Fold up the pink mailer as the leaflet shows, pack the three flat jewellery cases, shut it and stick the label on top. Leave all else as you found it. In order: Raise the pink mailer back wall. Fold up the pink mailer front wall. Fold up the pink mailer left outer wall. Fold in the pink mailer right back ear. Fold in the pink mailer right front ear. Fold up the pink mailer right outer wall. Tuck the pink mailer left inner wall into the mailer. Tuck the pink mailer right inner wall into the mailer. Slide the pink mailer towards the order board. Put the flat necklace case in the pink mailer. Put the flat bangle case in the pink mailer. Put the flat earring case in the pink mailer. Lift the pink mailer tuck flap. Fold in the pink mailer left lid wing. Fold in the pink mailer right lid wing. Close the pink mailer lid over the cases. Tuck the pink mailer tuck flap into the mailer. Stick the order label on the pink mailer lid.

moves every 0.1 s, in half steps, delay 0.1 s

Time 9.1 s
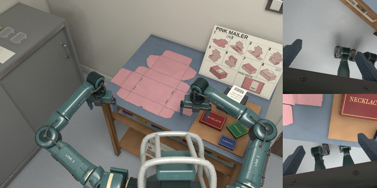C550 R554761437500600500599500484110e609717387 L443754442500600499599500484110e401715382

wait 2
B501502499
B501505498
B502508497
B502510497
B503512496
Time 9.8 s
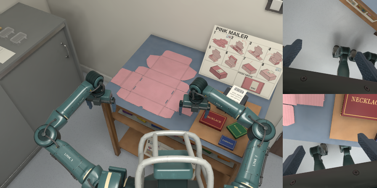C550 R552761438500600500599500483110e606717388 L441754444500600499599500484110e399715384

B504515495
B504517494
B505519494
B505521493
B506523492
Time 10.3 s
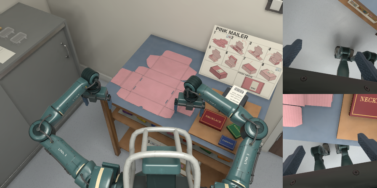C550 R546761441500600500598500481110e599717390 L435754450500600499598500481110e392715391

B506525491
B507527491
B507529490
B508530489
B508531489
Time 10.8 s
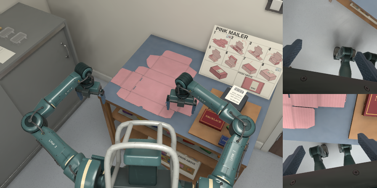C550 R536761446500600500597500477110e588717393 L426754459500600499598500478110e380715401

B509533488
B509535488
B509536488
B509537487
B510538487
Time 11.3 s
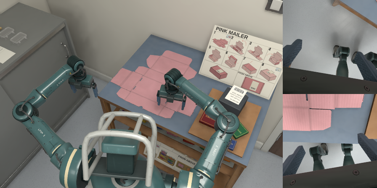C550 R524761453500600500596500473110e573717398 L415754471500600500596500473110e367715416

B510539487
B510539486
B510540486
B510540486
B511540486
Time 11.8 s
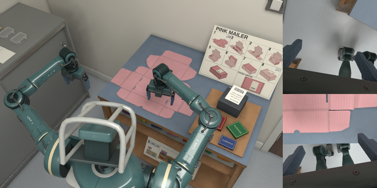C550 R511761461500600499595500468110e557717404 L403754485500600499595500468110e352715432

B511540486
B510540486
B510540486
B510540486
B510540486
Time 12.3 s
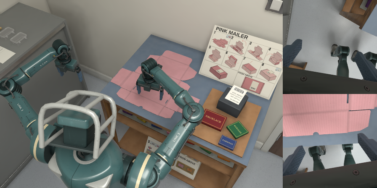C550 R499761471500600499593500463110e541717411 L392754500500600499593500463110e338715450

B510539487
B510537487
B510536487
B509536487
B509535488
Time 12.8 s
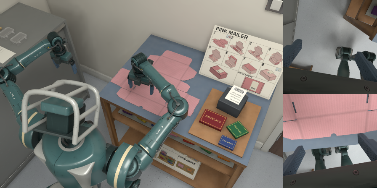C550 R487761480500600499591500458110e527717418 L382754515500600499591500459110e325715468

B508533489
B508531489
B508530490
B507528490
B507527491
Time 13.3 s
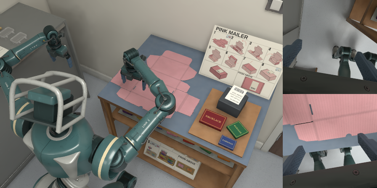C550 R478761489500600499589499454110e515717425 L374754527500600499589500455110e316715482

B506525491
B506523492
B505520493
B504518494
B504516494
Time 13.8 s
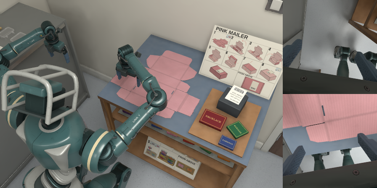C550 R472761494500600499588499452110e507717430 L369754536500600499588500453110e309715493

B504514495
B503512496
B502509497
B502507498
B501504498
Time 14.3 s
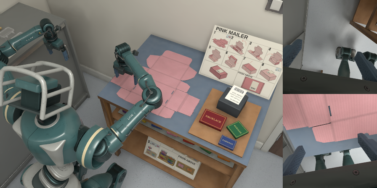C550 R469761497500600499587499451110e503717432 L367754541500600500587500451110e307715498

hold
hold
hold
hold
R499496510504516516460 L532498499496490486460
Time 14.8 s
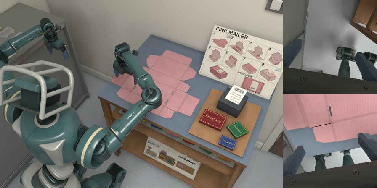C550 R469761498500600499587499451110e503717432 L367754541500600500587500451110e306715499

R501490523507532531460 L570492498491478472460
R508480536511548547460 L609482497485464458460
R511468547514558558460 L635470496477452445460
R523456555515564563464 L637458497470448445460e531498515
R535446558515566563500 L629450501467450449460e533496516
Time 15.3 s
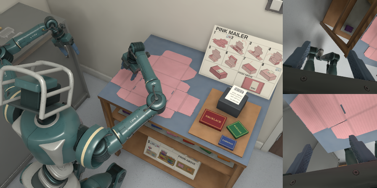C550 R471755508461590519548537420068e509724427 L395748540540591490591459487069e314715503

R549434558515566563500 L626436504459448448460e533500516
R562426558514566565500 L627424506451444446460e533504516
R577420556514566565500 L623414513443442446460e533504514
R591416552514566565500 L615408519439444446460
R606414544516564567500 L598410527438448450467
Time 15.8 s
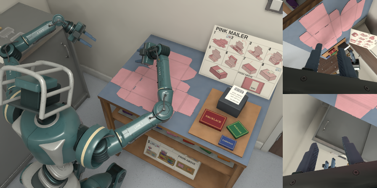C550 R487737522442558557474553419050e514729421 L425730543579560487558434547028e321715507

R619412535516562567500 L585414531436454454500
R632414525517560570500 L576414539428454454500
R638418514517558570500 L571412548422454454500
R635430502516552565500 L561418554422458454500
R624440495516546559500 L549432554425464457500
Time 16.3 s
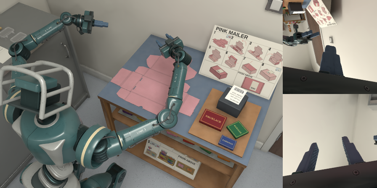C550 R521714529461514591412523459050e518733414 L447707553598518502504470595000e332716510

R622450488517542557500 L539444558425466459500e536494504
R613458483516538553500 L532454555430470463500e535486502
R573476486509524534500 L517474534457480477500
R524490495 L504492514
L499498502499498498500
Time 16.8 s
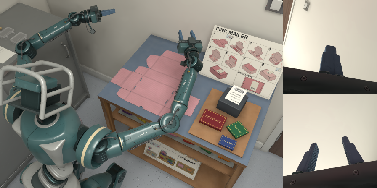C550 R547704526490493599402485489050e520734409 L455696565597495523479527594000e341714511

R498500501501500498500
hold
R509498497503504505500 L501498504495498496500
R561486483510518530500 L509490526467488484500
R617474466517534557500 L519484547438478469500
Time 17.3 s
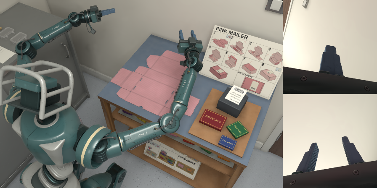C550 R552702525497489599403476494050e520734409 L456695568596492528477537590000e342714511

R642476450521542571500 L521488556426474461500
R632486447525540572500 L517498555424474461500
R608498451523534563500 L513508548433476466500
R586506457520528554500 L512516537442480470500
R576510460517526549500 L507520533445482473500
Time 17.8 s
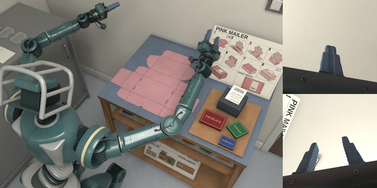C550 R584700512539481590435425512050e522728402 L461696581583489555483589543000e352709510

R569514464517524549500 L507524527449482475500
R563522462519522549500 L508528523452482478500
R556528465517522547500e490452497 L507532519456484481500
R551534467516522546500e488456505 L508530515458484479500
R545538469515520548500e485454510 L507536512456482479500
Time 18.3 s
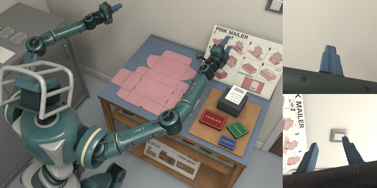C550 R600706502564491577477403507050e520715400 L462703587571500570501600499000e359706508

R535544473516520551500 L508542509456482481500
R531548472516520551500 L507544504456482481500
R524548476516520546500 L508546502458482481500
R512546481514518544500 L507546496461484484500
R503550488511516541500 L508544494463484485500
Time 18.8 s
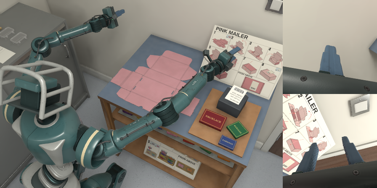C550 R607716496576509565516402494050e516707404 L464714588561517577520591465000e365706507

R499550489511514541500e501504502 L507542492465484485500
R493562489512518550500e507518496 L508554486457480483500
R473590492516524572500e514534494 L513584469435468479500
R447612497516528588500e518546497 L517606451421460477500
R425612501511528589500e511538505 L515608434423458479500
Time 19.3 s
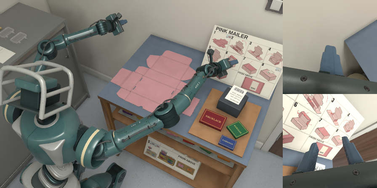C550 R603735493574541554560424475050e518710404 L467731582548544576546561435000e372710506

R407600504505526583500 L511602420427456485500
R389590507500524579500 L511604399426452491500
R376584505494524577500 L509602384424450496500
R363572499488522576500 L505588378429454502500e546518480
R377562499485518564500 L501572398444464506500
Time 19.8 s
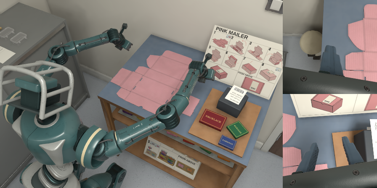C550 R571762494531587537588488454050e519716407 L470761553524587542582505443000e386717502

R434558504489510536500 L502562451471480506500
R486560511 L506562495
R509560513e495522517 L506558514
R507548511 L507546512
R503526505 L504526507
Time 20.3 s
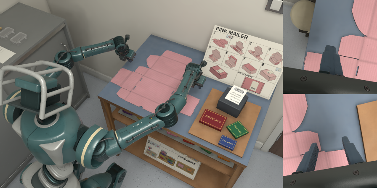C550 R564777496518593532587500450050e517722412 L471777548518593532587500450000e392725500

hold
hold
hold
R502522494 L499522496
R501542488 L498546491
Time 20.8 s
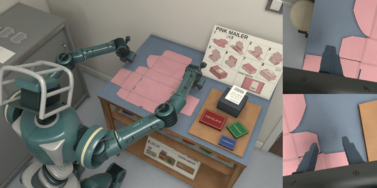C550 R564779495519593532587500450050e518723412 L471779548518593533587500450000e391726500

R500548485 L498554491
R499540489 L498546493
R500536494 L499540496
R499530498 L498534499
R484518497 L486520498e478498510
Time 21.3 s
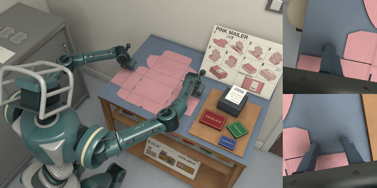C550 R564789493519593532587500450050e520727409 L470790546518593533587500450000e390731502

R466512494500502500500 L468518495
R443512489 L443518489497500503500
R422512487 L420520487
R414512487e505480470 L410520486
R414512487e503480476 L410520486e426488524
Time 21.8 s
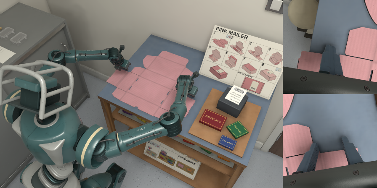C550 R553789491521592534586499449049e522724403 L461790544523591534586498449000e378728508

R415512485e501486482 L410522488e430486519
R417512486e502488486 L412522488e429494514
R415512485e500490492 L412526488e430498513
R415512483e499490496 L414530489e429500508
R415512483e499490498 L428512491e434496504
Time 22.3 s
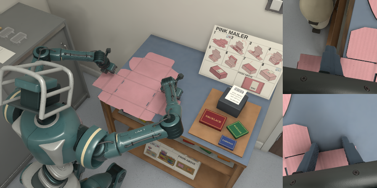C550 R533789488520592534586500449050e522719397 L439793540520592533586500450000e358726513

R415514483e498492501 L430506490e430496502
R415514483e496490505 L431504488e432496499
R419514484 L427504487e431496494
R416514481 L429502487
R416514481 L433500488
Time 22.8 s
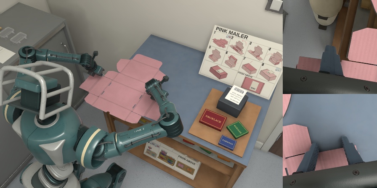C550 R511789484521591535586500448049e521716397 L418794537519592533586500450000e335725512

R430514483 L443500489
R447514489 L459500492
R469514493 L480502496
R481510494 L496502501496498499500
R488490497 L503502509482486490500
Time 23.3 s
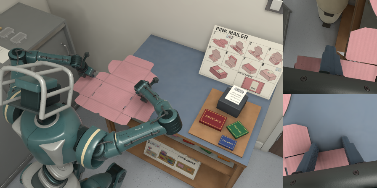C550 R501789483520592534586500449050e520715400 L409794535519593532587499450000e326726510

R487468502498498501500 L508500517470472483500
R459462513511498493500e490474514 L509500519463466479500
R422476517522500488500e481474536 L509502519461466478500
R398488520528500483500 L509502519461466476500
R392494520528500483500 L511502518463464477500
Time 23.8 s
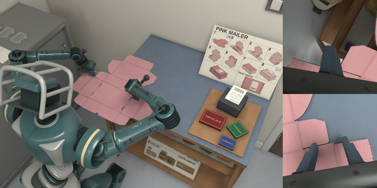C550 R489783485525587542586500450050e518711403 L411795539529595510594474478000e325728510

R390496520530500484500 L509502519463464479500
R392496520530500484500e439498601 L509502519461466478500
R392498520530500484500e425502607 L509502517461466476500
R398506520527500485500e415514604 L508502517463466477500
R421524520517500491500e425528584 L508502515463466479500
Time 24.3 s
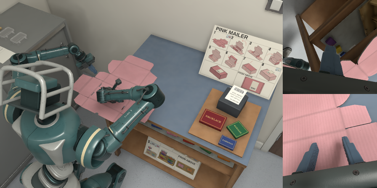C550 R457782491538565565587500450050e499711434 L414795544551585489584454527000e324736510

R449540518510500495500e447536559 L508504515461466478500
R476544510e469532535 L511504514458470481500
R493538504 L509506513454476486500
R501536498 L511508512451482490500
L513510512448486491500
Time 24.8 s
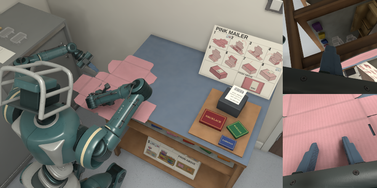C550 R450787494541558570586500450050e490716443 L416796548567569472566462565000e328744511

L514510510446488492500
L512508510446490492500e564546502
L510510507446490492500e570556498
L508512507448490493500e576552491
L505510504468492497500
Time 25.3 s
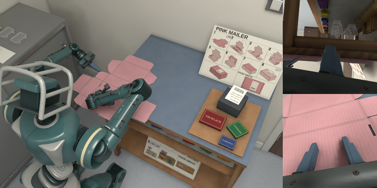C550 R450787494541557571586500450050e490716443 L419798549576543451556496583000e346756511

hold
L501502502498500501500
hold
hold
hold
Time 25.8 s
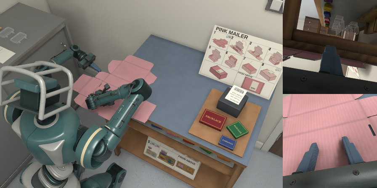C550 R450787494541557571586500450050e490716443 L419798549576541450555500583000e348757511

hold
L501502504
L502504507
hold
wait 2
R504532495 L529504479495500490500
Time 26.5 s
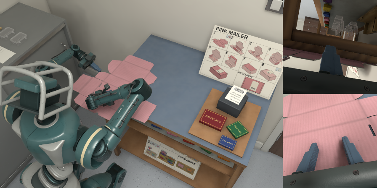C550 R450787494541557571586500450050e490716443 L419798550576541450555500583000e350757511

R504530495 L559504457487500481500e492540483
L568506447483500478500e502554480
L565504450485498479500e508550481
L561502457492498485500
L554496464
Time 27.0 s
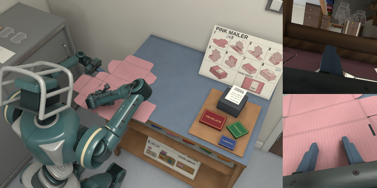C550 R450787494541558571587500450050e490716443 L432799540581524447555500584000e350767507

L531476480498500499500
L510458495
L500450500
L497452497
L492454485501494502500
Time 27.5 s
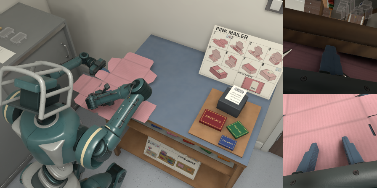C550 R450787494541558571587500450050e490716443 L439790534582521447554500584000e346767507

L484454470503490505500
L478458456501494502500e422484496
L475464451
L474474446
L470484445
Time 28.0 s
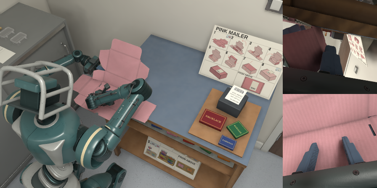C550 R450787494541558571587500450050e490716443 L434779525584524452549499587000e327764505

L472496446
L476506455
L493506488
L513502527
R506530495 L526508560
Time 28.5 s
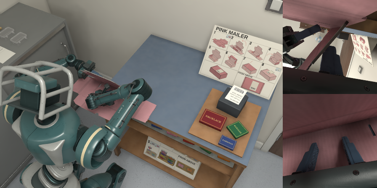C550 R450787494541558571587500450050e490716443 L429778516584524452550499587000e319763503

R506530495490500505500 L525522570501500504500
R506530495482500511500 L502538563511500520500
R503530497473500515500 L476550553519498535500
R503530497470500518500 L460544542521488542500
R505530497470500518500 L455530531518480539500e456454502
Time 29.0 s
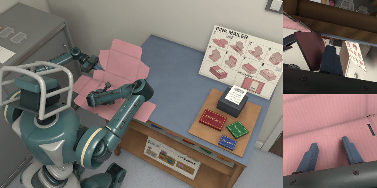C550 R450787494538564566586500450050e492715441 L430784531580538454550500587000e330761507

R505530497470500518500 L458514506515480527500
R505530497470500518500 L463504483509486517500
R505530497470500516500 L471494464503492509500
R503530497472500517500e513508491 L483486453
R503530497472500517500e510510495 L498478449
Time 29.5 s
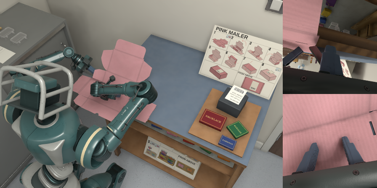C550 R450788495528583548586500450050e497714437 L419786529574560471537499593000e314752504

R503530497472498517500e509516497 L515472450
R503530497473498515500e509518498 L532476455
R503530497475500515500e509518498 L545486461
R503530497475500515500 L554498472
R503530497475500515500 L560508482
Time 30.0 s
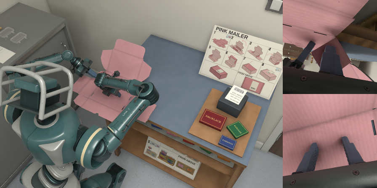C550 R450788495517594529586500450050e499716436 L426781517574560471537499593000e317750506

R503530497475498515500 L557524496
R503530497475498514500 L546528505
R503530497485500510500 L503508505
L456482502
L429480508
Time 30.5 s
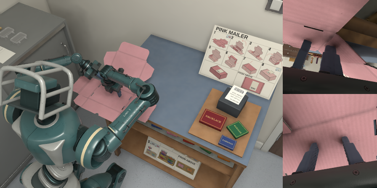C550 R450789495508599513587500450050e499718437 L435784516574560470537500593000e324753508

L422492517
L419506514
L420514503
L448512499
hold
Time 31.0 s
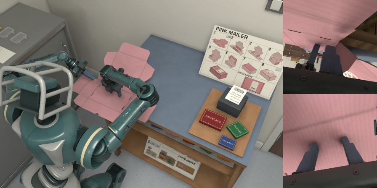C550 R450789495508599513587500450050e499719437 L412782518574560471537500593000e305749499

hold
hold
hold
hold
Le503522497
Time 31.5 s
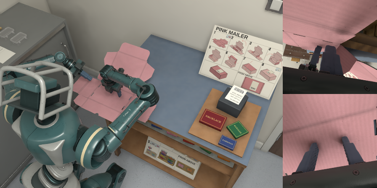C550 R450789495508599513587500450050e499718437 L412782517574560470537500593000e305749499

Le506538493
Le509542492
Le509540492
Le513546491
L502502501e517544492
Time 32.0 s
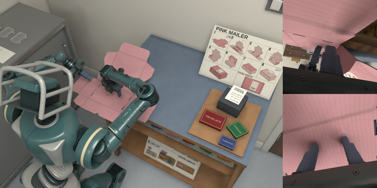C550 R450789495508599513587500450050e499718437 L412782518574560471537500593000e307760497

Le517544491
Le520548489
Le525550486
Le529552486
L500502500e532552484
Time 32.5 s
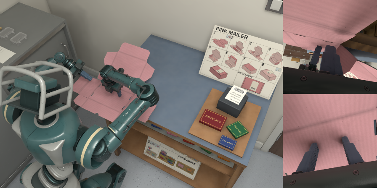C550 R450789495508599513587500450050e499718437 L412782518574560471537500593000e313773494

L480502477497498495500e490540464
R504528495498500501500 L450500443494494486500e428518433
L434500428493490481500e398500414
L437498429493492481500e408496410
L443502433493494481500e433512401
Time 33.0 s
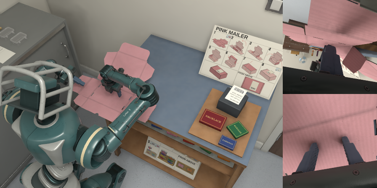C550 R450789495508599513587500450050e499718437 L401782506582551473532499595000e302778481

L446514436492496479500e457532385
L445528438491498474500e476540370
L449546441491500474500e491540368
L458562444492500477500
L493566452494500484500
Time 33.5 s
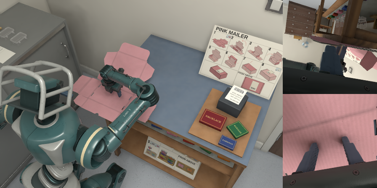C550 R450789495508599513587500450050e499718437 L386789489591531473528500596000e291785449

L530558461
L558538465
L573514463
L580502461
L578498463e532528512
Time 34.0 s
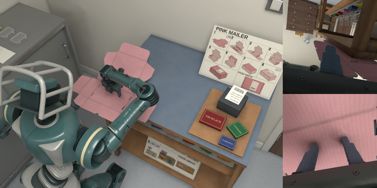C550 R450789495508599513587500450050e499718437 L400799476593526473528499596000e297793439

L554480474
L522458490
L506450502
L505448504
L510446515500498500500
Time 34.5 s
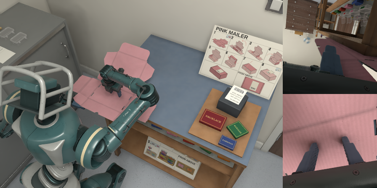C550 R450789495508599513587500450050e499718437 L407791473593526473528500596000e299795442

L517442528500494500500
L524450538
L528460546501498504500
L530472553504500514500e534492589
L531484557506498521500e538482597
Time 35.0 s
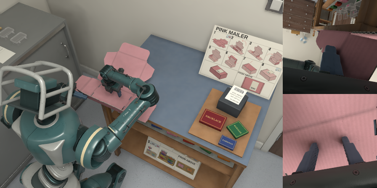C550 R450789495508599513587500450050e499718437 L413778483591532475526500597000e305794463

L531500557509498528500e539476593
L531516559510498530500
L528530554509498528500
L524542547506498523500
L520550539506496516500
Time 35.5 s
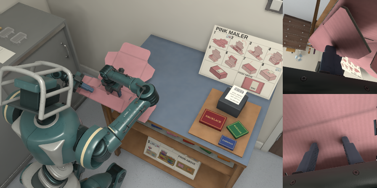C550 R451789495508599514586500449050e499718437 L419780495581554477527500596000e315788482

L516560532505496512500
L502534513501500504500
L486498490497504495500
R498528493 L466486461493512489500
L447486439494522486500
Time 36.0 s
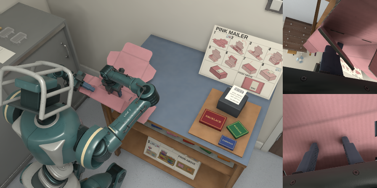C550 R451789495508599514586500449050e499718437 L418780494582551474530499595000e315788482

L434506447497526491500e448498451
L425526472501526498500
L431538500507528512500
L448542526514530525500
L477532543512524522500
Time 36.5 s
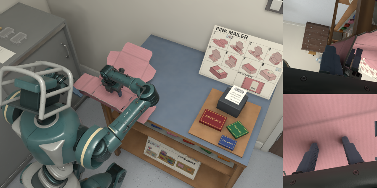C550 R451789495508599513586500449050e499718437 L400785488571555455554499584000e303783476

L504516551506514514500
L531500549
L551490540501502502500
L560488522
L565490505
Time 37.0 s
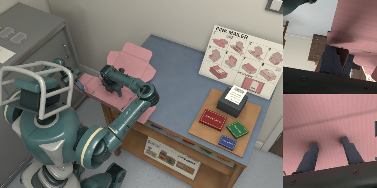C550 R451789495508599513586500449050e499718437 L408785498563561452560500580000e316783489

L561494483
L554500464
L541506447
L523512442
L504508480
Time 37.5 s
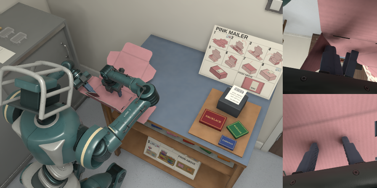C550 R451789495508599513586500449050e499718437 L421785488564561453560500580000e324786490

L486496533e499496502
L468494559
L453496559
L442496554
L437490552
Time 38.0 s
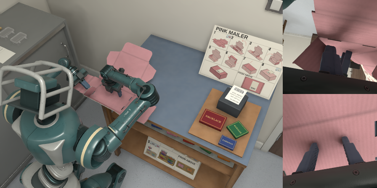C550 R451789495508599513586500449050e499718437 L413784498564560452560500580000e321784490

L454492534
hold
L499502502
hold
hold
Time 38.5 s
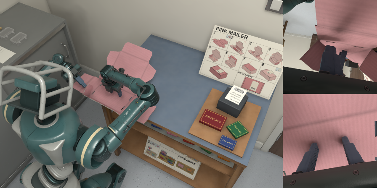C550 R451789495508599513586500449050e499718437 L405782504564560452560500580000e316781490

hold
hold
L502500501
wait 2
L465508490494490492500
L431514480490482485500e398494428
L421524477489478480500e392494406
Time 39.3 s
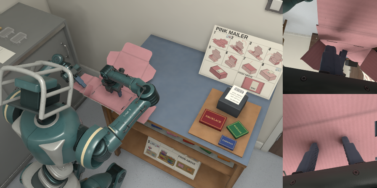C550 R451789495508599513586500449050e499718437 L403782503567558453558500582000e312781487

L433536478488480478500e422510396
L448554485484482477500
L470574495485486475500
L493576508488490478500
L515554525492494485500
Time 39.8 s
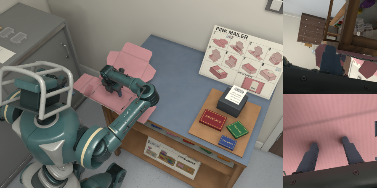C550 R451789495508599513586500449050e499718437 L386796498586535462541500591000e296788459

L529530542496498493500
L539514553
L536494546
L522468523
L509450505
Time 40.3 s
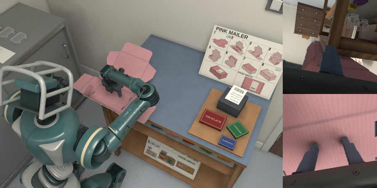C550 R451789495508599513586500449050e499718437 L394800508588529462540500592000e305791468

L505444497
L507444496501500502500
L512446493502500507500
L520448487505500512500
L530450482509500519500
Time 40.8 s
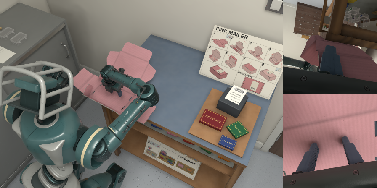C550 R451789495508599513586500450050e499718437 L397785507587533463539500592000e303786473

L541458481508500521500
L554470480
L557478483
L558490486e542516521
L558498486
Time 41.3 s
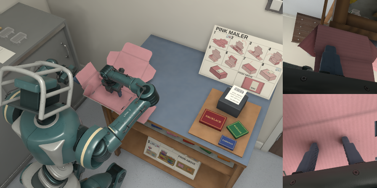C550 R451789495508599513586500449050e499718437 L407776503582544464540500592000e307782482

L555500485
L528500491
L477498508
L435500516
L419510514
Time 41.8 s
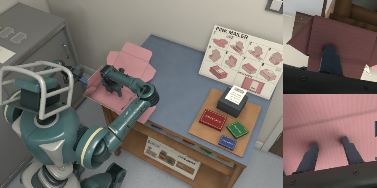C550 R451789495508599513586500449050e499718437 L412775501583544465539500592000e309783483

L421512498503500505500
L423504477508500517500
R499524496 L435486466514504523500
R499514496 L455464468522514523500e473446515
R497502495 L477444479528526517500
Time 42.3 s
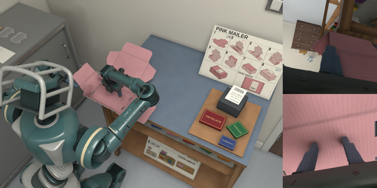C550 R451789495508599513586500450050e499718437 L393774496576556467541497591000e294772478

R497492495 L494430492533532510500
R499486496 L502436499529530507500
L502464501516518503500
R502496501
hold
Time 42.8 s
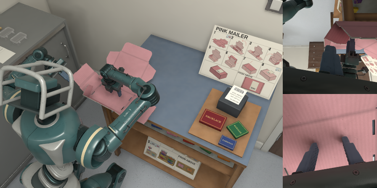C550 R451787494507599512587500450050e499717436 L391760495564568466560482578000e299764489

hold
R500500500500500500460 L519494499518518501540
R501494498500500500460 L536488498537538503540
R504460493503500503460 L542486498544546505540
R506424485507502506462e518462468 L541488495545546503540
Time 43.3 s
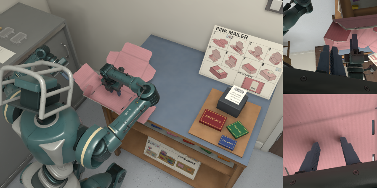C550 R451785494507599512587500450034e500716435 L396759495557575467573471561014e311763498

R511408476510504507500e526456454 L541488495545544503532e569474548
R518414468511506512500e536466442 L542490498543544502500e556454542
R537438459511508520500 L548492500542544506500e555440539
R556464452512508531500 L554498501543544511500e568438537
R572488448511510539500 L564506502542544514500e578434533
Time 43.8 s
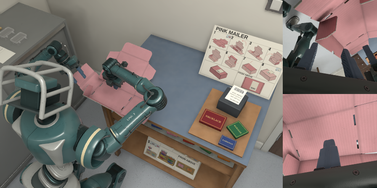C550 R456766487498598521584513447000e509709421 L407756494543587477590459516050e325754508

R580502447513510541500 L570512504540544518500e584424527
R582508447513510541500 L572516505542544521500e586422519
R581512453513508541500 L570518504540542520500e586430511
R576532477515498540500 L567524507538540520500e583446502
R571550500519486535500 L563536512534536518500e581466495
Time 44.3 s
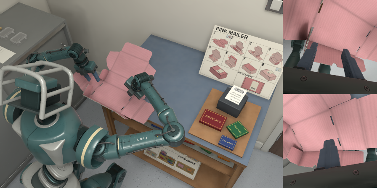C550 R476765473465587534567549444000e525724386 L425759495521598499591480464050e347735514

R566566515522478532500 L556560516523522515500e560500495
R560568522523478530500 L548582522512506510500e547528495
R537544515516486517500 L534588518505500506500e526538495
R511516505 L519586512e511538497
L508574507502500501500e505536497
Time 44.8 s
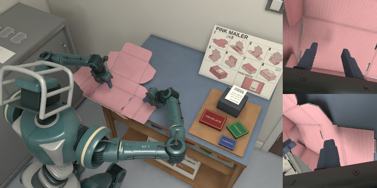C550 R492780476437567540556574464000e525737379 L439776500509599514585500447050e363736513

L503564503e496534499
R500500500500500500500 L502554501e496526499
L500544500
L500536500
hold
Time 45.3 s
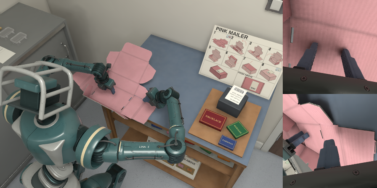C550 R492779475437567540557574465000e525737379 L440789501510598516584500446050e363742512

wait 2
R501502502
hold
R503502505
R503504505
hold
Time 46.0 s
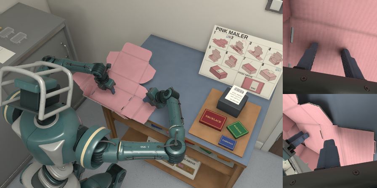C550 R492780476437567540557574465000e525737379 L440789501510598516584500446050e363742512

hold
hold
R520508531499500502500 L500534500
R536516561 L500530500
R542520571501498502500
R542520571501500502500 L500530500498498501500
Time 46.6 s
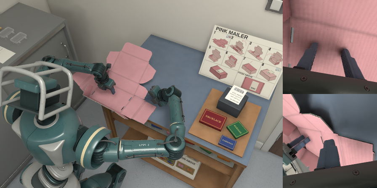C550 R497782484437566540556575465000e525740390 L440789501510598516584500446050e363742512

R544518571501502502500e486512577
R535518567501500502500e481510572
R487514544e488504540
R440508518e499500504
R435504487500502500500e509492469
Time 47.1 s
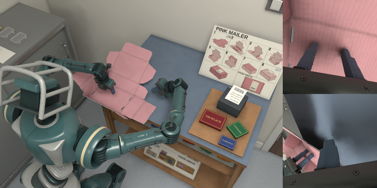C550 R502785498435564540555577466000e522742404 L440789501510598516584500446050e363742512

R454502466e513492456
R462500453
R458498452
R450492464
R444482485
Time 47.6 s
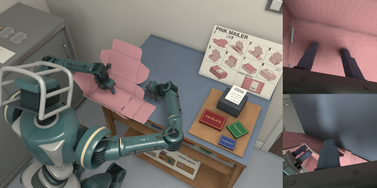C550 R490782490436564542554577466000e524740393 L440789501510598516584500446050e363742512

R435476508 L500530500
R430480525
R446496536
R454510543e490496549
R463528547
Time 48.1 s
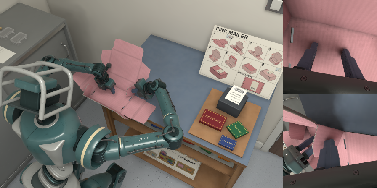C550 R475778492435564541555576466000e524738396 L440789501510598516584500446050e363742512

R477534541
R506508502
R533474458
R551474432
R552496424
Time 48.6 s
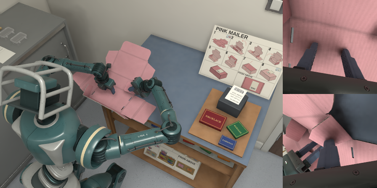C550 R474778492435564541554577466000e524738394 L440789501510598516584500446050e363742512

R538514413
R521520402e504496401
R504520395
R492518393
R481518394
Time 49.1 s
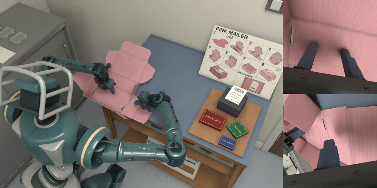C550 R480781466435564541554577466000e524738367 L440789501510598516584500446050e363742512

R474518398
R460518403
R447518420
R445512482
R455504545
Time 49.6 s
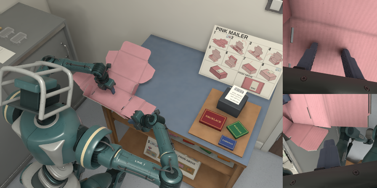C550 R469785442435564541554577466000e519736348 L440789501510598516584500446050e363742512

R483498570
R509494567
R511490568e518502566
R500482571e516496573
R485480566e512496572
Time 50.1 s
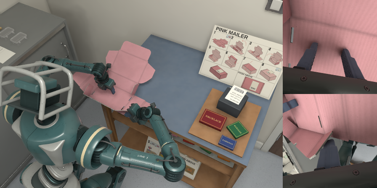C550 R467783458435564541554577466000e524738367 L440789501510598516584500447050e363742512

R468484557e507498567
R452492544e505494560
R441504529e501498554
R439516509
R447520495
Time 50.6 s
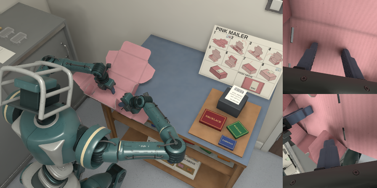C550 R455781470435564541554577466000e525737382 L440789501510598516584500447050e363741512

R495506496
R545488503
R572486496
R575494487
R578500481
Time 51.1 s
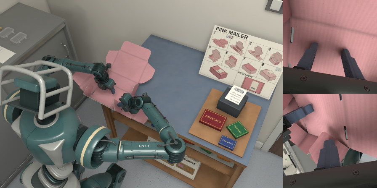C550 R461780468435564541554577466000e525738376 L440789501510598516584500447050e363741512

R578504483
R551504490
R520502497
hold
hold
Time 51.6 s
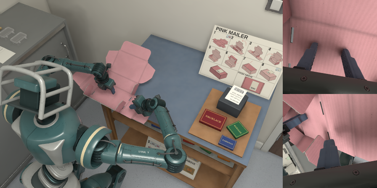C550 R474780465435564541554577466000e525738369 L440789501510598516584500447050e363741512

hold
R502510457501522502500
R503520411503542505500
R505528399505550506500
R503538418507548506500e439480369
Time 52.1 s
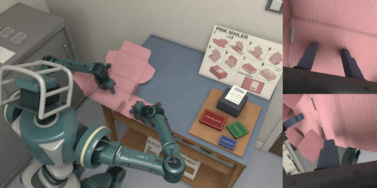C550 R474783452443562554545578457000e518735347 L440789501510598516584500447050e363741512

R501562446507540506500e455488420
R504580474505534506500e483496472
R510576501503526503500e509504513
R517560522504518501500
R524536545502510501500
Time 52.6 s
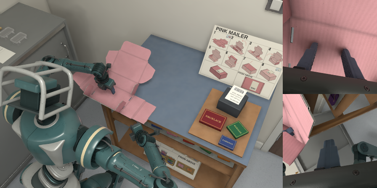C550 R475799443462557573526582450000e514735340 L440789501510598516585500447050e363742512

R529514557
R519480541
R506454516
R499442504
R496440505
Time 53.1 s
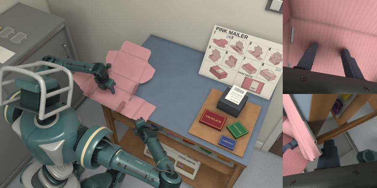C550 R479796452464556575525583450000e516736344 L440789501510598516585500447050e363742512

R493442508499498502500
R492444512499494502500
R485446523502482501500
R475448534504470501500
R468458545503476503500
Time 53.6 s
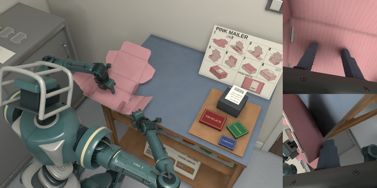C550 R477782454460556572527583451000e516735344 L440789501510598516585500447050e363742512

R464470552501488502500e530506567
R460482551e525502570
R462492549e521498569
R462502549e518504568
R467506540e511506562
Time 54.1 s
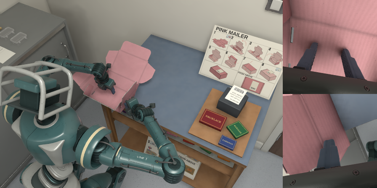C550 R466774467451554568532584456000e524737364 L440789501510598516585500447050e363742512

R496502505e500502506
R532498470
R544502448500500500500
R537508444
R525512443498496499500
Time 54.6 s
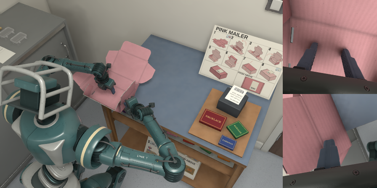C550 R468774464451554568532584456000e522736358 L440789501510598516585500447050e363742512

R512512437497490497500
R496500430492478493500
R483490430488470490500
R486492456492478493500
hold
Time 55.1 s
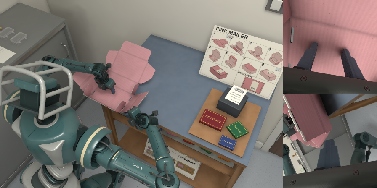C550 R470774446445560558542580457000e515734342 L440789501510598516585500447050e363742512

R501500502498498499500
hold
R501502502
R499500502499498498540
R488488507498486485540
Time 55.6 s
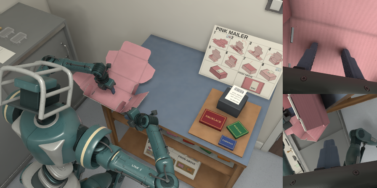C550 R469773444443562555545579458000e515734341 L440789501510598516585500447050e363742512

R476474512498470470540
R469466514498464464540
R471466514499464462540
R471466512499464462540e529478594 Le498514499
R473468515499462462540
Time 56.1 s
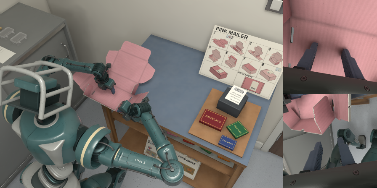C550 R462765447451578539575561474041e523732362 L440789501510598516585500447050e363742512

R478472518500460465540
R487480523501460469540
R496486526504456474534
R502490530506454479500
R507494533505452483500
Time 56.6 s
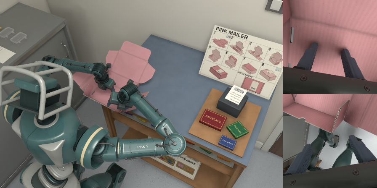C550 R458759452464590524593535509086e525726385 L440789501510598516585500447050e363742512

R511498534505450483500
R515500536505450483500e492488550
R514500537507450483500
R514500537507452483500
R515500536505452483500
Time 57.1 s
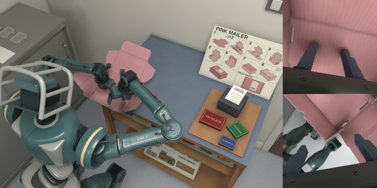C550 R461758461469594514583519553097e523724398 L440789501510598516585500447050e363742512

R515500536506450481500
R516502538507452483500
R520504544504462487500
R528506552503472490500
R538514561501486496500
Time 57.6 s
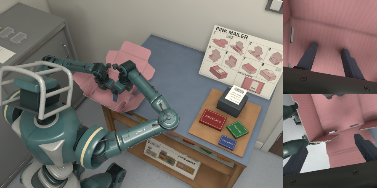C550 R465758470478597508559506581097e520723408 L440789501510598516585500447050e363742512

R547520568498496499500e487504531
R548520570497500503500e483500535
R545518566498500501500
R529514542
R510506515500502500500
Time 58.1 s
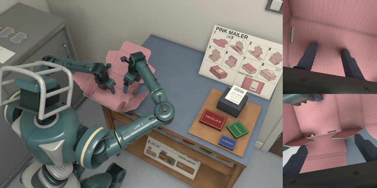C550 R476762488479598504552508585097e515725418 L440789501510598516585500447050e363742512

hold
R501502502
hold
R503502503
R503504503
R504520507495500503500
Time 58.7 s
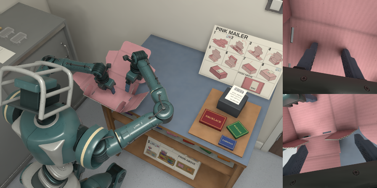C550 R477762489479598505553507584097e515725418 L440789501510598516585500447050e363742512

R507540511492500506500
R507550512492500506500
R505544510492500506500
R497522495
R487502480498498501500
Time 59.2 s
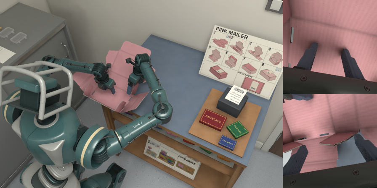C550 R478772491474597499553515584097e514729421 L440789501510598516585500447050e363742512

R481490473
R479490471498496501500
R479496471
R477498470
R477502472498498501500e505494489
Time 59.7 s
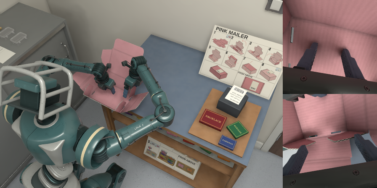C550 R472769482474597498551515585097e517729416 L440789501510598516585500447050e363742512

R478504475498496501500 L498526499
R486508483498496501500 L498508499
R493510494 L498488499
L499484498
L501488498
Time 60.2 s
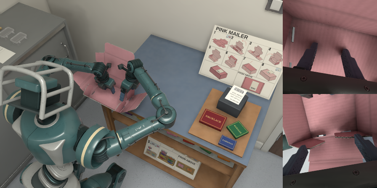C550 R469769478474596497549516586097e517729414 L440788501509598515585500447050e363741512

R500508500
hold
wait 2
R500514500 L497460495500500500460
R500520500 L494420486498500499460
L489416466488494492460
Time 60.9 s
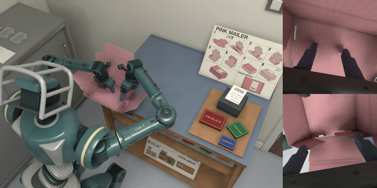C550 R469770478474597498549515586097e518729414 L440781500509598515585500447044e364737513

L482436447475486484460
L476454432469480478500
L474470419464480473500
L474488413469490470500
R500518500 L475502409476500470500e450536500
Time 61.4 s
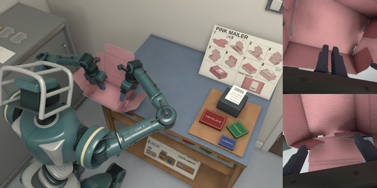C550 R469770478474597499549514586097e518729414 L434766482527596494588472462000e353740514

L479514410479504471500e457538496
L485526423482504476500
L497548447489502486500
L509562471
L518544497
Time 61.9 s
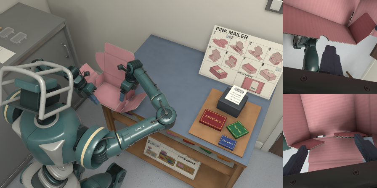C550 R469770478474597499549514586097e518729414 L430772464546587481580451466000e346749513

L521514521
R500522500499498498500 L521498529
R498524499506500495500 L519498528
R499526498508500494500 L519500527
R501526498506500493500 L516500523
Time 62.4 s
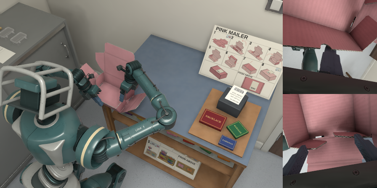C550 R468771478477597505549507587097e519730412 L435777468545587481580451466000e348752512

R500524500506500493500 L510500515
R500524500506502493500 L500500508
L472496504501500502500
R499522496498500499500 L441492510503500505500
L423492527
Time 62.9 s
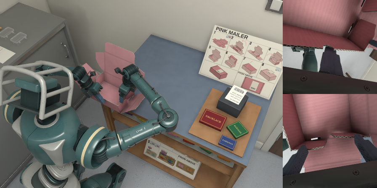C550 R468771479482598513550498586097e519730410 L433776471545588481580452466000e342751512

L416496544500502500500
L413496554498504499500
L412496557498504499500
L412496559
L414498558499502498500e385470443
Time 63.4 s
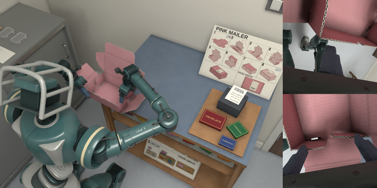C550 R468771478482598512550498586097e519730410 L409774483544587480580451464000e311748504

L421502554496502493500
L431506549493502488500
L451514533486500471500
L471520521478498454500
L482526518476496447500
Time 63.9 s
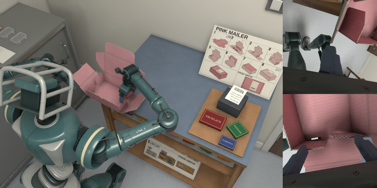C550 R468771478482598512550498586097e519730410 L392775494555580474572439467000e290741488

L491526522478494448500
L516518546487488465500
L544510571496484484500
L560504580498482493500
L559500574499484498500
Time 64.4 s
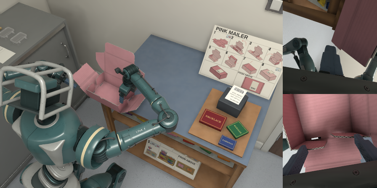C550 R468771478482598512550498586097e519730410 L394781504581550471547413483000e286740482

L552488536501492502500
L546474499503500505500e526506526
L542472479502504507500
L540474478503506509500
L540482478506512516500
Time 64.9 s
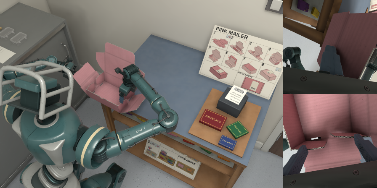C550 R468771478482598512550498586097e519730410 L408776511581552475550415485000e297747493

L539484482508516523500
L528482490519510535500
L513478498531500545500
L506472502536496548500
R496522499 L505470504538498549500
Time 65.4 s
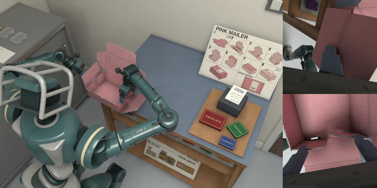C550 R469772478482598512550498586097e519729410 L415771508559578482572438468000e313743505

L505470504538504549500
Re499508502 L506472502538510549500e592442534
L506472500538512549500e593438525
L507474498534510546500
L504484499521506527500
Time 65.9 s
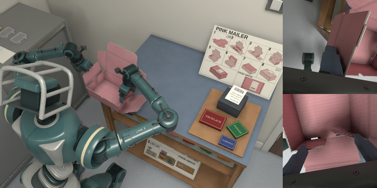C550 R468772478482598512550498587097e519729410 L416762509519597512585490449000e337728513

L502496501507504511500
hold
hold
hold
L500502500
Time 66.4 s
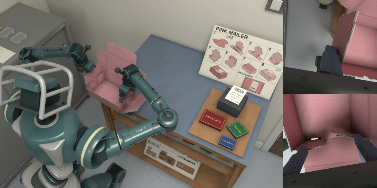C550 R468772478482598512550498586097e519729410 L417761509511598518585500447000e340726513

R499522498499500498485 L502502499500500500540
R495524494499502498500 L507504496500500500540
R492524493499504498500 L511504493500500500540
R491522495498504499500 L510504495500500500540
R491522495498504499500 L510506495500500500540
L512508495498500499540
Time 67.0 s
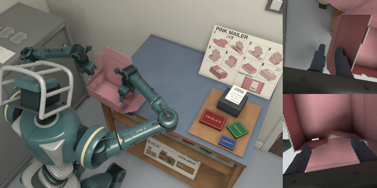C550 R468772478483598513553498585081e519729410 L418762508511598518585501447030e342727514

L512510493498500499540
L510510495499500498532
L508512494
L507512496500500500500
L510524501504500499500
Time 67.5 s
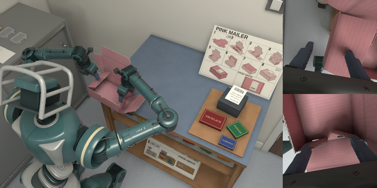C550 R467772478483598514553498585081e519729410 L420764507511598518585500447075e343728514

L510546509511500493500
L510562515515500490500
L510566522520500487500
L514564525523500486500
L515562525523500486500
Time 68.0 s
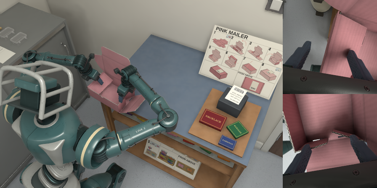C550 R467772478483598513554498584081e519729410 L423777509519593530585500447076e340736514

L513550520518500489500e497522497
L505526510
hold
hold
hold
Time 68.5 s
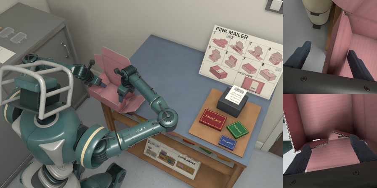C550 R467772478483598513553498585081e519729410 L425785512526588539584499446076e339739513

L499504502501500502460
L499508502501500502460
L501510502500498500460
L501510502500498500460
L499510502500500500460
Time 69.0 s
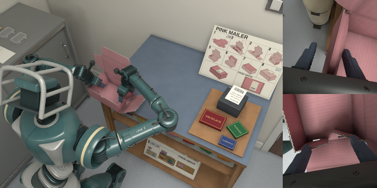C550 R467772478483598513553498585081e519729410 L425786512526588540585499447050e339739513

L496512505501500502460
L493510508501498502463
L493512510501498504500
L496516507
L499522504
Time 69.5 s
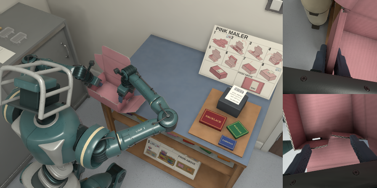C550 R467772478482598512553499585081e519729411 L424786513527588539584498446011e338740513

L504526501
L504532501
hold
hold
L504532501499494504508
hold
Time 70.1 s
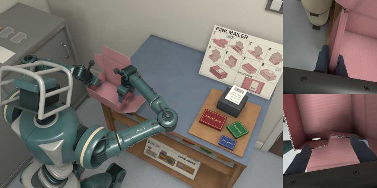C550 R467772478482598512553499585081e519729411 L424786513527588540583499445009e338740513

hold
L504526501501496502508
hold
hold
hold
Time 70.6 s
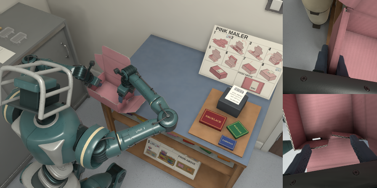C550 R467772477482598512553499585081e519729411 L424787513526588539584499446011e338740513

hold
hold
R501496498 L504516501502498501490
R501476498 L504508501
R499472502 L504506501
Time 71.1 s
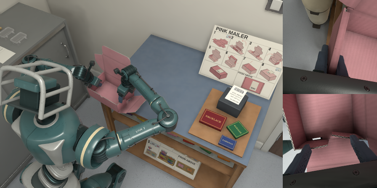C550 R467771477483598511553500585082e519728411 L424788512526589538584499445009e338740513

hold
L502506501502498501500
R501502502
hold
hold
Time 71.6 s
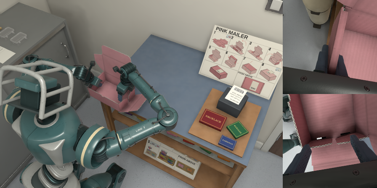C550 R466768477483598512553499585082e519727411 L424787512525589539584500446009e339740513

hold
hold
hold
R501502498
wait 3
R500482485498512508460
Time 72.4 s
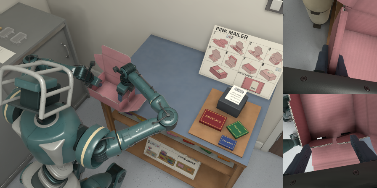C550 R466768477483598512553499585082e519728411 L424787512525589539584500446009e339740513

R500464471494526513460
R501470467492538519460
R500488473489544524460e514500458
R499496475488548526460
R498496472488550526460
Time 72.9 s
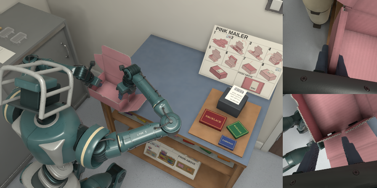C550 R466762469470595513578516561039e522727401 L424787512525589539584500446009e339740513

R498498470488550526461
R498498470488550526500
R496498470488550526500
R498498472488548526500
R498496472490548526500
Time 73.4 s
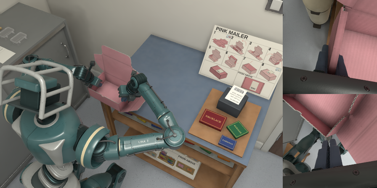C550 R466761461456588521590541517000e525730386 L424787512525589539584500446009e339740513

R498496470490550526500
R498498470488550526500
R498498472488550526500
R498500472488548526500
R500504473490548526500
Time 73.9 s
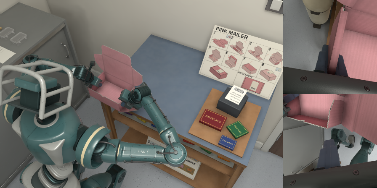C550 R465761453449579535575560472000e525732368 L424787512525589539584500446009e339740513

R504512474493546525500
R508526473499540525500
R518556476509532526500
R527582479518526524500
R533594481522522523500e458500417
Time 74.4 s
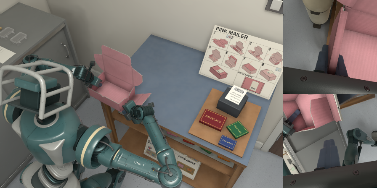C550 R468772447447565555545576454000e516734344 L424787512525589539584500446009e339740513

R536590485523520521500e468500445
R536558511516520511500e492504485
R535520535506520502500
R533502549502520501500
R530496548501516502500
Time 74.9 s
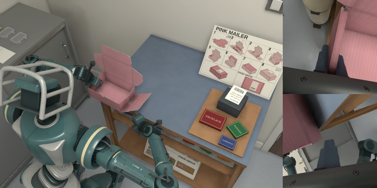C550 R476784450452552571529585457000e514734339 L424787512525589539585500447009e339741513

R512480543500506500500
R494464540499494498500
R489460543499484498500
R490466547498480499500
R492476550498480499500e528500569
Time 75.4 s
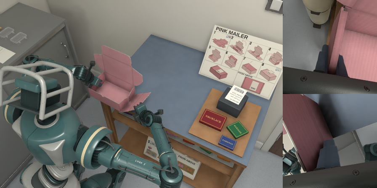C550 R477777463449553568531585457000e520737353 L424788512525589539585500447009e339741513

R490482549499480498500
R483486543493480494500
R477492535487482488500
R482488526480488475500
R491484516477496464500
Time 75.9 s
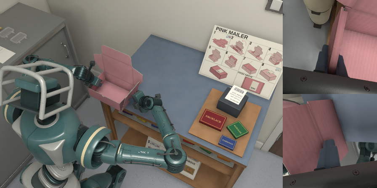C550 R473773473445564553547577456000e525735372 L424787513524589539585500448009e339740513

R500478508476504460500
R503474505475506457500 L502504501
R501474504476500453500
R501476504478494454500
R499478504478492454500e479440577
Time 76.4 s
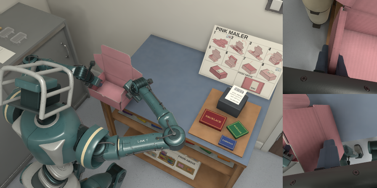C550 R473766475477591536572540443000e524723391 L425788513525589539585499447009e339741513

R497478503476492453500e470434579
R497476503476490455500
R497478503477490458500
R497486503487494473500
hold
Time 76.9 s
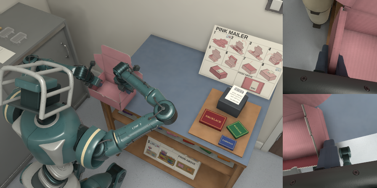C550 R472761476511598518584500445000e515709409 L425788513525589539585499447009e339741513

hold
hold
R495502503500500500540
R492504506500500500540
R489506507500500500540
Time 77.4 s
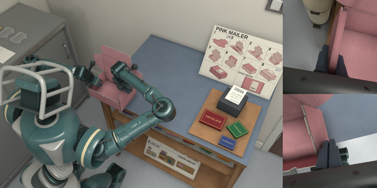C550 R472761476512598518584500445010e515709410 L425788513525589539585499447009e339740513

R489506507499500502540
R490508505499500502540
R492508506500500500540
R492508506500498500539
R491510508 L500504500
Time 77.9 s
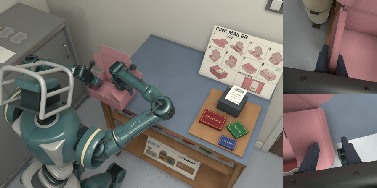C550 R470763477512598517584499445050e514709412 L425788513526589539585498447009e338741513

R492512506
R494516507502500501500
R499534510507500496500
R506554514515500492500
R511564518518502489500
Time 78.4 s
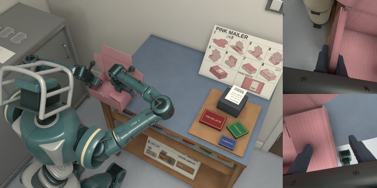C550 R469769479514597521584500446076e514711414 L424787513524589539585500447009e339740513

R515564521520502487500e502520507
R514564523523500486500
R515558521521500485500
R511538514514500489500
hold
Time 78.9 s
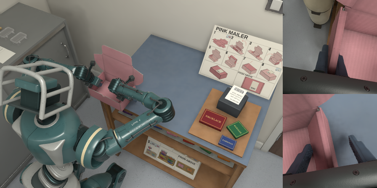C550 R472785484525589539584500446076e515718416 L425787513524589539585500447009e339740513

hold
hold
R502502501500500500460
R502506501500500500460
R502510501500502500460
R502510501500502500460
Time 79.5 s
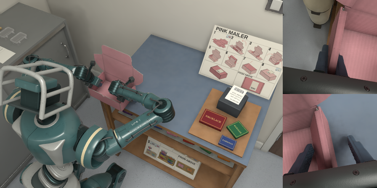C550 R472786484525588540584501446062e515719416 L425787513525589539585500447009e339740513

R502508501498500499460
R502508499499500498460
R507508498499502498460
hold
R511514497
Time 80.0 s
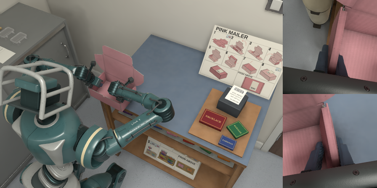C550 R471786485524588541584502446026e515720417 L425787512525589539585500447009e340740514

R504520499
R499526502
R499530502
hold
hold
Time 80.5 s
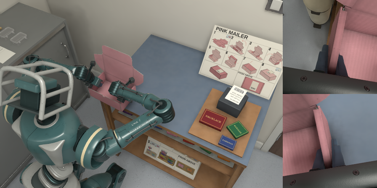C550 R473786484526588540584500446009e515720416 L425787512524589539585500447009e340740513

R499530502499500502508
hold
R499530502500502500508
hold
R499524502500500500508
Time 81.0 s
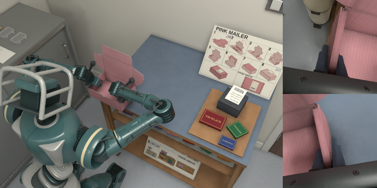C550 R473787484525588539584500446010e515720417 L425787512524589539585500447009e340740514

hold
hold
R499514502500500500490 L499504504
R501508504
R503506509 L503502509
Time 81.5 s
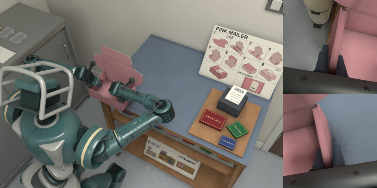C550 R473787484525589539584500446009e515720417 L425787512524589539585500447009e340740513

R509506517 L508502517
R517506528502500499500 L515502527502500499500
R524504540502498499500e495498509 L521502535e512494501
R528504548 L523502542502498499500
R529504550501498498500 L526502545502498499500
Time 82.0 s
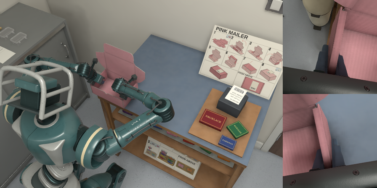C550 R476787491524589539585500447009e514720418 L428787519524589540585500448009e341740514

R531504551 L526500545502498499500
R529504550502498499500 L526500545502498499500
R528504546 L525500541502498499500
R524504540 L521500535
R516504530501500498500 L515500525
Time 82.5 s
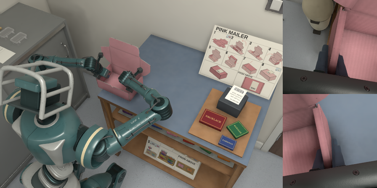C550 R484787504523589540586500449009e512722422 L435788531523589540586500450009e347740514

R511504520 L510500515
Re497496503 L504500507
L501500502502500499500
R501504502
hold
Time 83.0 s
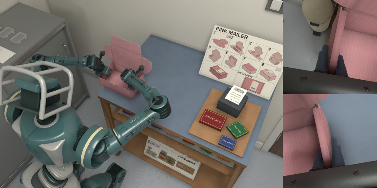C550 R485787506524589540586500450009e512722423 L436788533523589540587500450009e348740514

hold
hold
hold
L500500500
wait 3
B500498501
B500495502
B500491503
B500488504
B500485506
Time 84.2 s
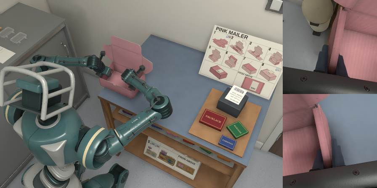C550 R487787506523589540587500450009e514722422 L438788532523589541587500451009e350740512

B500482508
B500478509
L502500499 B501475509
B501473510
B501471512
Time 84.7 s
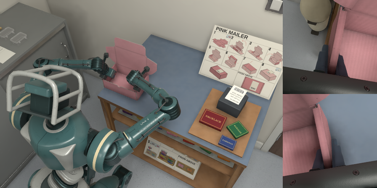C550 R494787503522589541588500453009e524722421 L444788528521589541589500454009e357740505

B500468513
B500466513
B501465514
B501464515
B501462515
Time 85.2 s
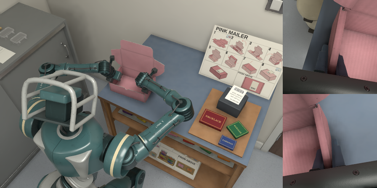C550 R504787500520588542591500458009e536722419 L452788522519589542591500458009e366740497

B501461515
B501461515
B501461516
B501461516
B501462515
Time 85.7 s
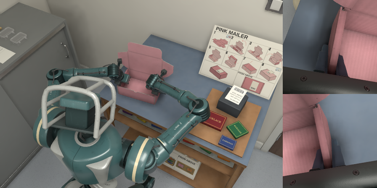C550 R516787497518589543593500463009e553722418 L464788516517589543593500464009e379740485

B500462515
B500463515
B501465514
B501467513
B501469512
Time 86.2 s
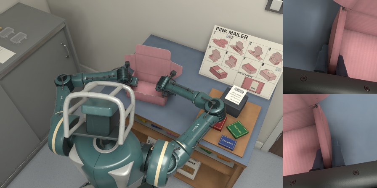C550 R529787494515589544595500468009e572722418 L476788510514589544595500469009e394740473

B500471512
B500473511
B500475510
B501479508
B501482507
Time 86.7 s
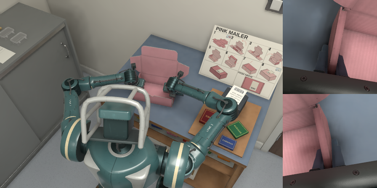C550 R538787493513589545596500472009e584722418 L484788506512589545596500473009e403740467

B500485506
B500488505
B500492503
B500496502
hold
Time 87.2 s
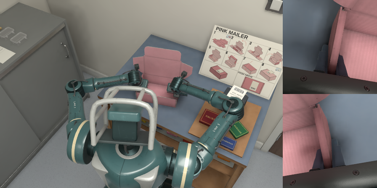C550 R541787492512589545596500474009e588722419 L487788505511589545597500475009e407740464

hold
R500500500500500500500 L500500500500500500500
hold
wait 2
R499500502500500500540 L499500502500500500521
R500500500500500500540
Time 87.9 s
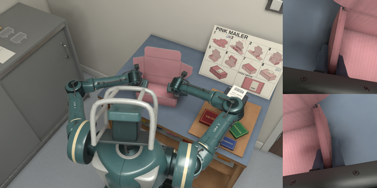C550 R541787492512589545597500474009e588722419 L487788505512589545597500475009e407740464

R500500500500500500540
R500502500500500500540
R500502500500500500540
R500502500500500500540
R500502500500500500540
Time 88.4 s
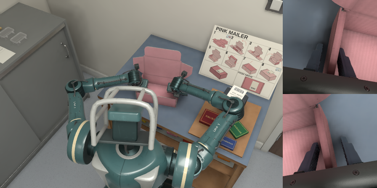C550 R541787492512589544597500474055e588722419 L487787505511589545597500475030e407740464

R499502502500500500540
R499502502502500499540
R499502502502500499532
R500502500500500500500
hold
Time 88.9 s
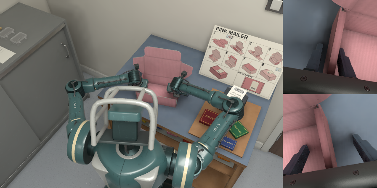C550 R541787492512589545597500474100e588722419 L487787505511589545597500475030e407740464

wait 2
L500502500
R500488500 L501492498
R502464499 L500474494
R504430495 L499448489
R508402486e509452478 L499432483
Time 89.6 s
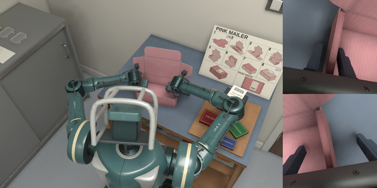C550 R541782492512589545597500474105e589719417 L487784504511589545597500475030e407738464

R520402462496490499500 L496426478
R536426429491476495500 L490426476498500499500
R548454416485460494500 L475434478490500493500
R556476423479448492500 L456444479476502482500
R562488433476440491500 L441450482466504475500
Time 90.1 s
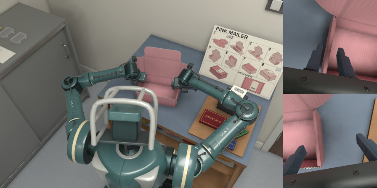C550 R550762477506591540600495496105e601713401 L483765499515590540597495475030e401731462

R566494438476436491500 L436454483462504474500
R571498437476436491500e532514441 L451468488472502481500
R574500432474438488500e527510443 L478486496e477496485
R578504425476438489500e524512440
R585508417476440491500 L500500500500500500500
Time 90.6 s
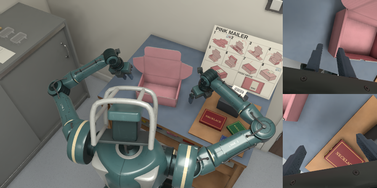C550 R568760459497598519585492553105e610717384 L472756496530593519594474476030e390731458

R590508408476442491500
R590508408478444489500
R568508432484458491500
R530504469491480495500
R506502493
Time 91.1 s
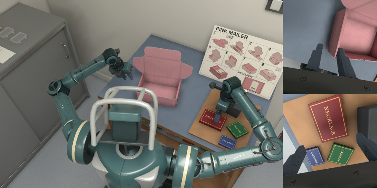C550 R589762439499600501551499586105e614722369 L472756495531593519594474476030e390731458

hold
hold
R485510516
R461526539500498500500
R459546540
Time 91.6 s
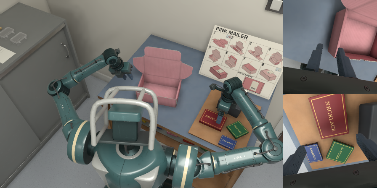C550 R587764441500600500551500586105e613722374 L472756495530593519594474476030e390731458

R477562522
R491572508e500510506
R498574501
R500562500
R502552501
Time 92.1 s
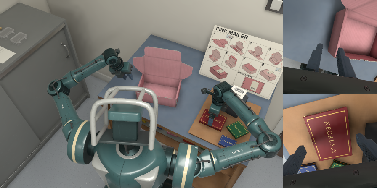C550 R582779445500600500550500587105e613724377 L472756496531593519594474476030e390731458

R500532500
R500512500
R500502500
hold
R500500500
hold
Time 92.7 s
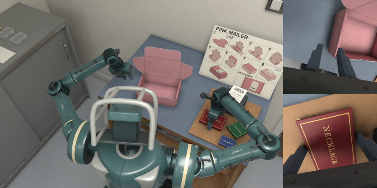C550 R582787445500600500550500587105e613726377 L472756496531593519594474476030e390731458

hold
R500498500
hold
hold
R500500500500500500475
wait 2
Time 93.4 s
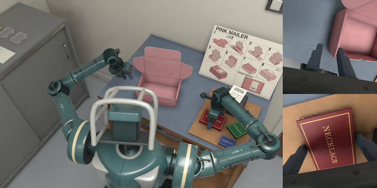C550 R582787445500600500550500587093e613726377 L472756496531593519594474476030e390731458

hold
hold
hold
hold
R501486498500500500491
R499462498
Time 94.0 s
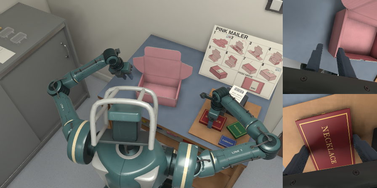C550 R582786445500600500550500587087e613726377 L472756496530593519594474476030e390731458

R498430499
R499404502
R490404514500510500500
R472424531500526500500e481458542
R454452555498544499500
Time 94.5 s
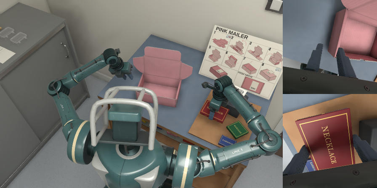C550 R580766447500600500555500584087e612721378 L472756496530593519594474476030e390731458

R443472573500556500500
R431488578499562502500
R422494575502564501500
R409498569502564501500e441474581
R400502564502562501500e433474578
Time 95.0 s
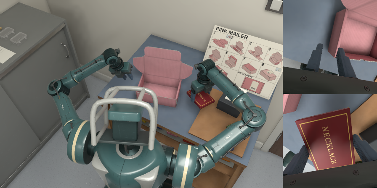C550 R560760468500600500593500538087e598711404 L472756496530593519594474476030e390731458

R397506559500562500500e428482575
R396508557499562502500e422488573
R401508554502552501500
R411510549502536501500
R420514545502524501500
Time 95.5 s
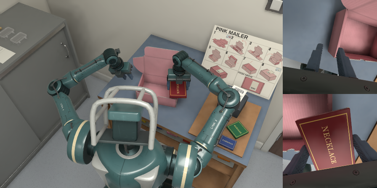C550 R533762483500600499599500490087e577708423 L472756496530593519594474476030e390731458

R425516542502518501500
R425516541502514501500e427508537
R426516539500514500500e421510533
R446510528500510500500e441510524
R476506512e474504509
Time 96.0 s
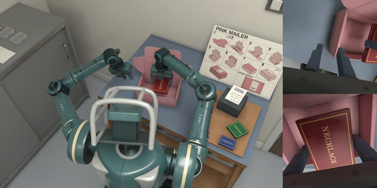C550 R514766493501600499597499476087e558711432 L471756496531593519594474476030e390731458

hold
hold
R502504501
R500532500
R500564500
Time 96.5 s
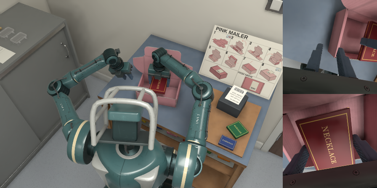C550 R514768493500600500597500476087e557711432 L472756496531593519594474476030e390731458

R502582501
R501580502
R500562500
R498542499e499514502
R500520500 L500500500
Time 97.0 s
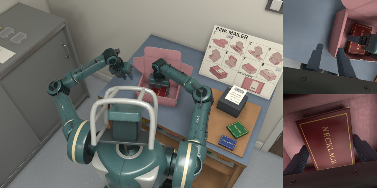C550 R514788493500600500597500476087e559721435 L472756496530593519594474476030e390731458

hold
hold
hold
R500502500500502500515
hold
hold
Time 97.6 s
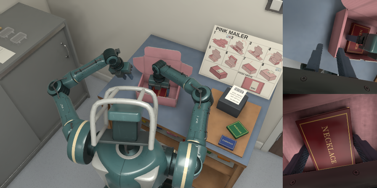C550 R514788493500600500597499475098e558722435 L472756496531593519594474476030e390731458

hold
R500494500
R501474498
R503448497
R507418496
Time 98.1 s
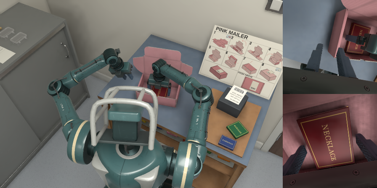C550 R514785493500600500597500475102e559721434 L472756496531593519594474476030e390731458

R516398488500498500500e514448481
R548412472500494500500e546450470
R581442457500490500500e580464455
R601464447500488500500e598478443
R608474438500486500500e601486434
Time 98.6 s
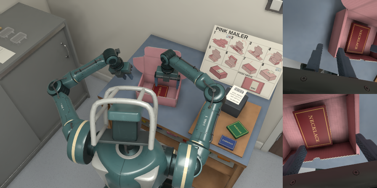C550 R529763484500600501598500481102e574708424 L472756496531593519594474476030e390731458

R605482427498484499500e599494425
R603492418498480499500e593502417
R600496415498478499500e587508411
R598498414498478499500e580516407
R598498416498476499500e571520402
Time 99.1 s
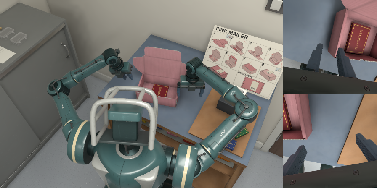C550 R557760463500600501600500499102e599709401 L472756496531593519594474476030e390731458

R602500417498476499500e561526399
R605502420498478499500e554534395
R606504423498478499500e543536398
R606506423499476498500
R606506423499476498500
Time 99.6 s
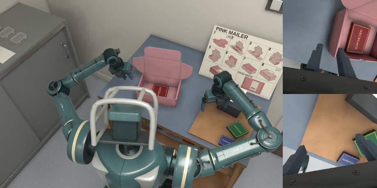C550 R584761442500600501598500521102e613718373 L472756496531593519594474476030e390731458

R608506424498476499500
R608506424498476499500
R608506424498476499500
R601504428499478498500
R564504454
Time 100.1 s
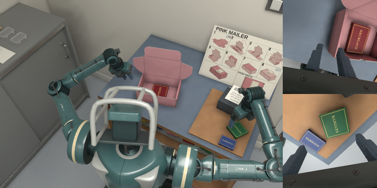C550 R612762422500600500591500542102e615730350 L472756496531593519594474476030e390731458

R523502484498496499500
hold
hold
R482526524501500498489
R467552547
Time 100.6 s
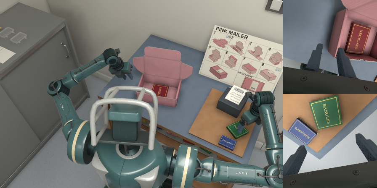C550 R615762420500600500590500543102e615731349 L472756496531593519594474476030e390731458

R464564552
R470564543
R481564528
R492562512
R499552502
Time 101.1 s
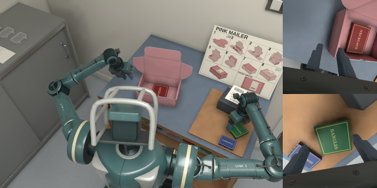C550 R607781431501600500590500544091e615731356 L472756496530593519594474476030e390731458

R500540500
R500522500e499498498
Re498494499
hold
hold
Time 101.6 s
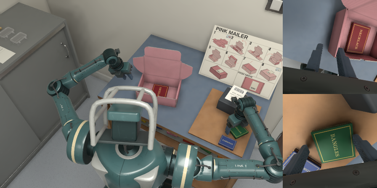C550 R608785431503600501590497543091e615730356 L471756495531593519594474476030e390731458

hold
R500516500496500505475
hold
R497514497
hold
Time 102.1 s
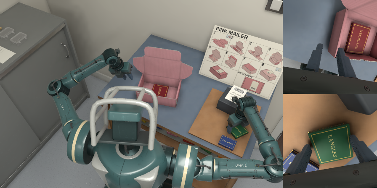C550 R608785431503600502590496543073e615730356 L472756496531593519594474476030e390731458

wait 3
R495516494
R495512494
R495494494
R495466494
R498424499498500506500
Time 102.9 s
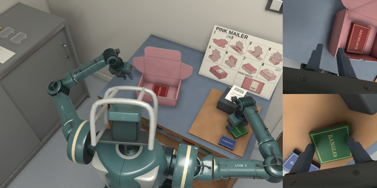C550 R608784431503600501590497543066e615730356 L472756496531593519594474476030e390731458

R495396503
R477408516499504502500
R453434532499512502500
R426464551500518500500
R410484565500522500500e487458580
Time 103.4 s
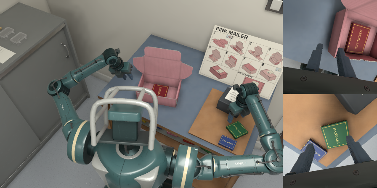C550 R601762436500600500593500538066e615723366 L472756496530593519594474476030e390731458

R402496569498524499500e479452586
R400494571499524502500
R402494569501524502500
R402494571502524501500
R402498571500524500500
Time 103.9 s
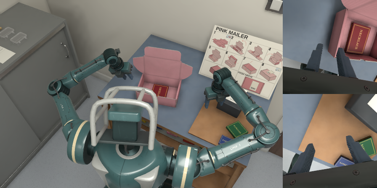C550 R574760454500600500599500517066e606712390 L472756496530593519594474476030e390731458

R402500571500524500500e442474589
R400504569501524502500e435476585
R402504569502524501500e431482580
R402506569502526501500e424490580
R402508569502524501500e418494574
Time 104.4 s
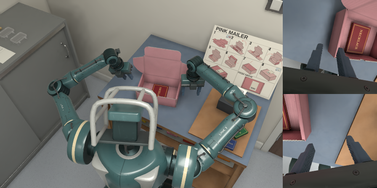C550 R550760471500600499600500496066e592707409 L472756496530593519594474476030e390731458

R413510562502518501500
R422512552502512501500
R428514547501510502500
R430516546500508500500
R430518546500506500500
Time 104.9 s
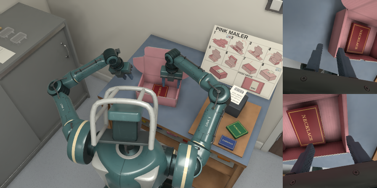C550 R525764488500600500598500479066e567709429 L472756496530593519594474476030e390731458

R433516543502506501500e424512530
R459508525
R487502509
hold
hold
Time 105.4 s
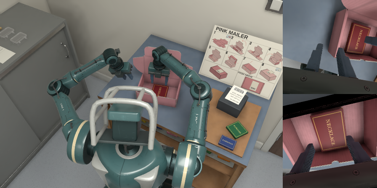C550 R514766495500600500597500476066e556711433 L472756496530593519594474476030e390731458

hold
hold
R546490472500496500525
R589482445500492500500
R610478432500490500500e616478438
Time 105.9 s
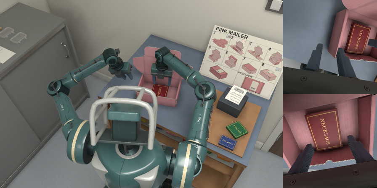C550 R523764489500600500598500479080e567709428 L472756496531593519594474476030e390731458

R606482429500486500500e606480431
R604486424498482499500
R601490419498480499500
R600494417498478499500
R600494417498476499500e580510407
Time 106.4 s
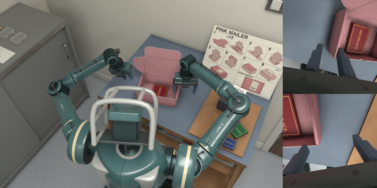C550 R551761469500600500600500495091e594708408 L472756496531593519594474476030e390731458

R599496419498476499500e571512402
R601498419498476499500
R605500420498476499500
R606502423498476499500
R606504423499476498500
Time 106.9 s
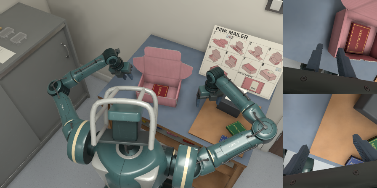C550 R575760450499600500599500515091e608713387 L472756496531593519594474476030e390731458

R604504424501476498500
R606504423500476500500
R606506423498478499500
R606506425498478499500
R598504431499478498500
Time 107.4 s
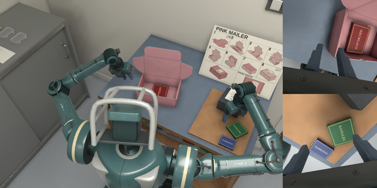C550 R606762428499600500593500538091e615727356 L472756496531593519594474476030e390731458

R562502454499486498500
hold
R502500499
hold
hold
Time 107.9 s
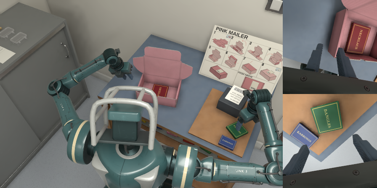C550 R613762422500600500590500543091e615730351 L472756496531593519594474476030e390731458

hold
R489538522
R479578542
R480592538500498500500
R489584522
R496570507e500502500
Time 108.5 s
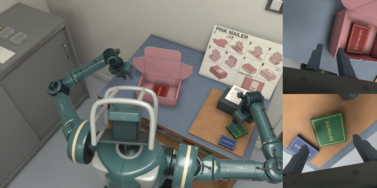C550 R610777429500600499590500544091e615731355 L472756496530593519594474476030e390731458

R499552502
R500528500
hold
hold
hold
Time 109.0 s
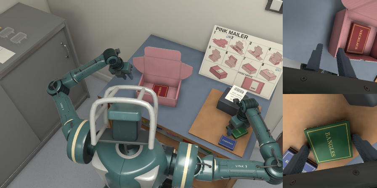C550 R610787429500600500590500544091e615731355 L472756496531593519594474476030e390731457

R500500500500500500475
R500500500
hold
hold
hold
hold
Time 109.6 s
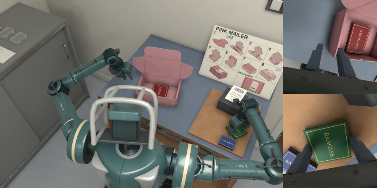C550 R610787429500600500590500544076e615731355 L472756496531593519594474476030e390731457

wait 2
R500486500
R500464500
R500434500
R500406500
R485402510500504500500
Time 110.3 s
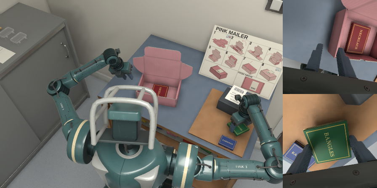C550 R610776429500600500590500544076e615730355 L472756496530593519594474476030e390731457

R460424528500510500500e497464537
R434454545498516499500
R416476559500520500500
R403492567499522502500
R400496571499524502500
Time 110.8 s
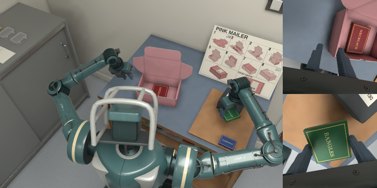C550 R592761442501600500595500530076e613719372 L472756496530593519594474476030e390731458

R400496571501524502500e471462590
R400494571502522501500e464462587
R400496569502522501500e457468589
R400498571502524501500e449472589
R400500571501524502500e440476589
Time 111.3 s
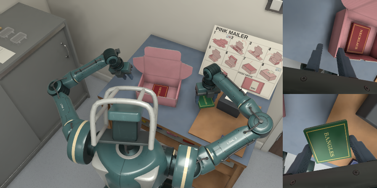C550 R567760459501600500599500510076e605711392 L472756496530593519594474476030e390731458

R402504571499524502500e432482588
R402506571502524501500
R402506571502524501500
R405508566502522501500
R414510558502518501500e422500560
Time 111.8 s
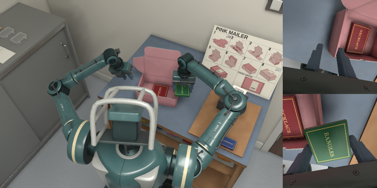C550 R541762478500600499599500488076e586707415 L472756496530593519594474476030e390731458

R421512550502512501500e425502549
R425514542502508501500e429508544
R427518541500508500500e428514539
R427516541500508500500e423516536
R442512533502506501500e438514526
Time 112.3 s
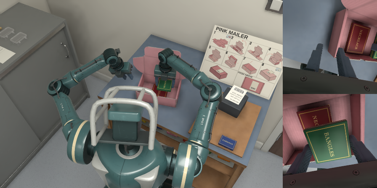C550 R517766491500600499597500476076e561710431 L472756496530593519594474476030e390731458

R473506515
hold
hold
hold
R500500500
R500504500
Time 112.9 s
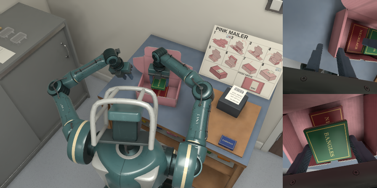C550 R514767493500600500597500475076e557711432 L472756496531593519594474476030e390731458

R500528500
R500556500
R502568501
R501566502
R500552500e500520506
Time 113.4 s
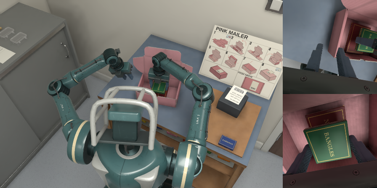C550 R514778493500600500597500475076e559717434 L472756496531593519594474476030e390731458

R498534499
R500514500
R500506500
hold
hold
R500500500
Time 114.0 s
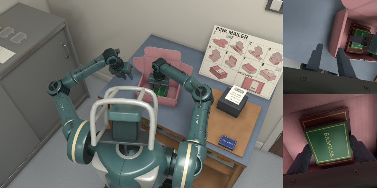C550 R514784493500600500597500476076e558719434 L472756496531593519594474476030e390731458

hold
hold
hold
R500500500500500500515
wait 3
R500492500
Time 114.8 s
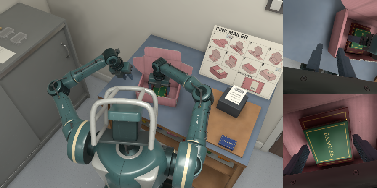C550 R514784493500600500597500476091e559719434 L472756496531593519594474476030e390731458

R502470499
R508442494
R521416485
R543412475500502500500e540452472
R577434458500504500500e571456456
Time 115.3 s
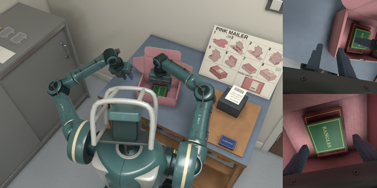C550 R516773492500600500597500475091e561714432 L472756496531593519594474476030e390731458

R602460443498504499500e597470441
R606478429498506499500e604482429
R598486416498506499500e600490421
R589490403498508499500e596494409
R583494395498508499500e589500403
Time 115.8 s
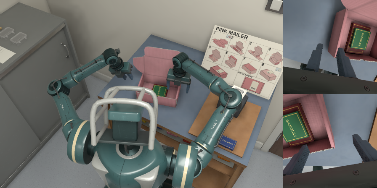C550 R542761473500600501596500470091e590706410 L472756496531593519594474476030e390731458

R580498392498508499500e583510397
R578498390498508499500e574518391
R578500390498510499500e566528384
R578502390498510499500e556538381
R578504390498510499500e547548376
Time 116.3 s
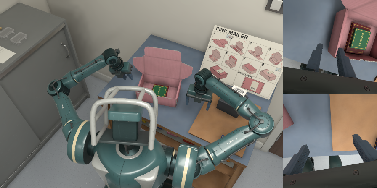C550 R564760444500600501593500463091e610712380 L472756496531593519594474476030e390731458

R577506389498510499500
R575508389498510499500
R577508387498510499500
R577506387498510499500
R564506404498508499500
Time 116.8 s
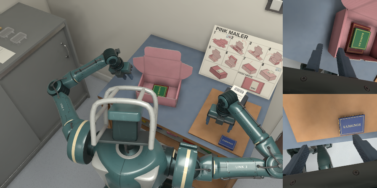C550 R584761414500600501589501454091e614732346 L472756496531593519594474476030e390731457

R534504448
R511502484496502499500
hold
hold
R514538523500502500500
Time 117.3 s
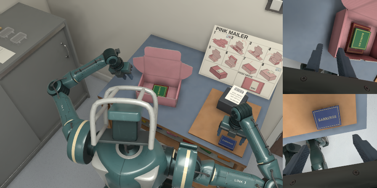C550 R590762404500600500587500452091e613738340 L472756496531593519594474476030e390731458

R524576545500506500500
R520592537
R511586520
R504570507e496512493
R503552503e497510495
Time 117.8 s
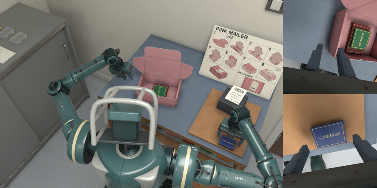C550 R594781411500600499586500449091e613738340 L472756496531593519594474476030e390731458

R501528502e497510495
Re501502498
hold
hold
R500500500500500500474
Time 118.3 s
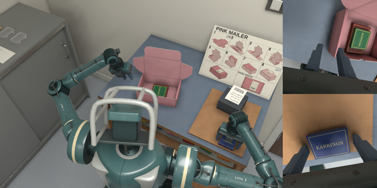C550 R594787412500600500586500449091e612739339 L472756496531593519594474476030e390731458

hold
hold
hold
hold
hold
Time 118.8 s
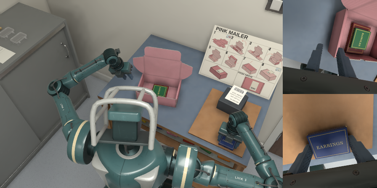C550 R594787412500600500586500449073e612739339 L472756496531593519594474476030e390731458

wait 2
R500496500 L500496500
R500486500e500488500 L500486500e500486500
R500472500e500472500 L500472500e500470500
R500458500e500462500 L500458500e500460500
R500448500e500458500 L500448500e502456501
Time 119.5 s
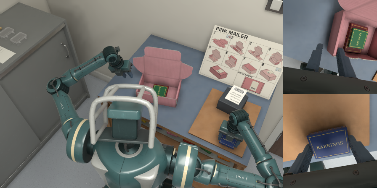C550 R594781412500600500586500449073e613734340 L472750496531593519594474476030e390726458

R500450500e500456500 L500450500e502454501
R500454500e500454500 L500454500e500454500
R500454500e500454500 L500456500e500456500
R500456500e501456498 L500458500e500456500
R500458500e501458498 L500458500e500458500
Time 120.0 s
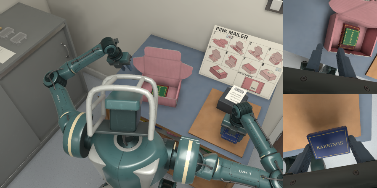C550 R594768412500600500586500449073e613722340 L472738496530593519594474476030e390713458

R500460500e500460500 L500460500e500460500
R500462500e500460500 L500462500e500460500
R500462500e501460498 L500462500e500460500
R500468500e499460498 L500466500e498462499
R500480500e499468498 L500478500e498472499
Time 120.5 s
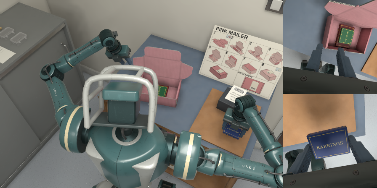C550 R594757412500600500586500449073e612711340 L472727496530593519594474476030e390702458

R500492500
hold
hold
hold
hold
R470502539500496500500 L502498507506518495506
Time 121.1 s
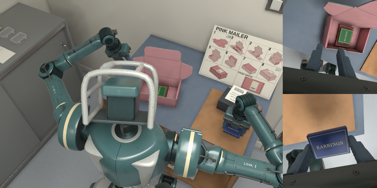C550 R594756412500600500586500449073e612709339 L472726496530593519594474476030e390701458

R437506577500492500500 L504500516513536491500
R424508594500490500500 L502502521516542488500
R424508594502492501500 L504500520516542488500
R427508593502492501500 L505498518515542490500
R425508592502490501500 L505500518515542490500
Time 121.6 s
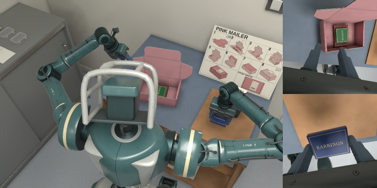C550 R578758432500600499589499455073e614692371 L473726500545588517578471444036e387705456

R425508592502490501500 L505500518516542488500
R425506592502490501500 L508498517516542488500
R423504592502490501500 L508498517515542490500
R423504592502490501500 L509498517515544490500
R423504592501490502500e432496597 L515496521518544489500e520506510
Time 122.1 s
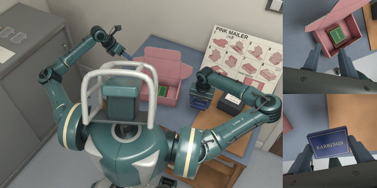C550 R560760454501600500593499463073e605687397 L474726504558581510550474418036e388709456

R423502592501492502500 L522492525518542489500
R421502589502492501500 L529488529515542490500
R421504585502490501500 L535486531515542490500
R425508572 L539486530517542491500
R427512558502496501500e426512553 L539484530518542489500
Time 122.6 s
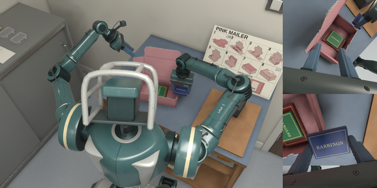C550 R539762478500600500596500471073e584688421 L481724511567574495511484402036e398710461

R428514545502496501500e426510547 L539484530516542488500
R427514541500496500500 L537486530515538490500
R428514539500496500500 L524492518510524495500
R433514536
R458508523502498501500
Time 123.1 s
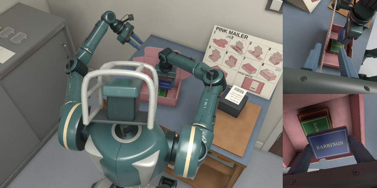C550 R518766492500600500597500475073e560695435 L490720518570569480475497403036e418705466

hold
R500500500
hold
R500504500
R502524501
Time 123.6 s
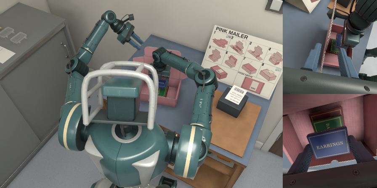C550 R514767493500600500597500475073e559695435 L490720518570569481476498403036e417705466

R502544501
R499554502
R499550502e491520503
R500540500e493514502
R500526500
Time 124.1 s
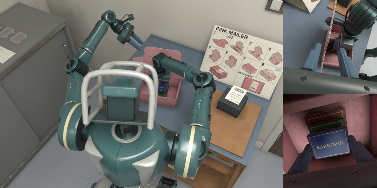C550 R514778494500600500597500475073e557702436 L490721518570569481476498403036e417705466

R500514500
hold
hold
R500500500500500500512
hold
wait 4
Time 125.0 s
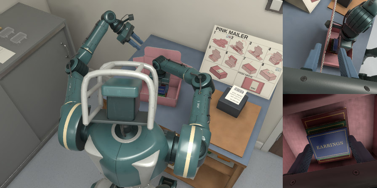C550 R514781494500600500597500475073e557703436 L490720518570569481476498403036e417705466

hold
hold
R500496500
R502480499
R507458496 L502502501
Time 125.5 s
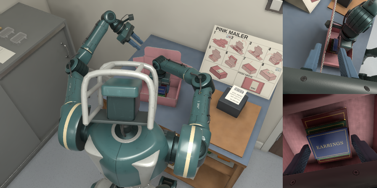C550 R514780494500600500597500475085e557702436 L490720518570569481476498403036e417705466

R524438490502500499500 L511510497
R542432485507500498500 L521520494
R571454479516500496500e577454464 L525524493
R592484477523500494500e592460450 L525524493
R593506475523500494500e584476450 L527524493
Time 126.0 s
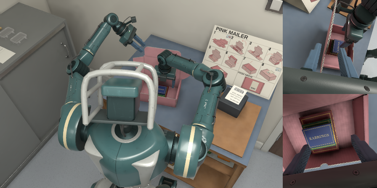C550 R523767491502600507597500475085e569693431 L493724517570569481476497403036e418708466

R579520480518500495500e567490455 L525526493
R550548488511500497500 L524526495
R522566496 L523522494
R507550498 L514516496
L504506499
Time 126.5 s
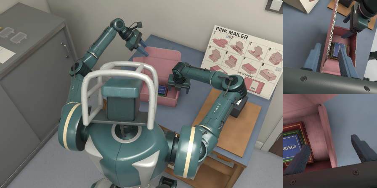C550 R540776486505598521597500475085e583693423 L500731516570569481476497403036e421711466

R500500500
L500498500
hold
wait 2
L500498500
hold
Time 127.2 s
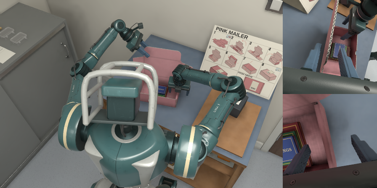C550 R540778486505598520597500475085e583694423 L501731515570569481476498403036e421712466

hold
hold
R500500500500500500460 L500500500500500500464
R500500500500500500460
R500500500500500500460
R500500500500500500460
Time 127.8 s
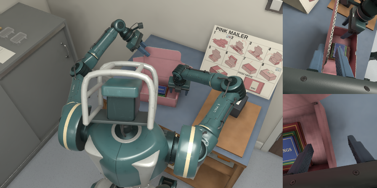C550 R540778486505598520597500475068e583694423 L501731515570569481476498403019e421712466

R500500500500500500460
R500500500500500500460
R500500500500500500460
R500500500500500500464
hold
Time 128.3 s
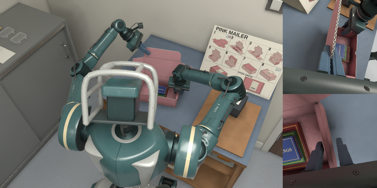C550 R540778486505598520597500475018e583694423 L501731515570569481476498403002e421712466

hold
hold
hold
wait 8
L496502499516500496500
L495502494540500491500
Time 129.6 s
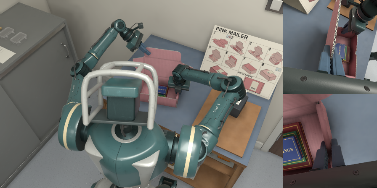C550 R540778486505598521597500476009e583694423 L501731515570569482476499403002e419713466

L495504490558500486500e412534480
L493506489565500484500
L495506490565500484500
L494508492565500484500
L495510494567500484500
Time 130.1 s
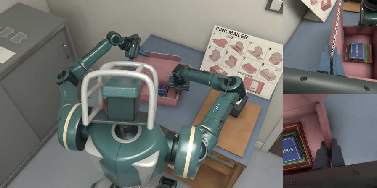C550 R540778486505598521597500476009e583694423 L500732512579559517479551417002e398723459

L495510494567500484500
L495510494565498484500
L495510494565498484500
L497510497565500484500
L496510499567500484500
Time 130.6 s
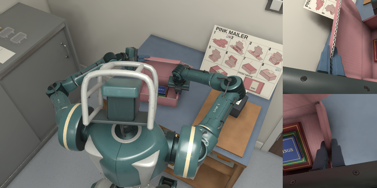C550 R540778486505598521597500476009e583694423 L500735510585528544491592461002e388734449

L498508499568500482500
L498508499566500482500
L498506501566498482500
L499506504568498482500
L498504506568498482500
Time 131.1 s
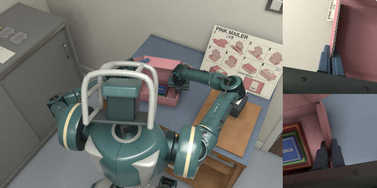C550 R540778487506598521597500475009e583694424 L500738510587486548505598520002e390748442

L498504508566498482500
L499500504
L498490501487498500500
L496482499453498509500
L497482497442500512500
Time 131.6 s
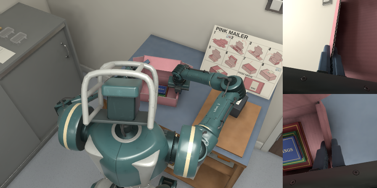C550 R540778487505597522597500476009e583694423 L500740511585468541511588546002e394751442

L496484499440500512500
L496484499440500513500
L498484501440500513500e484448525
L498484501440500513500e491442529
L498488499453500511500
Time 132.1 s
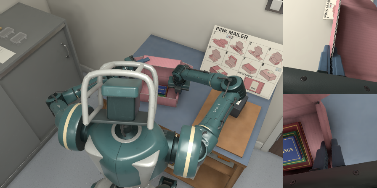C550 R540778486505598522597500476009e583694423 L500736510587510549497599487002e387737447

L498494499477500506500
hold
hold
hold
R502502499500500500527 L498498499500500500534
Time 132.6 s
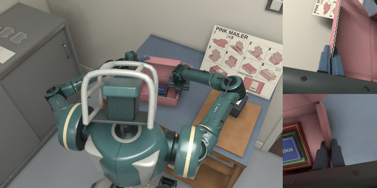C550 R540778486505598521597500476009e583694423 L500735510586520546493596471002e387734449

hold
L498498499
hold
hold
hold
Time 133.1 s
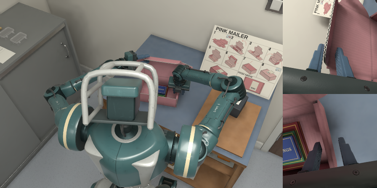C550 R541778486505598521597500476036e583694423 L499735510586520547493596472033e387734449

hold
hold
R498486493 L487494494496500501500
R496462480505500497500 L463486483491500502500
R502440471511494499500 L446480478487500502500
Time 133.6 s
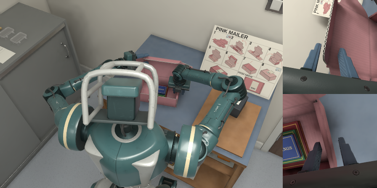C550 R540774484506597522597500476036e584691422 L496733509586522546492595468036e384732448

R512430472515478500500e544458450 L443484481482500505500
R524432482513462504500e554468439 L452488494472498510500
R534440491513446506500e557486433 L460492507455496518500
R540444499512436508500 L466496517445494523500
R543448502512434508500 L469502520441494524500
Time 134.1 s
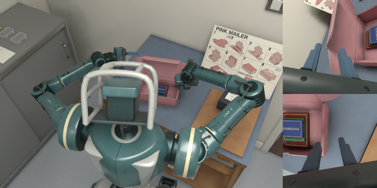C550 R546759480493594533600505508036e595685409 L484730508582543539485581444036e377723446

R539448508512434510500 L474506526441496524500
R535448515512434508500 L479510529441496524500
R533446529514434508500 L487518531440494526500
R528448540512434508500 L494528534440494526500
R522452546512432508500e479510537 L503534532443494525500
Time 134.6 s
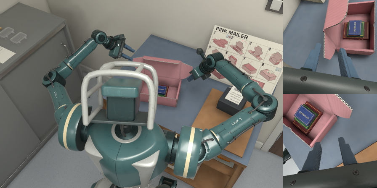C550 R557743486462588529572508569036e604692400 L478734516565576505475528408036e395714459

R517458549512434508500 L509536528447494524500
R507474552513440506500 L513536519461496518500
R493506558513444506500 L518538510481498509500
R480532554509458505500 L520544504
R475540534505480504500 L523544499e508512500
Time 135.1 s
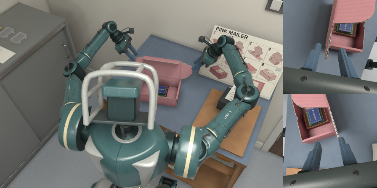C550 R557740500444582512527503596036e590698418 L482744520555582483475497403036e414712466

R477538516 L523534494e506508502
R477538508 L514514496e502508499
R479534506
R488518505
hold
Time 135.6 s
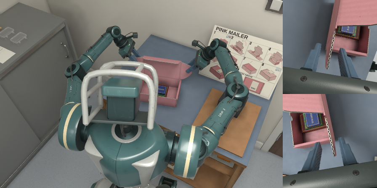C550 R551748503444582512525503597036e587702421 L485749519555582484475497403036e415713465

hold
R500500500
R500502500501500498464 L500500500500500500464
hold
R500500500500500500500
hold
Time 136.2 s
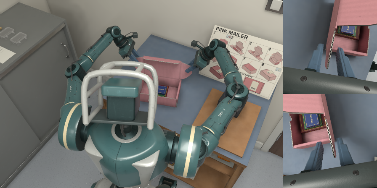C550 R551748503444582513525502597020e587702421 L485749519555582484475497403018e415713465

R500500500
hold
hold
hold
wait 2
R499500496500510500500 L499500498500490500500
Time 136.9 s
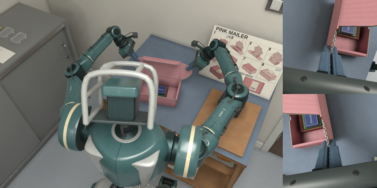C550 R551748503444582513525502597002e587702421 L485749519555582484475497403002e415713465

R497500489502532499500 L497502489502468501500
R494500484505548497500e557478442 L497502482504452499500
R491500481507552498500e551472442 L498502479507446498500
R491502481506554500500e541472447 L499502477507446498500
R491502481506554500500e527464458 L500504477506448495500
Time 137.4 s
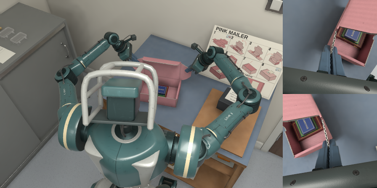C550 R549748499453581535557497582002e599697408 L485749515558581508511502401002e397716460

R489504482508552500500e515460469 L502506478506450495500
R489506482510550501500e509464476 L503506476508450494500
R489506482510550501500e503480488 L505508476509452492500
R486508483510550503500e502510499 L506510479509454492500
R486510485511550505500e503530505 L506510479507452490500
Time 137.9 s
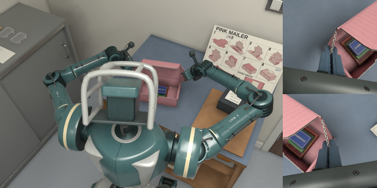C550 R546749494475575561588491547002e603691401 L486749509551575542556509417002e390717456

R485510487513550506500e495534515 L509512478508452488500
R485510487515550506500 L509514478508452488500
R484512489517550507500 L510516480509452484500
R484512491516550509500 L510516480510452482500
R484514491517548511500 L512518481510454480500
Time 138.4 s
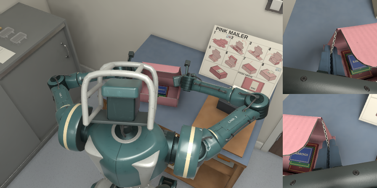C550 R542751490504562578600493501002e599701408 L488751504533563571588507452002e396726458

R484516491522546511500 L512520481513454479500e555542506
R484518489526542510500 L510524480515458477500
R485522487531536507500 L506530479521466477500
R488530484540522499500e462556529 L502538478533480479500
R493538481545508490500e470552518 L498544479542494485500
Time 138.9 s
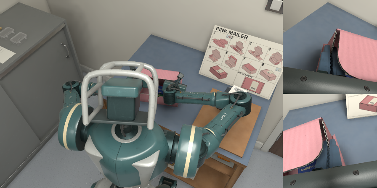C550 R537755487531540586593508464002e589715419 L490755498514540591599493488002e408739456

R496542480546500484500 L496548480545502488500
R495540482542498485500 L495546482540502491500
R497524491524498490500 L497532489522502496500
hold
hold
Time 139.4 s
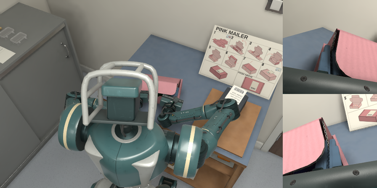C550 R536763482532504594594511467002e584726420 L489762494517504599598489484002e406747451

hold
R499502502498500499520
hold
hold
R499500502
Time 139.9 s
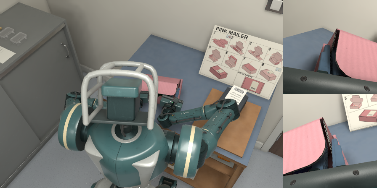C550 R536763482532505595594511467019e584726420 L489762494517504599598489484002e407747451

R499500496498500499500
R498498472499498498500e513516483
R503496449494496498500e532526462
R527486443478496504500e558500444
R547474455462498510500
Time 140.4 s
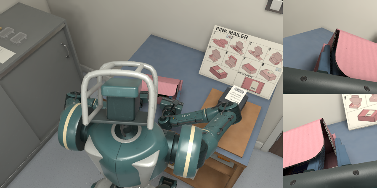C550 R537763475530509595595509469022e591728413 L489762494517504598598488483002e406747451

R542462479450498512500
R527454502444496515500
R512452516441494516500
R501450523442494514500
R491454529439494515500
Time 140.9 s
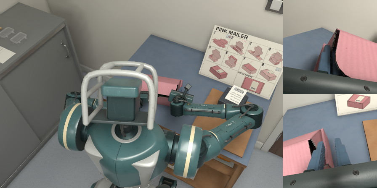C550 R545751473523555580595505469022e602709405 L489762494517504598598488483002e406747451

R479460536435494516500
R460478544435494516500
R438502555437494517500
R431518557441494516500
R437520552449494512500
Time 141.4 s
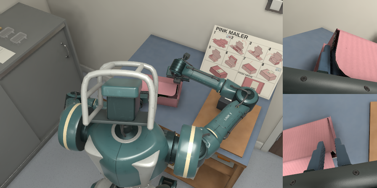C550 R537745483511590542596501471022e591701417 L489762494517504598598489483002e406747451

R442518548453494511500
R446522542462496510500
R448530535473498507500
R453538526484500504500
R457540519
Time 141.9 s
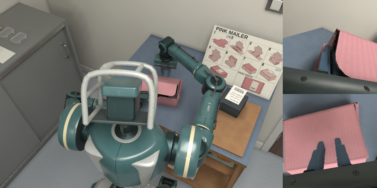C550 R521751495501600503597500476022e564703434 L489762494517504598598489483002e406747451

R469534512
R484518506
hold
hold
hold
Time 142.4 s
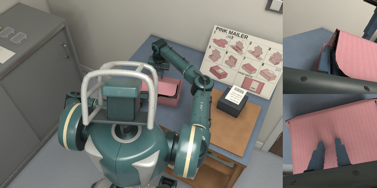C550 R513757498500600500597500476022e556706436 L489762494517504598598489483002e406747451

hold
L500500500500500500500
hold
hold
hold
L499500502500500500520
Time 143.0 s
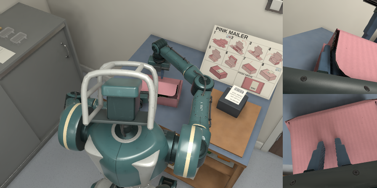C550 R514757498500600501597500476022e556706436 L489762494517504598598489483002e406747451

hold
hold
hold
hold
L497504476496498501500
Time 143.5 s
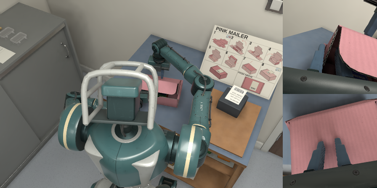C550 R514757498500600501597500475022e556706436 L489762494518504598598489483022e406747451

L492506441495500503500
L490502422499502504500e500518487
L490498420501502504500e505516489
L505486426498504508500e513524485
L523472436495506511500e521536477
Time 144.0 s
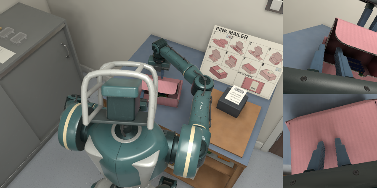C550 R514757498500600501597500476022e556706436 L487762477519507598598491482022e407752448

L543464454492508512500e538544471
L560460472490508514500e557542475
L568468489493506510500
L568484503
L551502519
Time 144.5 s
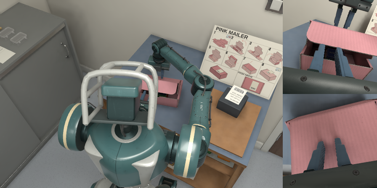C550 R514757498500600501597500476022e556706436 L501754469523516596597500477022e422760444

L533516531
L518522537
L511524541
R500504500 L508524542e493492508
R500506500 L509522540e495490509
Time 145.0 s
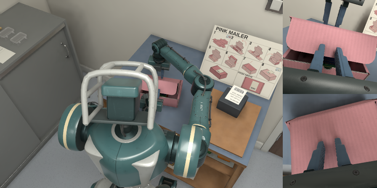C550 R514757498500600501597500476022e556706436 L508758477523516596597500477022e424759444

R499512498 L507522527e497496503
R498518493 L502524507
R498520491 L498526493
R498520491 L498524491
R498520491 L499518496
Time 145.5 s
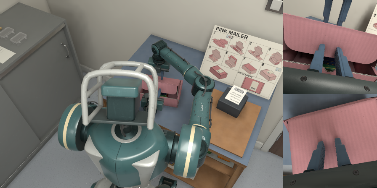C550 R513759497500600501597500476022e557707436 L509764481523516596597500476022e423760444

R500522494
R500524494 L498498493
R498528491 L496494486
R500526494 L497496489
L499498496
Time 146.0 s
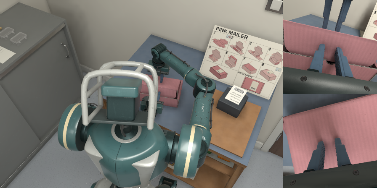C550 R513763495500600501597500476022e559709436 L508766478523516596597500476022e422761442

hold
hold
hold
hold
R500514500500500500516 L496494480500500500512
R501526498 L491486460e499504496
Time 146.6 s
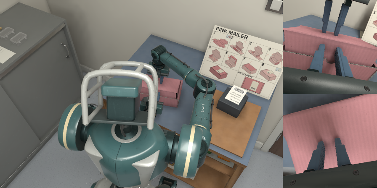C550 R513765494500600500597500476022e559710435 L508766477523516596597500476022e422762442

R501528496 L487484452e501504496
R501524498 L485482458498500501500
R500524500 L479478479482500505500
R502522501 L470470502469500507500
R502516501 L465468513462500510500
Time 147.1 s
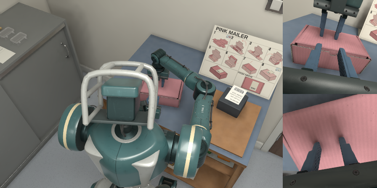C550 R512771494500600500597500476038e559714435 L504760468523525594597500476034e421762441

R502504501 L465468513462500510500
R502474501 L467466513462500510500e504482520
R504446499 L467468513462498510500e510480522
R524448488503498505500 L473482519467492505500
R549472477505494510500 L486498527471486500500e515488513
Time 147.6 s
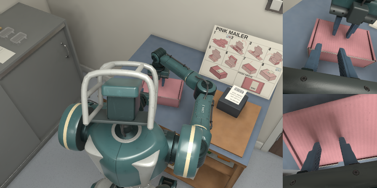C550 R513766494500600500597500476038e560711435 L495752471520555581597500476034e421758445

R567486472507494512500 L492506535473482500500e495438551
R574484468511492514500 L485506544468478501500e483412566
R587480461512490516500 L475506551463472499500e485426550
R594478457511490518500e602502422 L479506550459472498500e495452530
R596478457509492517500e592500415 L481506549459474498500e502462521
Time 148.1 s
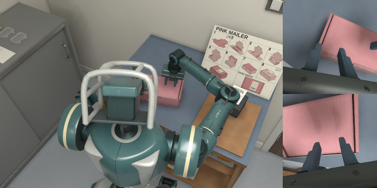C550 R533759484487599509598515484038e590711418 L490753482505579561600495498034e420742457

R594482457511492518500e581504409 L481506551459472498500e505466518
R594486457512490516500 L480506553461472499500e509466517
R596488457514490517500 L480506553461474499500e512466516
R596490457514492517500 L481506549461476497500e514468515
R597492456514492517500 L489504530475484499500
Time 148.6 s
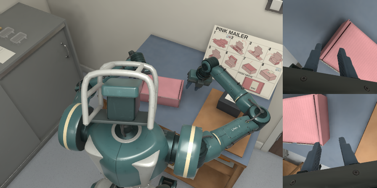C550 R559755473470593519595532495038e609713392 L484755496495596527597498525034e423733462

R597492456514490517500
R597492456514490517500 L499500502500498500500
R597492456514492515500
R596494457514492515500
R596496457514492515500
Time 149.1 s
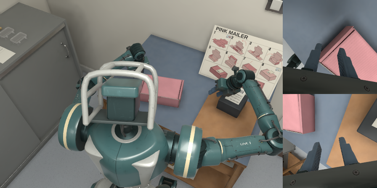C550 R585752461454584528589546508038e615712369 L484755499494598519595500530034e424732462

R596500457514492515500
R597502456516492515500
R597504456516492515500
R597504456516492515500
R596504457517492513500e501498504
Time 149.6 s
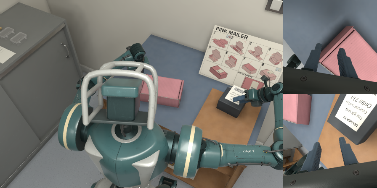C550 R611752449440572536580556521038e615712360 L484755499494598519595500530034e424732462

R592504458517492513500e500502521
R558502473510496509500e500506521
R520504489503498503500e499510510
Re499506502
hold
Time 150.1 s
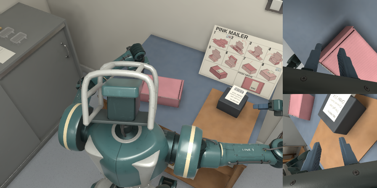C550 R627753441433562540574560530038e615713363 L484755499494598519595500530034e424732462

hold
hold
B499498503
B497494508
B495488515
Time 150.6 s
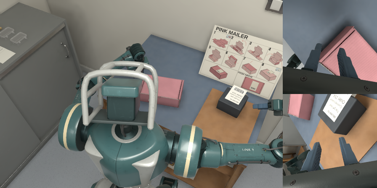C550 R627753442433563539574560531038e616713364 L483755498494598519595500531034e424732461

B493483522
B491479528
B490475532
B488471537
B487468542
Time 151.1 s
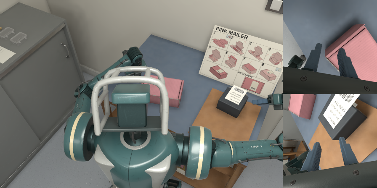C550 R628753450429563531570560539038e626713371 L479755490492598518591500541034e424732447

B486466545
B486464547
B485463548
B485462549
B485462550
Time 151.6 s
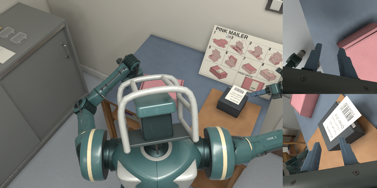C550 R628753462425563520563560549038e637713382 L474755478489598517583500555034e427732428

B486463548
B486465546
B487467543
B488470539
B489473535
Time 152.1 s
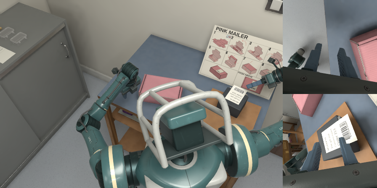C550 R626753475422563506553560560038e649713398 L472755464486598515573500569034e433732406

B490477530
B492481525
B494486518
B496491512
hold
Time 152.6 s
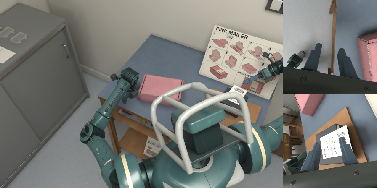C550 R624753482422563499547560565038e655713409 L472755456485598513565500576034e440732393

hold
hold
hold
hold
R499522504
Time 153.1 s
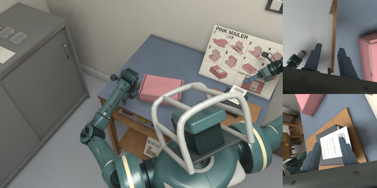C550 R623753482422563499547560565038e655713409 L471755456485598513565500576034e440732393

R498544508
R497552510
R498550508
R495542503500502500500
R493532496
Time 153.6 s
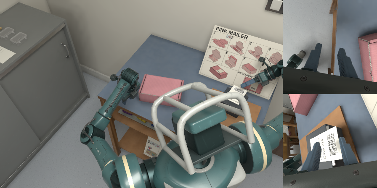C550 R623765484422563499547560564038e652717412 L471755456485598513565500576034e440732393

R491520489
R489510486
R491494489
R495480494
R499482498
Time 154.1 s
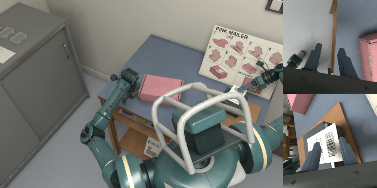C550 R620766481422563499548560564038e654716409 L471755456485598513565500576034e440732393

hold
hold
hold
R500496500500500500462
R500492500
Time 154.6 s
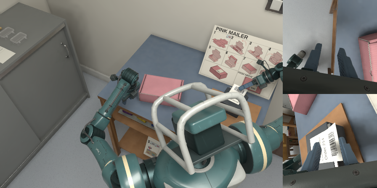C550 R620765481422563499548560564037e655716409 L471755456485598513565500576034e440732393

R498490499
R497492497
hold
R497498497
R497482495
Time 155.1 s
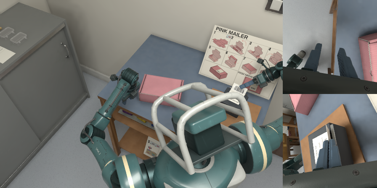C550 R620763481422563499548560564000e655715408 L471755456485598513565500576034e440732393

R495462490498498499500
R491444487495492503500
R493432489494486505500
R491424489492482506500
R485420494494482507500
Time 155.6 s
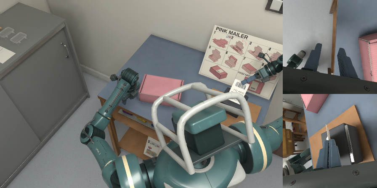C550 R619750479421561492542563565000e655713408 L471755456485598513565500576034e440732393

R458434521508492509500
R430452554522504511500e485492523
R416466565526510510500e486496521
R413470560524512511500
R404476557523514513500
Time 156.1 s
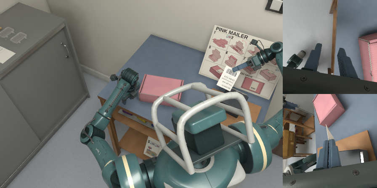C550 R601735490416555500537556574000e650712416 L471755456485598513565500576034e440732393

R393478558523516515500
R393480550520516516500
R399484539518514518500
R399486533515514519500
R391488528513516520500
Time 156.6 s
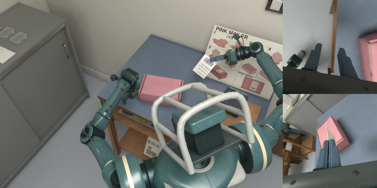C550 R575730502411542518539548579000e646716420 L471755456485598513565500576034e440732393

R387490523512518524500e479522515
R385492516509518526500
R387494508505520526500
R389496501502520530500
R393500495499522531500
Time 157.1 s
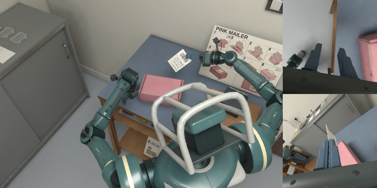C550 R542727506409517537540552575000e637725426 L471755456485598513565500576034e440732393

R395504490496524534500
R396510484491528537500
R399516476484532539500e451516523
R406524464479536544500e445514525
R419540457473542542500e430536519
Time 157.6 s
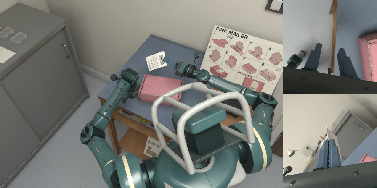C550 R514730500421492560537573558000e624732431 L471755456485598513565500576034e440732393

R440546449470544539500e426560505
R459556442465546533500
R479562431462546530500
R495564424462548529500 L503500505
R511564414462548522500 L517502526497500497500e513478519
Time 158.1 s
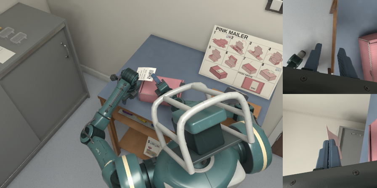C550 R504745483455497589526595516000e603751428 L471755456485598513565500576034e440732393

R520560410464546516500 L534506548492502491500e526456533
R526546420469538512500 L541506560491502489500e538446540
R524530438478528510500 L542506562491500489500e547446539
R516514467488516505500 L540504562493500489500e561454541
L540504562493502489500
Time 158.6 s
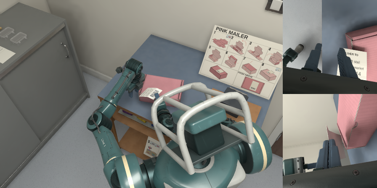C550 R510755464482516597516598486000e592763417 L481757471494600505566500575034e452719403

L537506557494502492500
L535504552494502492500
R500500500 L526504539495500494500
L513502519499500498500
hold
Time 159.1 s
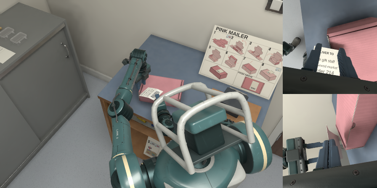C550 R510755464483517597516598486000e591763417 L489758482500600499566501575034e472710410

L499500502
hold
hold
hold
B501502498
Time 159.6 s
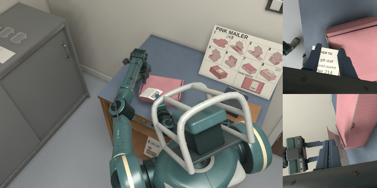C550 R510755464483517597516598486000e591763417 L489758483500600500566500575034e472710410

B501505495
B501507491
B502510488
B503512486
B503515483
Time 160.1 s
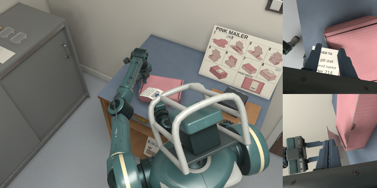C550 R510755465486516598515598486000e590763416 L490758484500600500569500573034e471710411

B504517480
B504519477
B505521474
B506524472
B506526469
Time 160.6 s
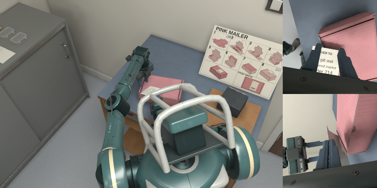C550 R510755466495516599514598484000e585763410 L492758487500600500575500566034e466710417

B506528467
B507529465
B508531463
B508532461
B508534459
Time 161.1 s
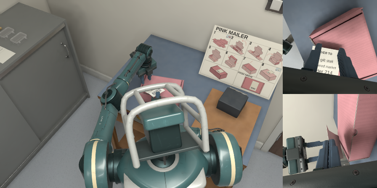C550 R511755469507517598512598483000e580763404 L495758491500600500583500556034e462710424

B508535458
B509537456
B509538455
B510538454
B510539454
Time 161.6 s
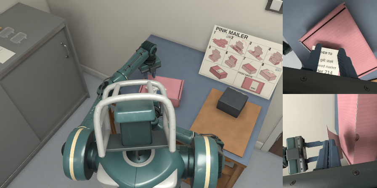C550 R513755471525516595509598481000e568763394 L501758496500600500591500540034e456710437

B510539453
B510540452
B510540452
B510540452
B510540452
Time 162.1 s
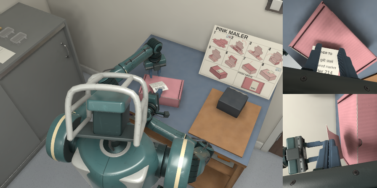C550 R515755474542517589505598480000e555763388 L508758500500600500597500523034e453710450

B510539453
B509539454
B509538454
B509537455
B509536456
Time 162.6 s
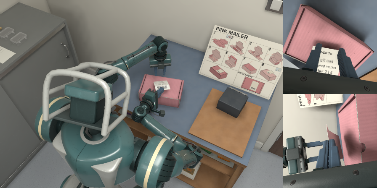C550 R517755475557516581501598479000e542763384 L515758503500600500600500506034e452710463

B509536458
B509534459
B508533461
B507531463
B507529465
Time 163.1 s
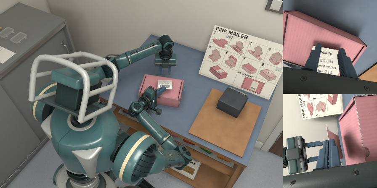C550 R520755477568517571498598479000e530763383 L522758504500600500600500491034e453710475

B506527467
B506526469
B505524472
B505521475
B505519477
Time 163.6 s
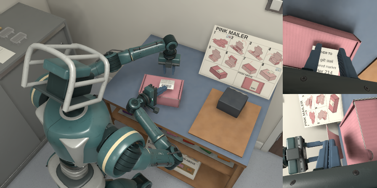C550 R521755477576517563496598479000e521763383 L527758504500600500598500480034e455710483

B504517480
B503515482
B502512485
B502509489
B502507492
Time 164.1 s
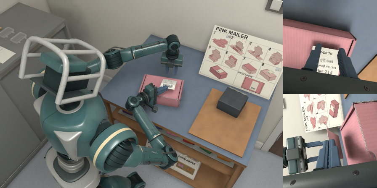C550 R523755478580517558495598480000e517763383 L530758504500600500596500474034e457710487

B501505495
hold
hold
hold
hold
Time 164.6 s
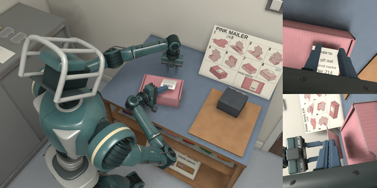C550 R523755478580517558494598480000e516763384 L530758504500600500596500473034e457710488

hold
R489510509
R480520519 L498502499
R477524522 L487514496500498500500
R480524517 L476526491
R488528507 L472532490500496500500
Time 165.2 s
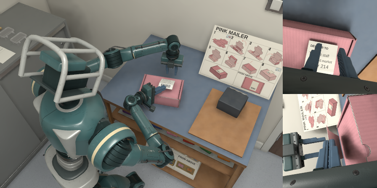C550 R519759481580516557494598480000e512765387 L528760504500600500596500474034e454715492

R492530498 L474530490498496499500
R498530493 L481530492
R500524494 L487532496
R499514496 L494530498
L498528499
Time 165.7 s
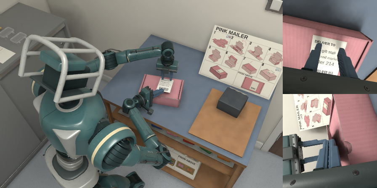C550 R517766481580516558495598480000e510767385 L523767502500600500597500475034e449722496

L500522500
L500520500
hold
hold
R500496500500500500513e508494502 L500514500
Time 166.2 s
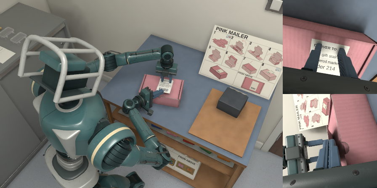C550 R517767481580516558495598480000e510767385 L523772502500600500597500475034e448724496

R500494500
R500494500
R499496498
R496498480
R492500462
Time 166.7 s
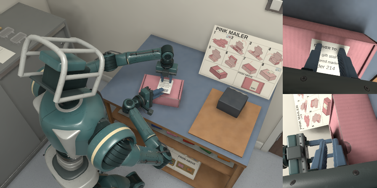C550 R517765480580516558495598480013e511767384 L523772502500600500597500475034e449723496

R490504455
R491508460
R495522476
R500534494
R503528509
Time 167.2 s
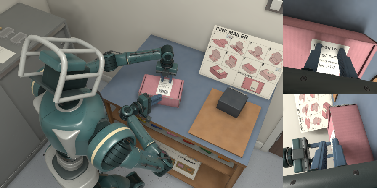C550 R515768471580516558495598480013e511769377 L523772502500600500597500475034e449723496

R505516518 L499514498
R504506514 L495514482
L490514464
R501500502 L488516450
Re507496504 L488516449
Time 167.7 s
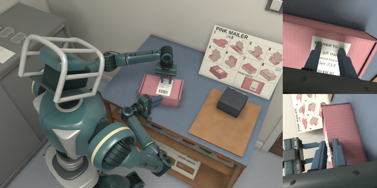C550 R515772473580516557495598480013e510769378 L521772498500600501597500475034e447726497

L488516449
L487516446
L489516447
L489516447e495518496
L487516446e495518496
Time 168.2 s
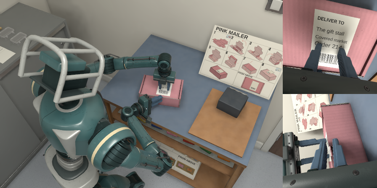C550 R515772473580517557494598480013e511769378 L519772487501600502597500475034e446729496

L488510449e497516495
L491484466e502500499
L496456484e504476507
L500456500e503472509
hold
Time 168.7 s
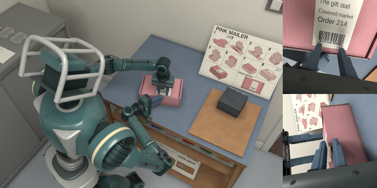C550 R515772473580517557494598480013e511769378 L517768478500600501597500475034e446729496

hold
hold
hold
R499480483500492500540 L484474512500502500536e489476522
R501460463500484500540 L465448525500504500500e472452546
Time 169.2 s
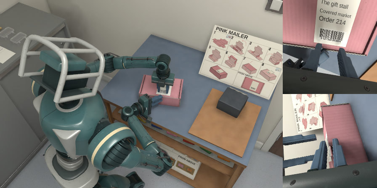C550 R515771473580517558495598480014e511768378 L517765479500600500597500475034e446727497

R516452453500478500540 L444448540500508500500e453446561
R533452451500476500540 L430466548499512502500e432446568
R544450450500476500534 L423474555499514502500e421454564
R547448447500476500500 L423474556500514500500e422472552
R549448446501476498500 L421474556500512500500e420472545
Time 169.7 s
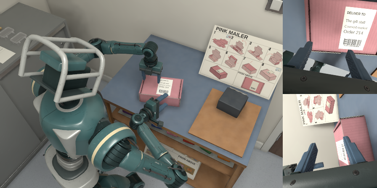C550 R524756458564517575499598479063e528755354 L498753492501600500594499465070e427713515

R546452451501476498500 L421474556499512502500e420466539
R528468469 L423474556499512502500e418474532
R510490488500496500500 L423474555499512502500
L423474556499514502500
L428476552500512500500
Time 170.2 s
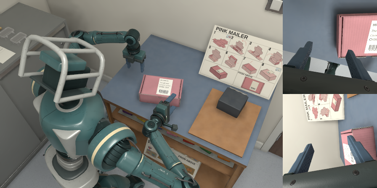C550 R530750451555517582502598479070e534742340 L479747506500600500590500456070e409708522

L455486531500508500500
L484496512
L499500502
hold
hold
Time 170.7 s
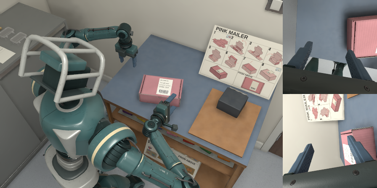C550 R530750451556516582502598479070e534742340 L471744511500600500587500451070e399707524

hold
hold
hold
hold
hold
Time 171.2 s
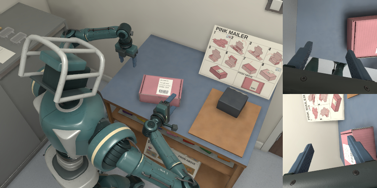C550 R530750451556516581502598479070e534742340 L471744511500600500587500451070e399707524

hold
hold
hold
hold
hold
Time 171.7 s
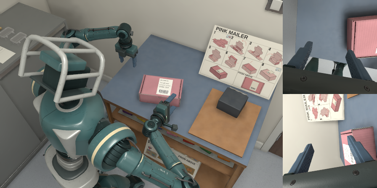C550 R530750451556516581502598479070e534742340 L471744511500600500587500451070e399707524

done
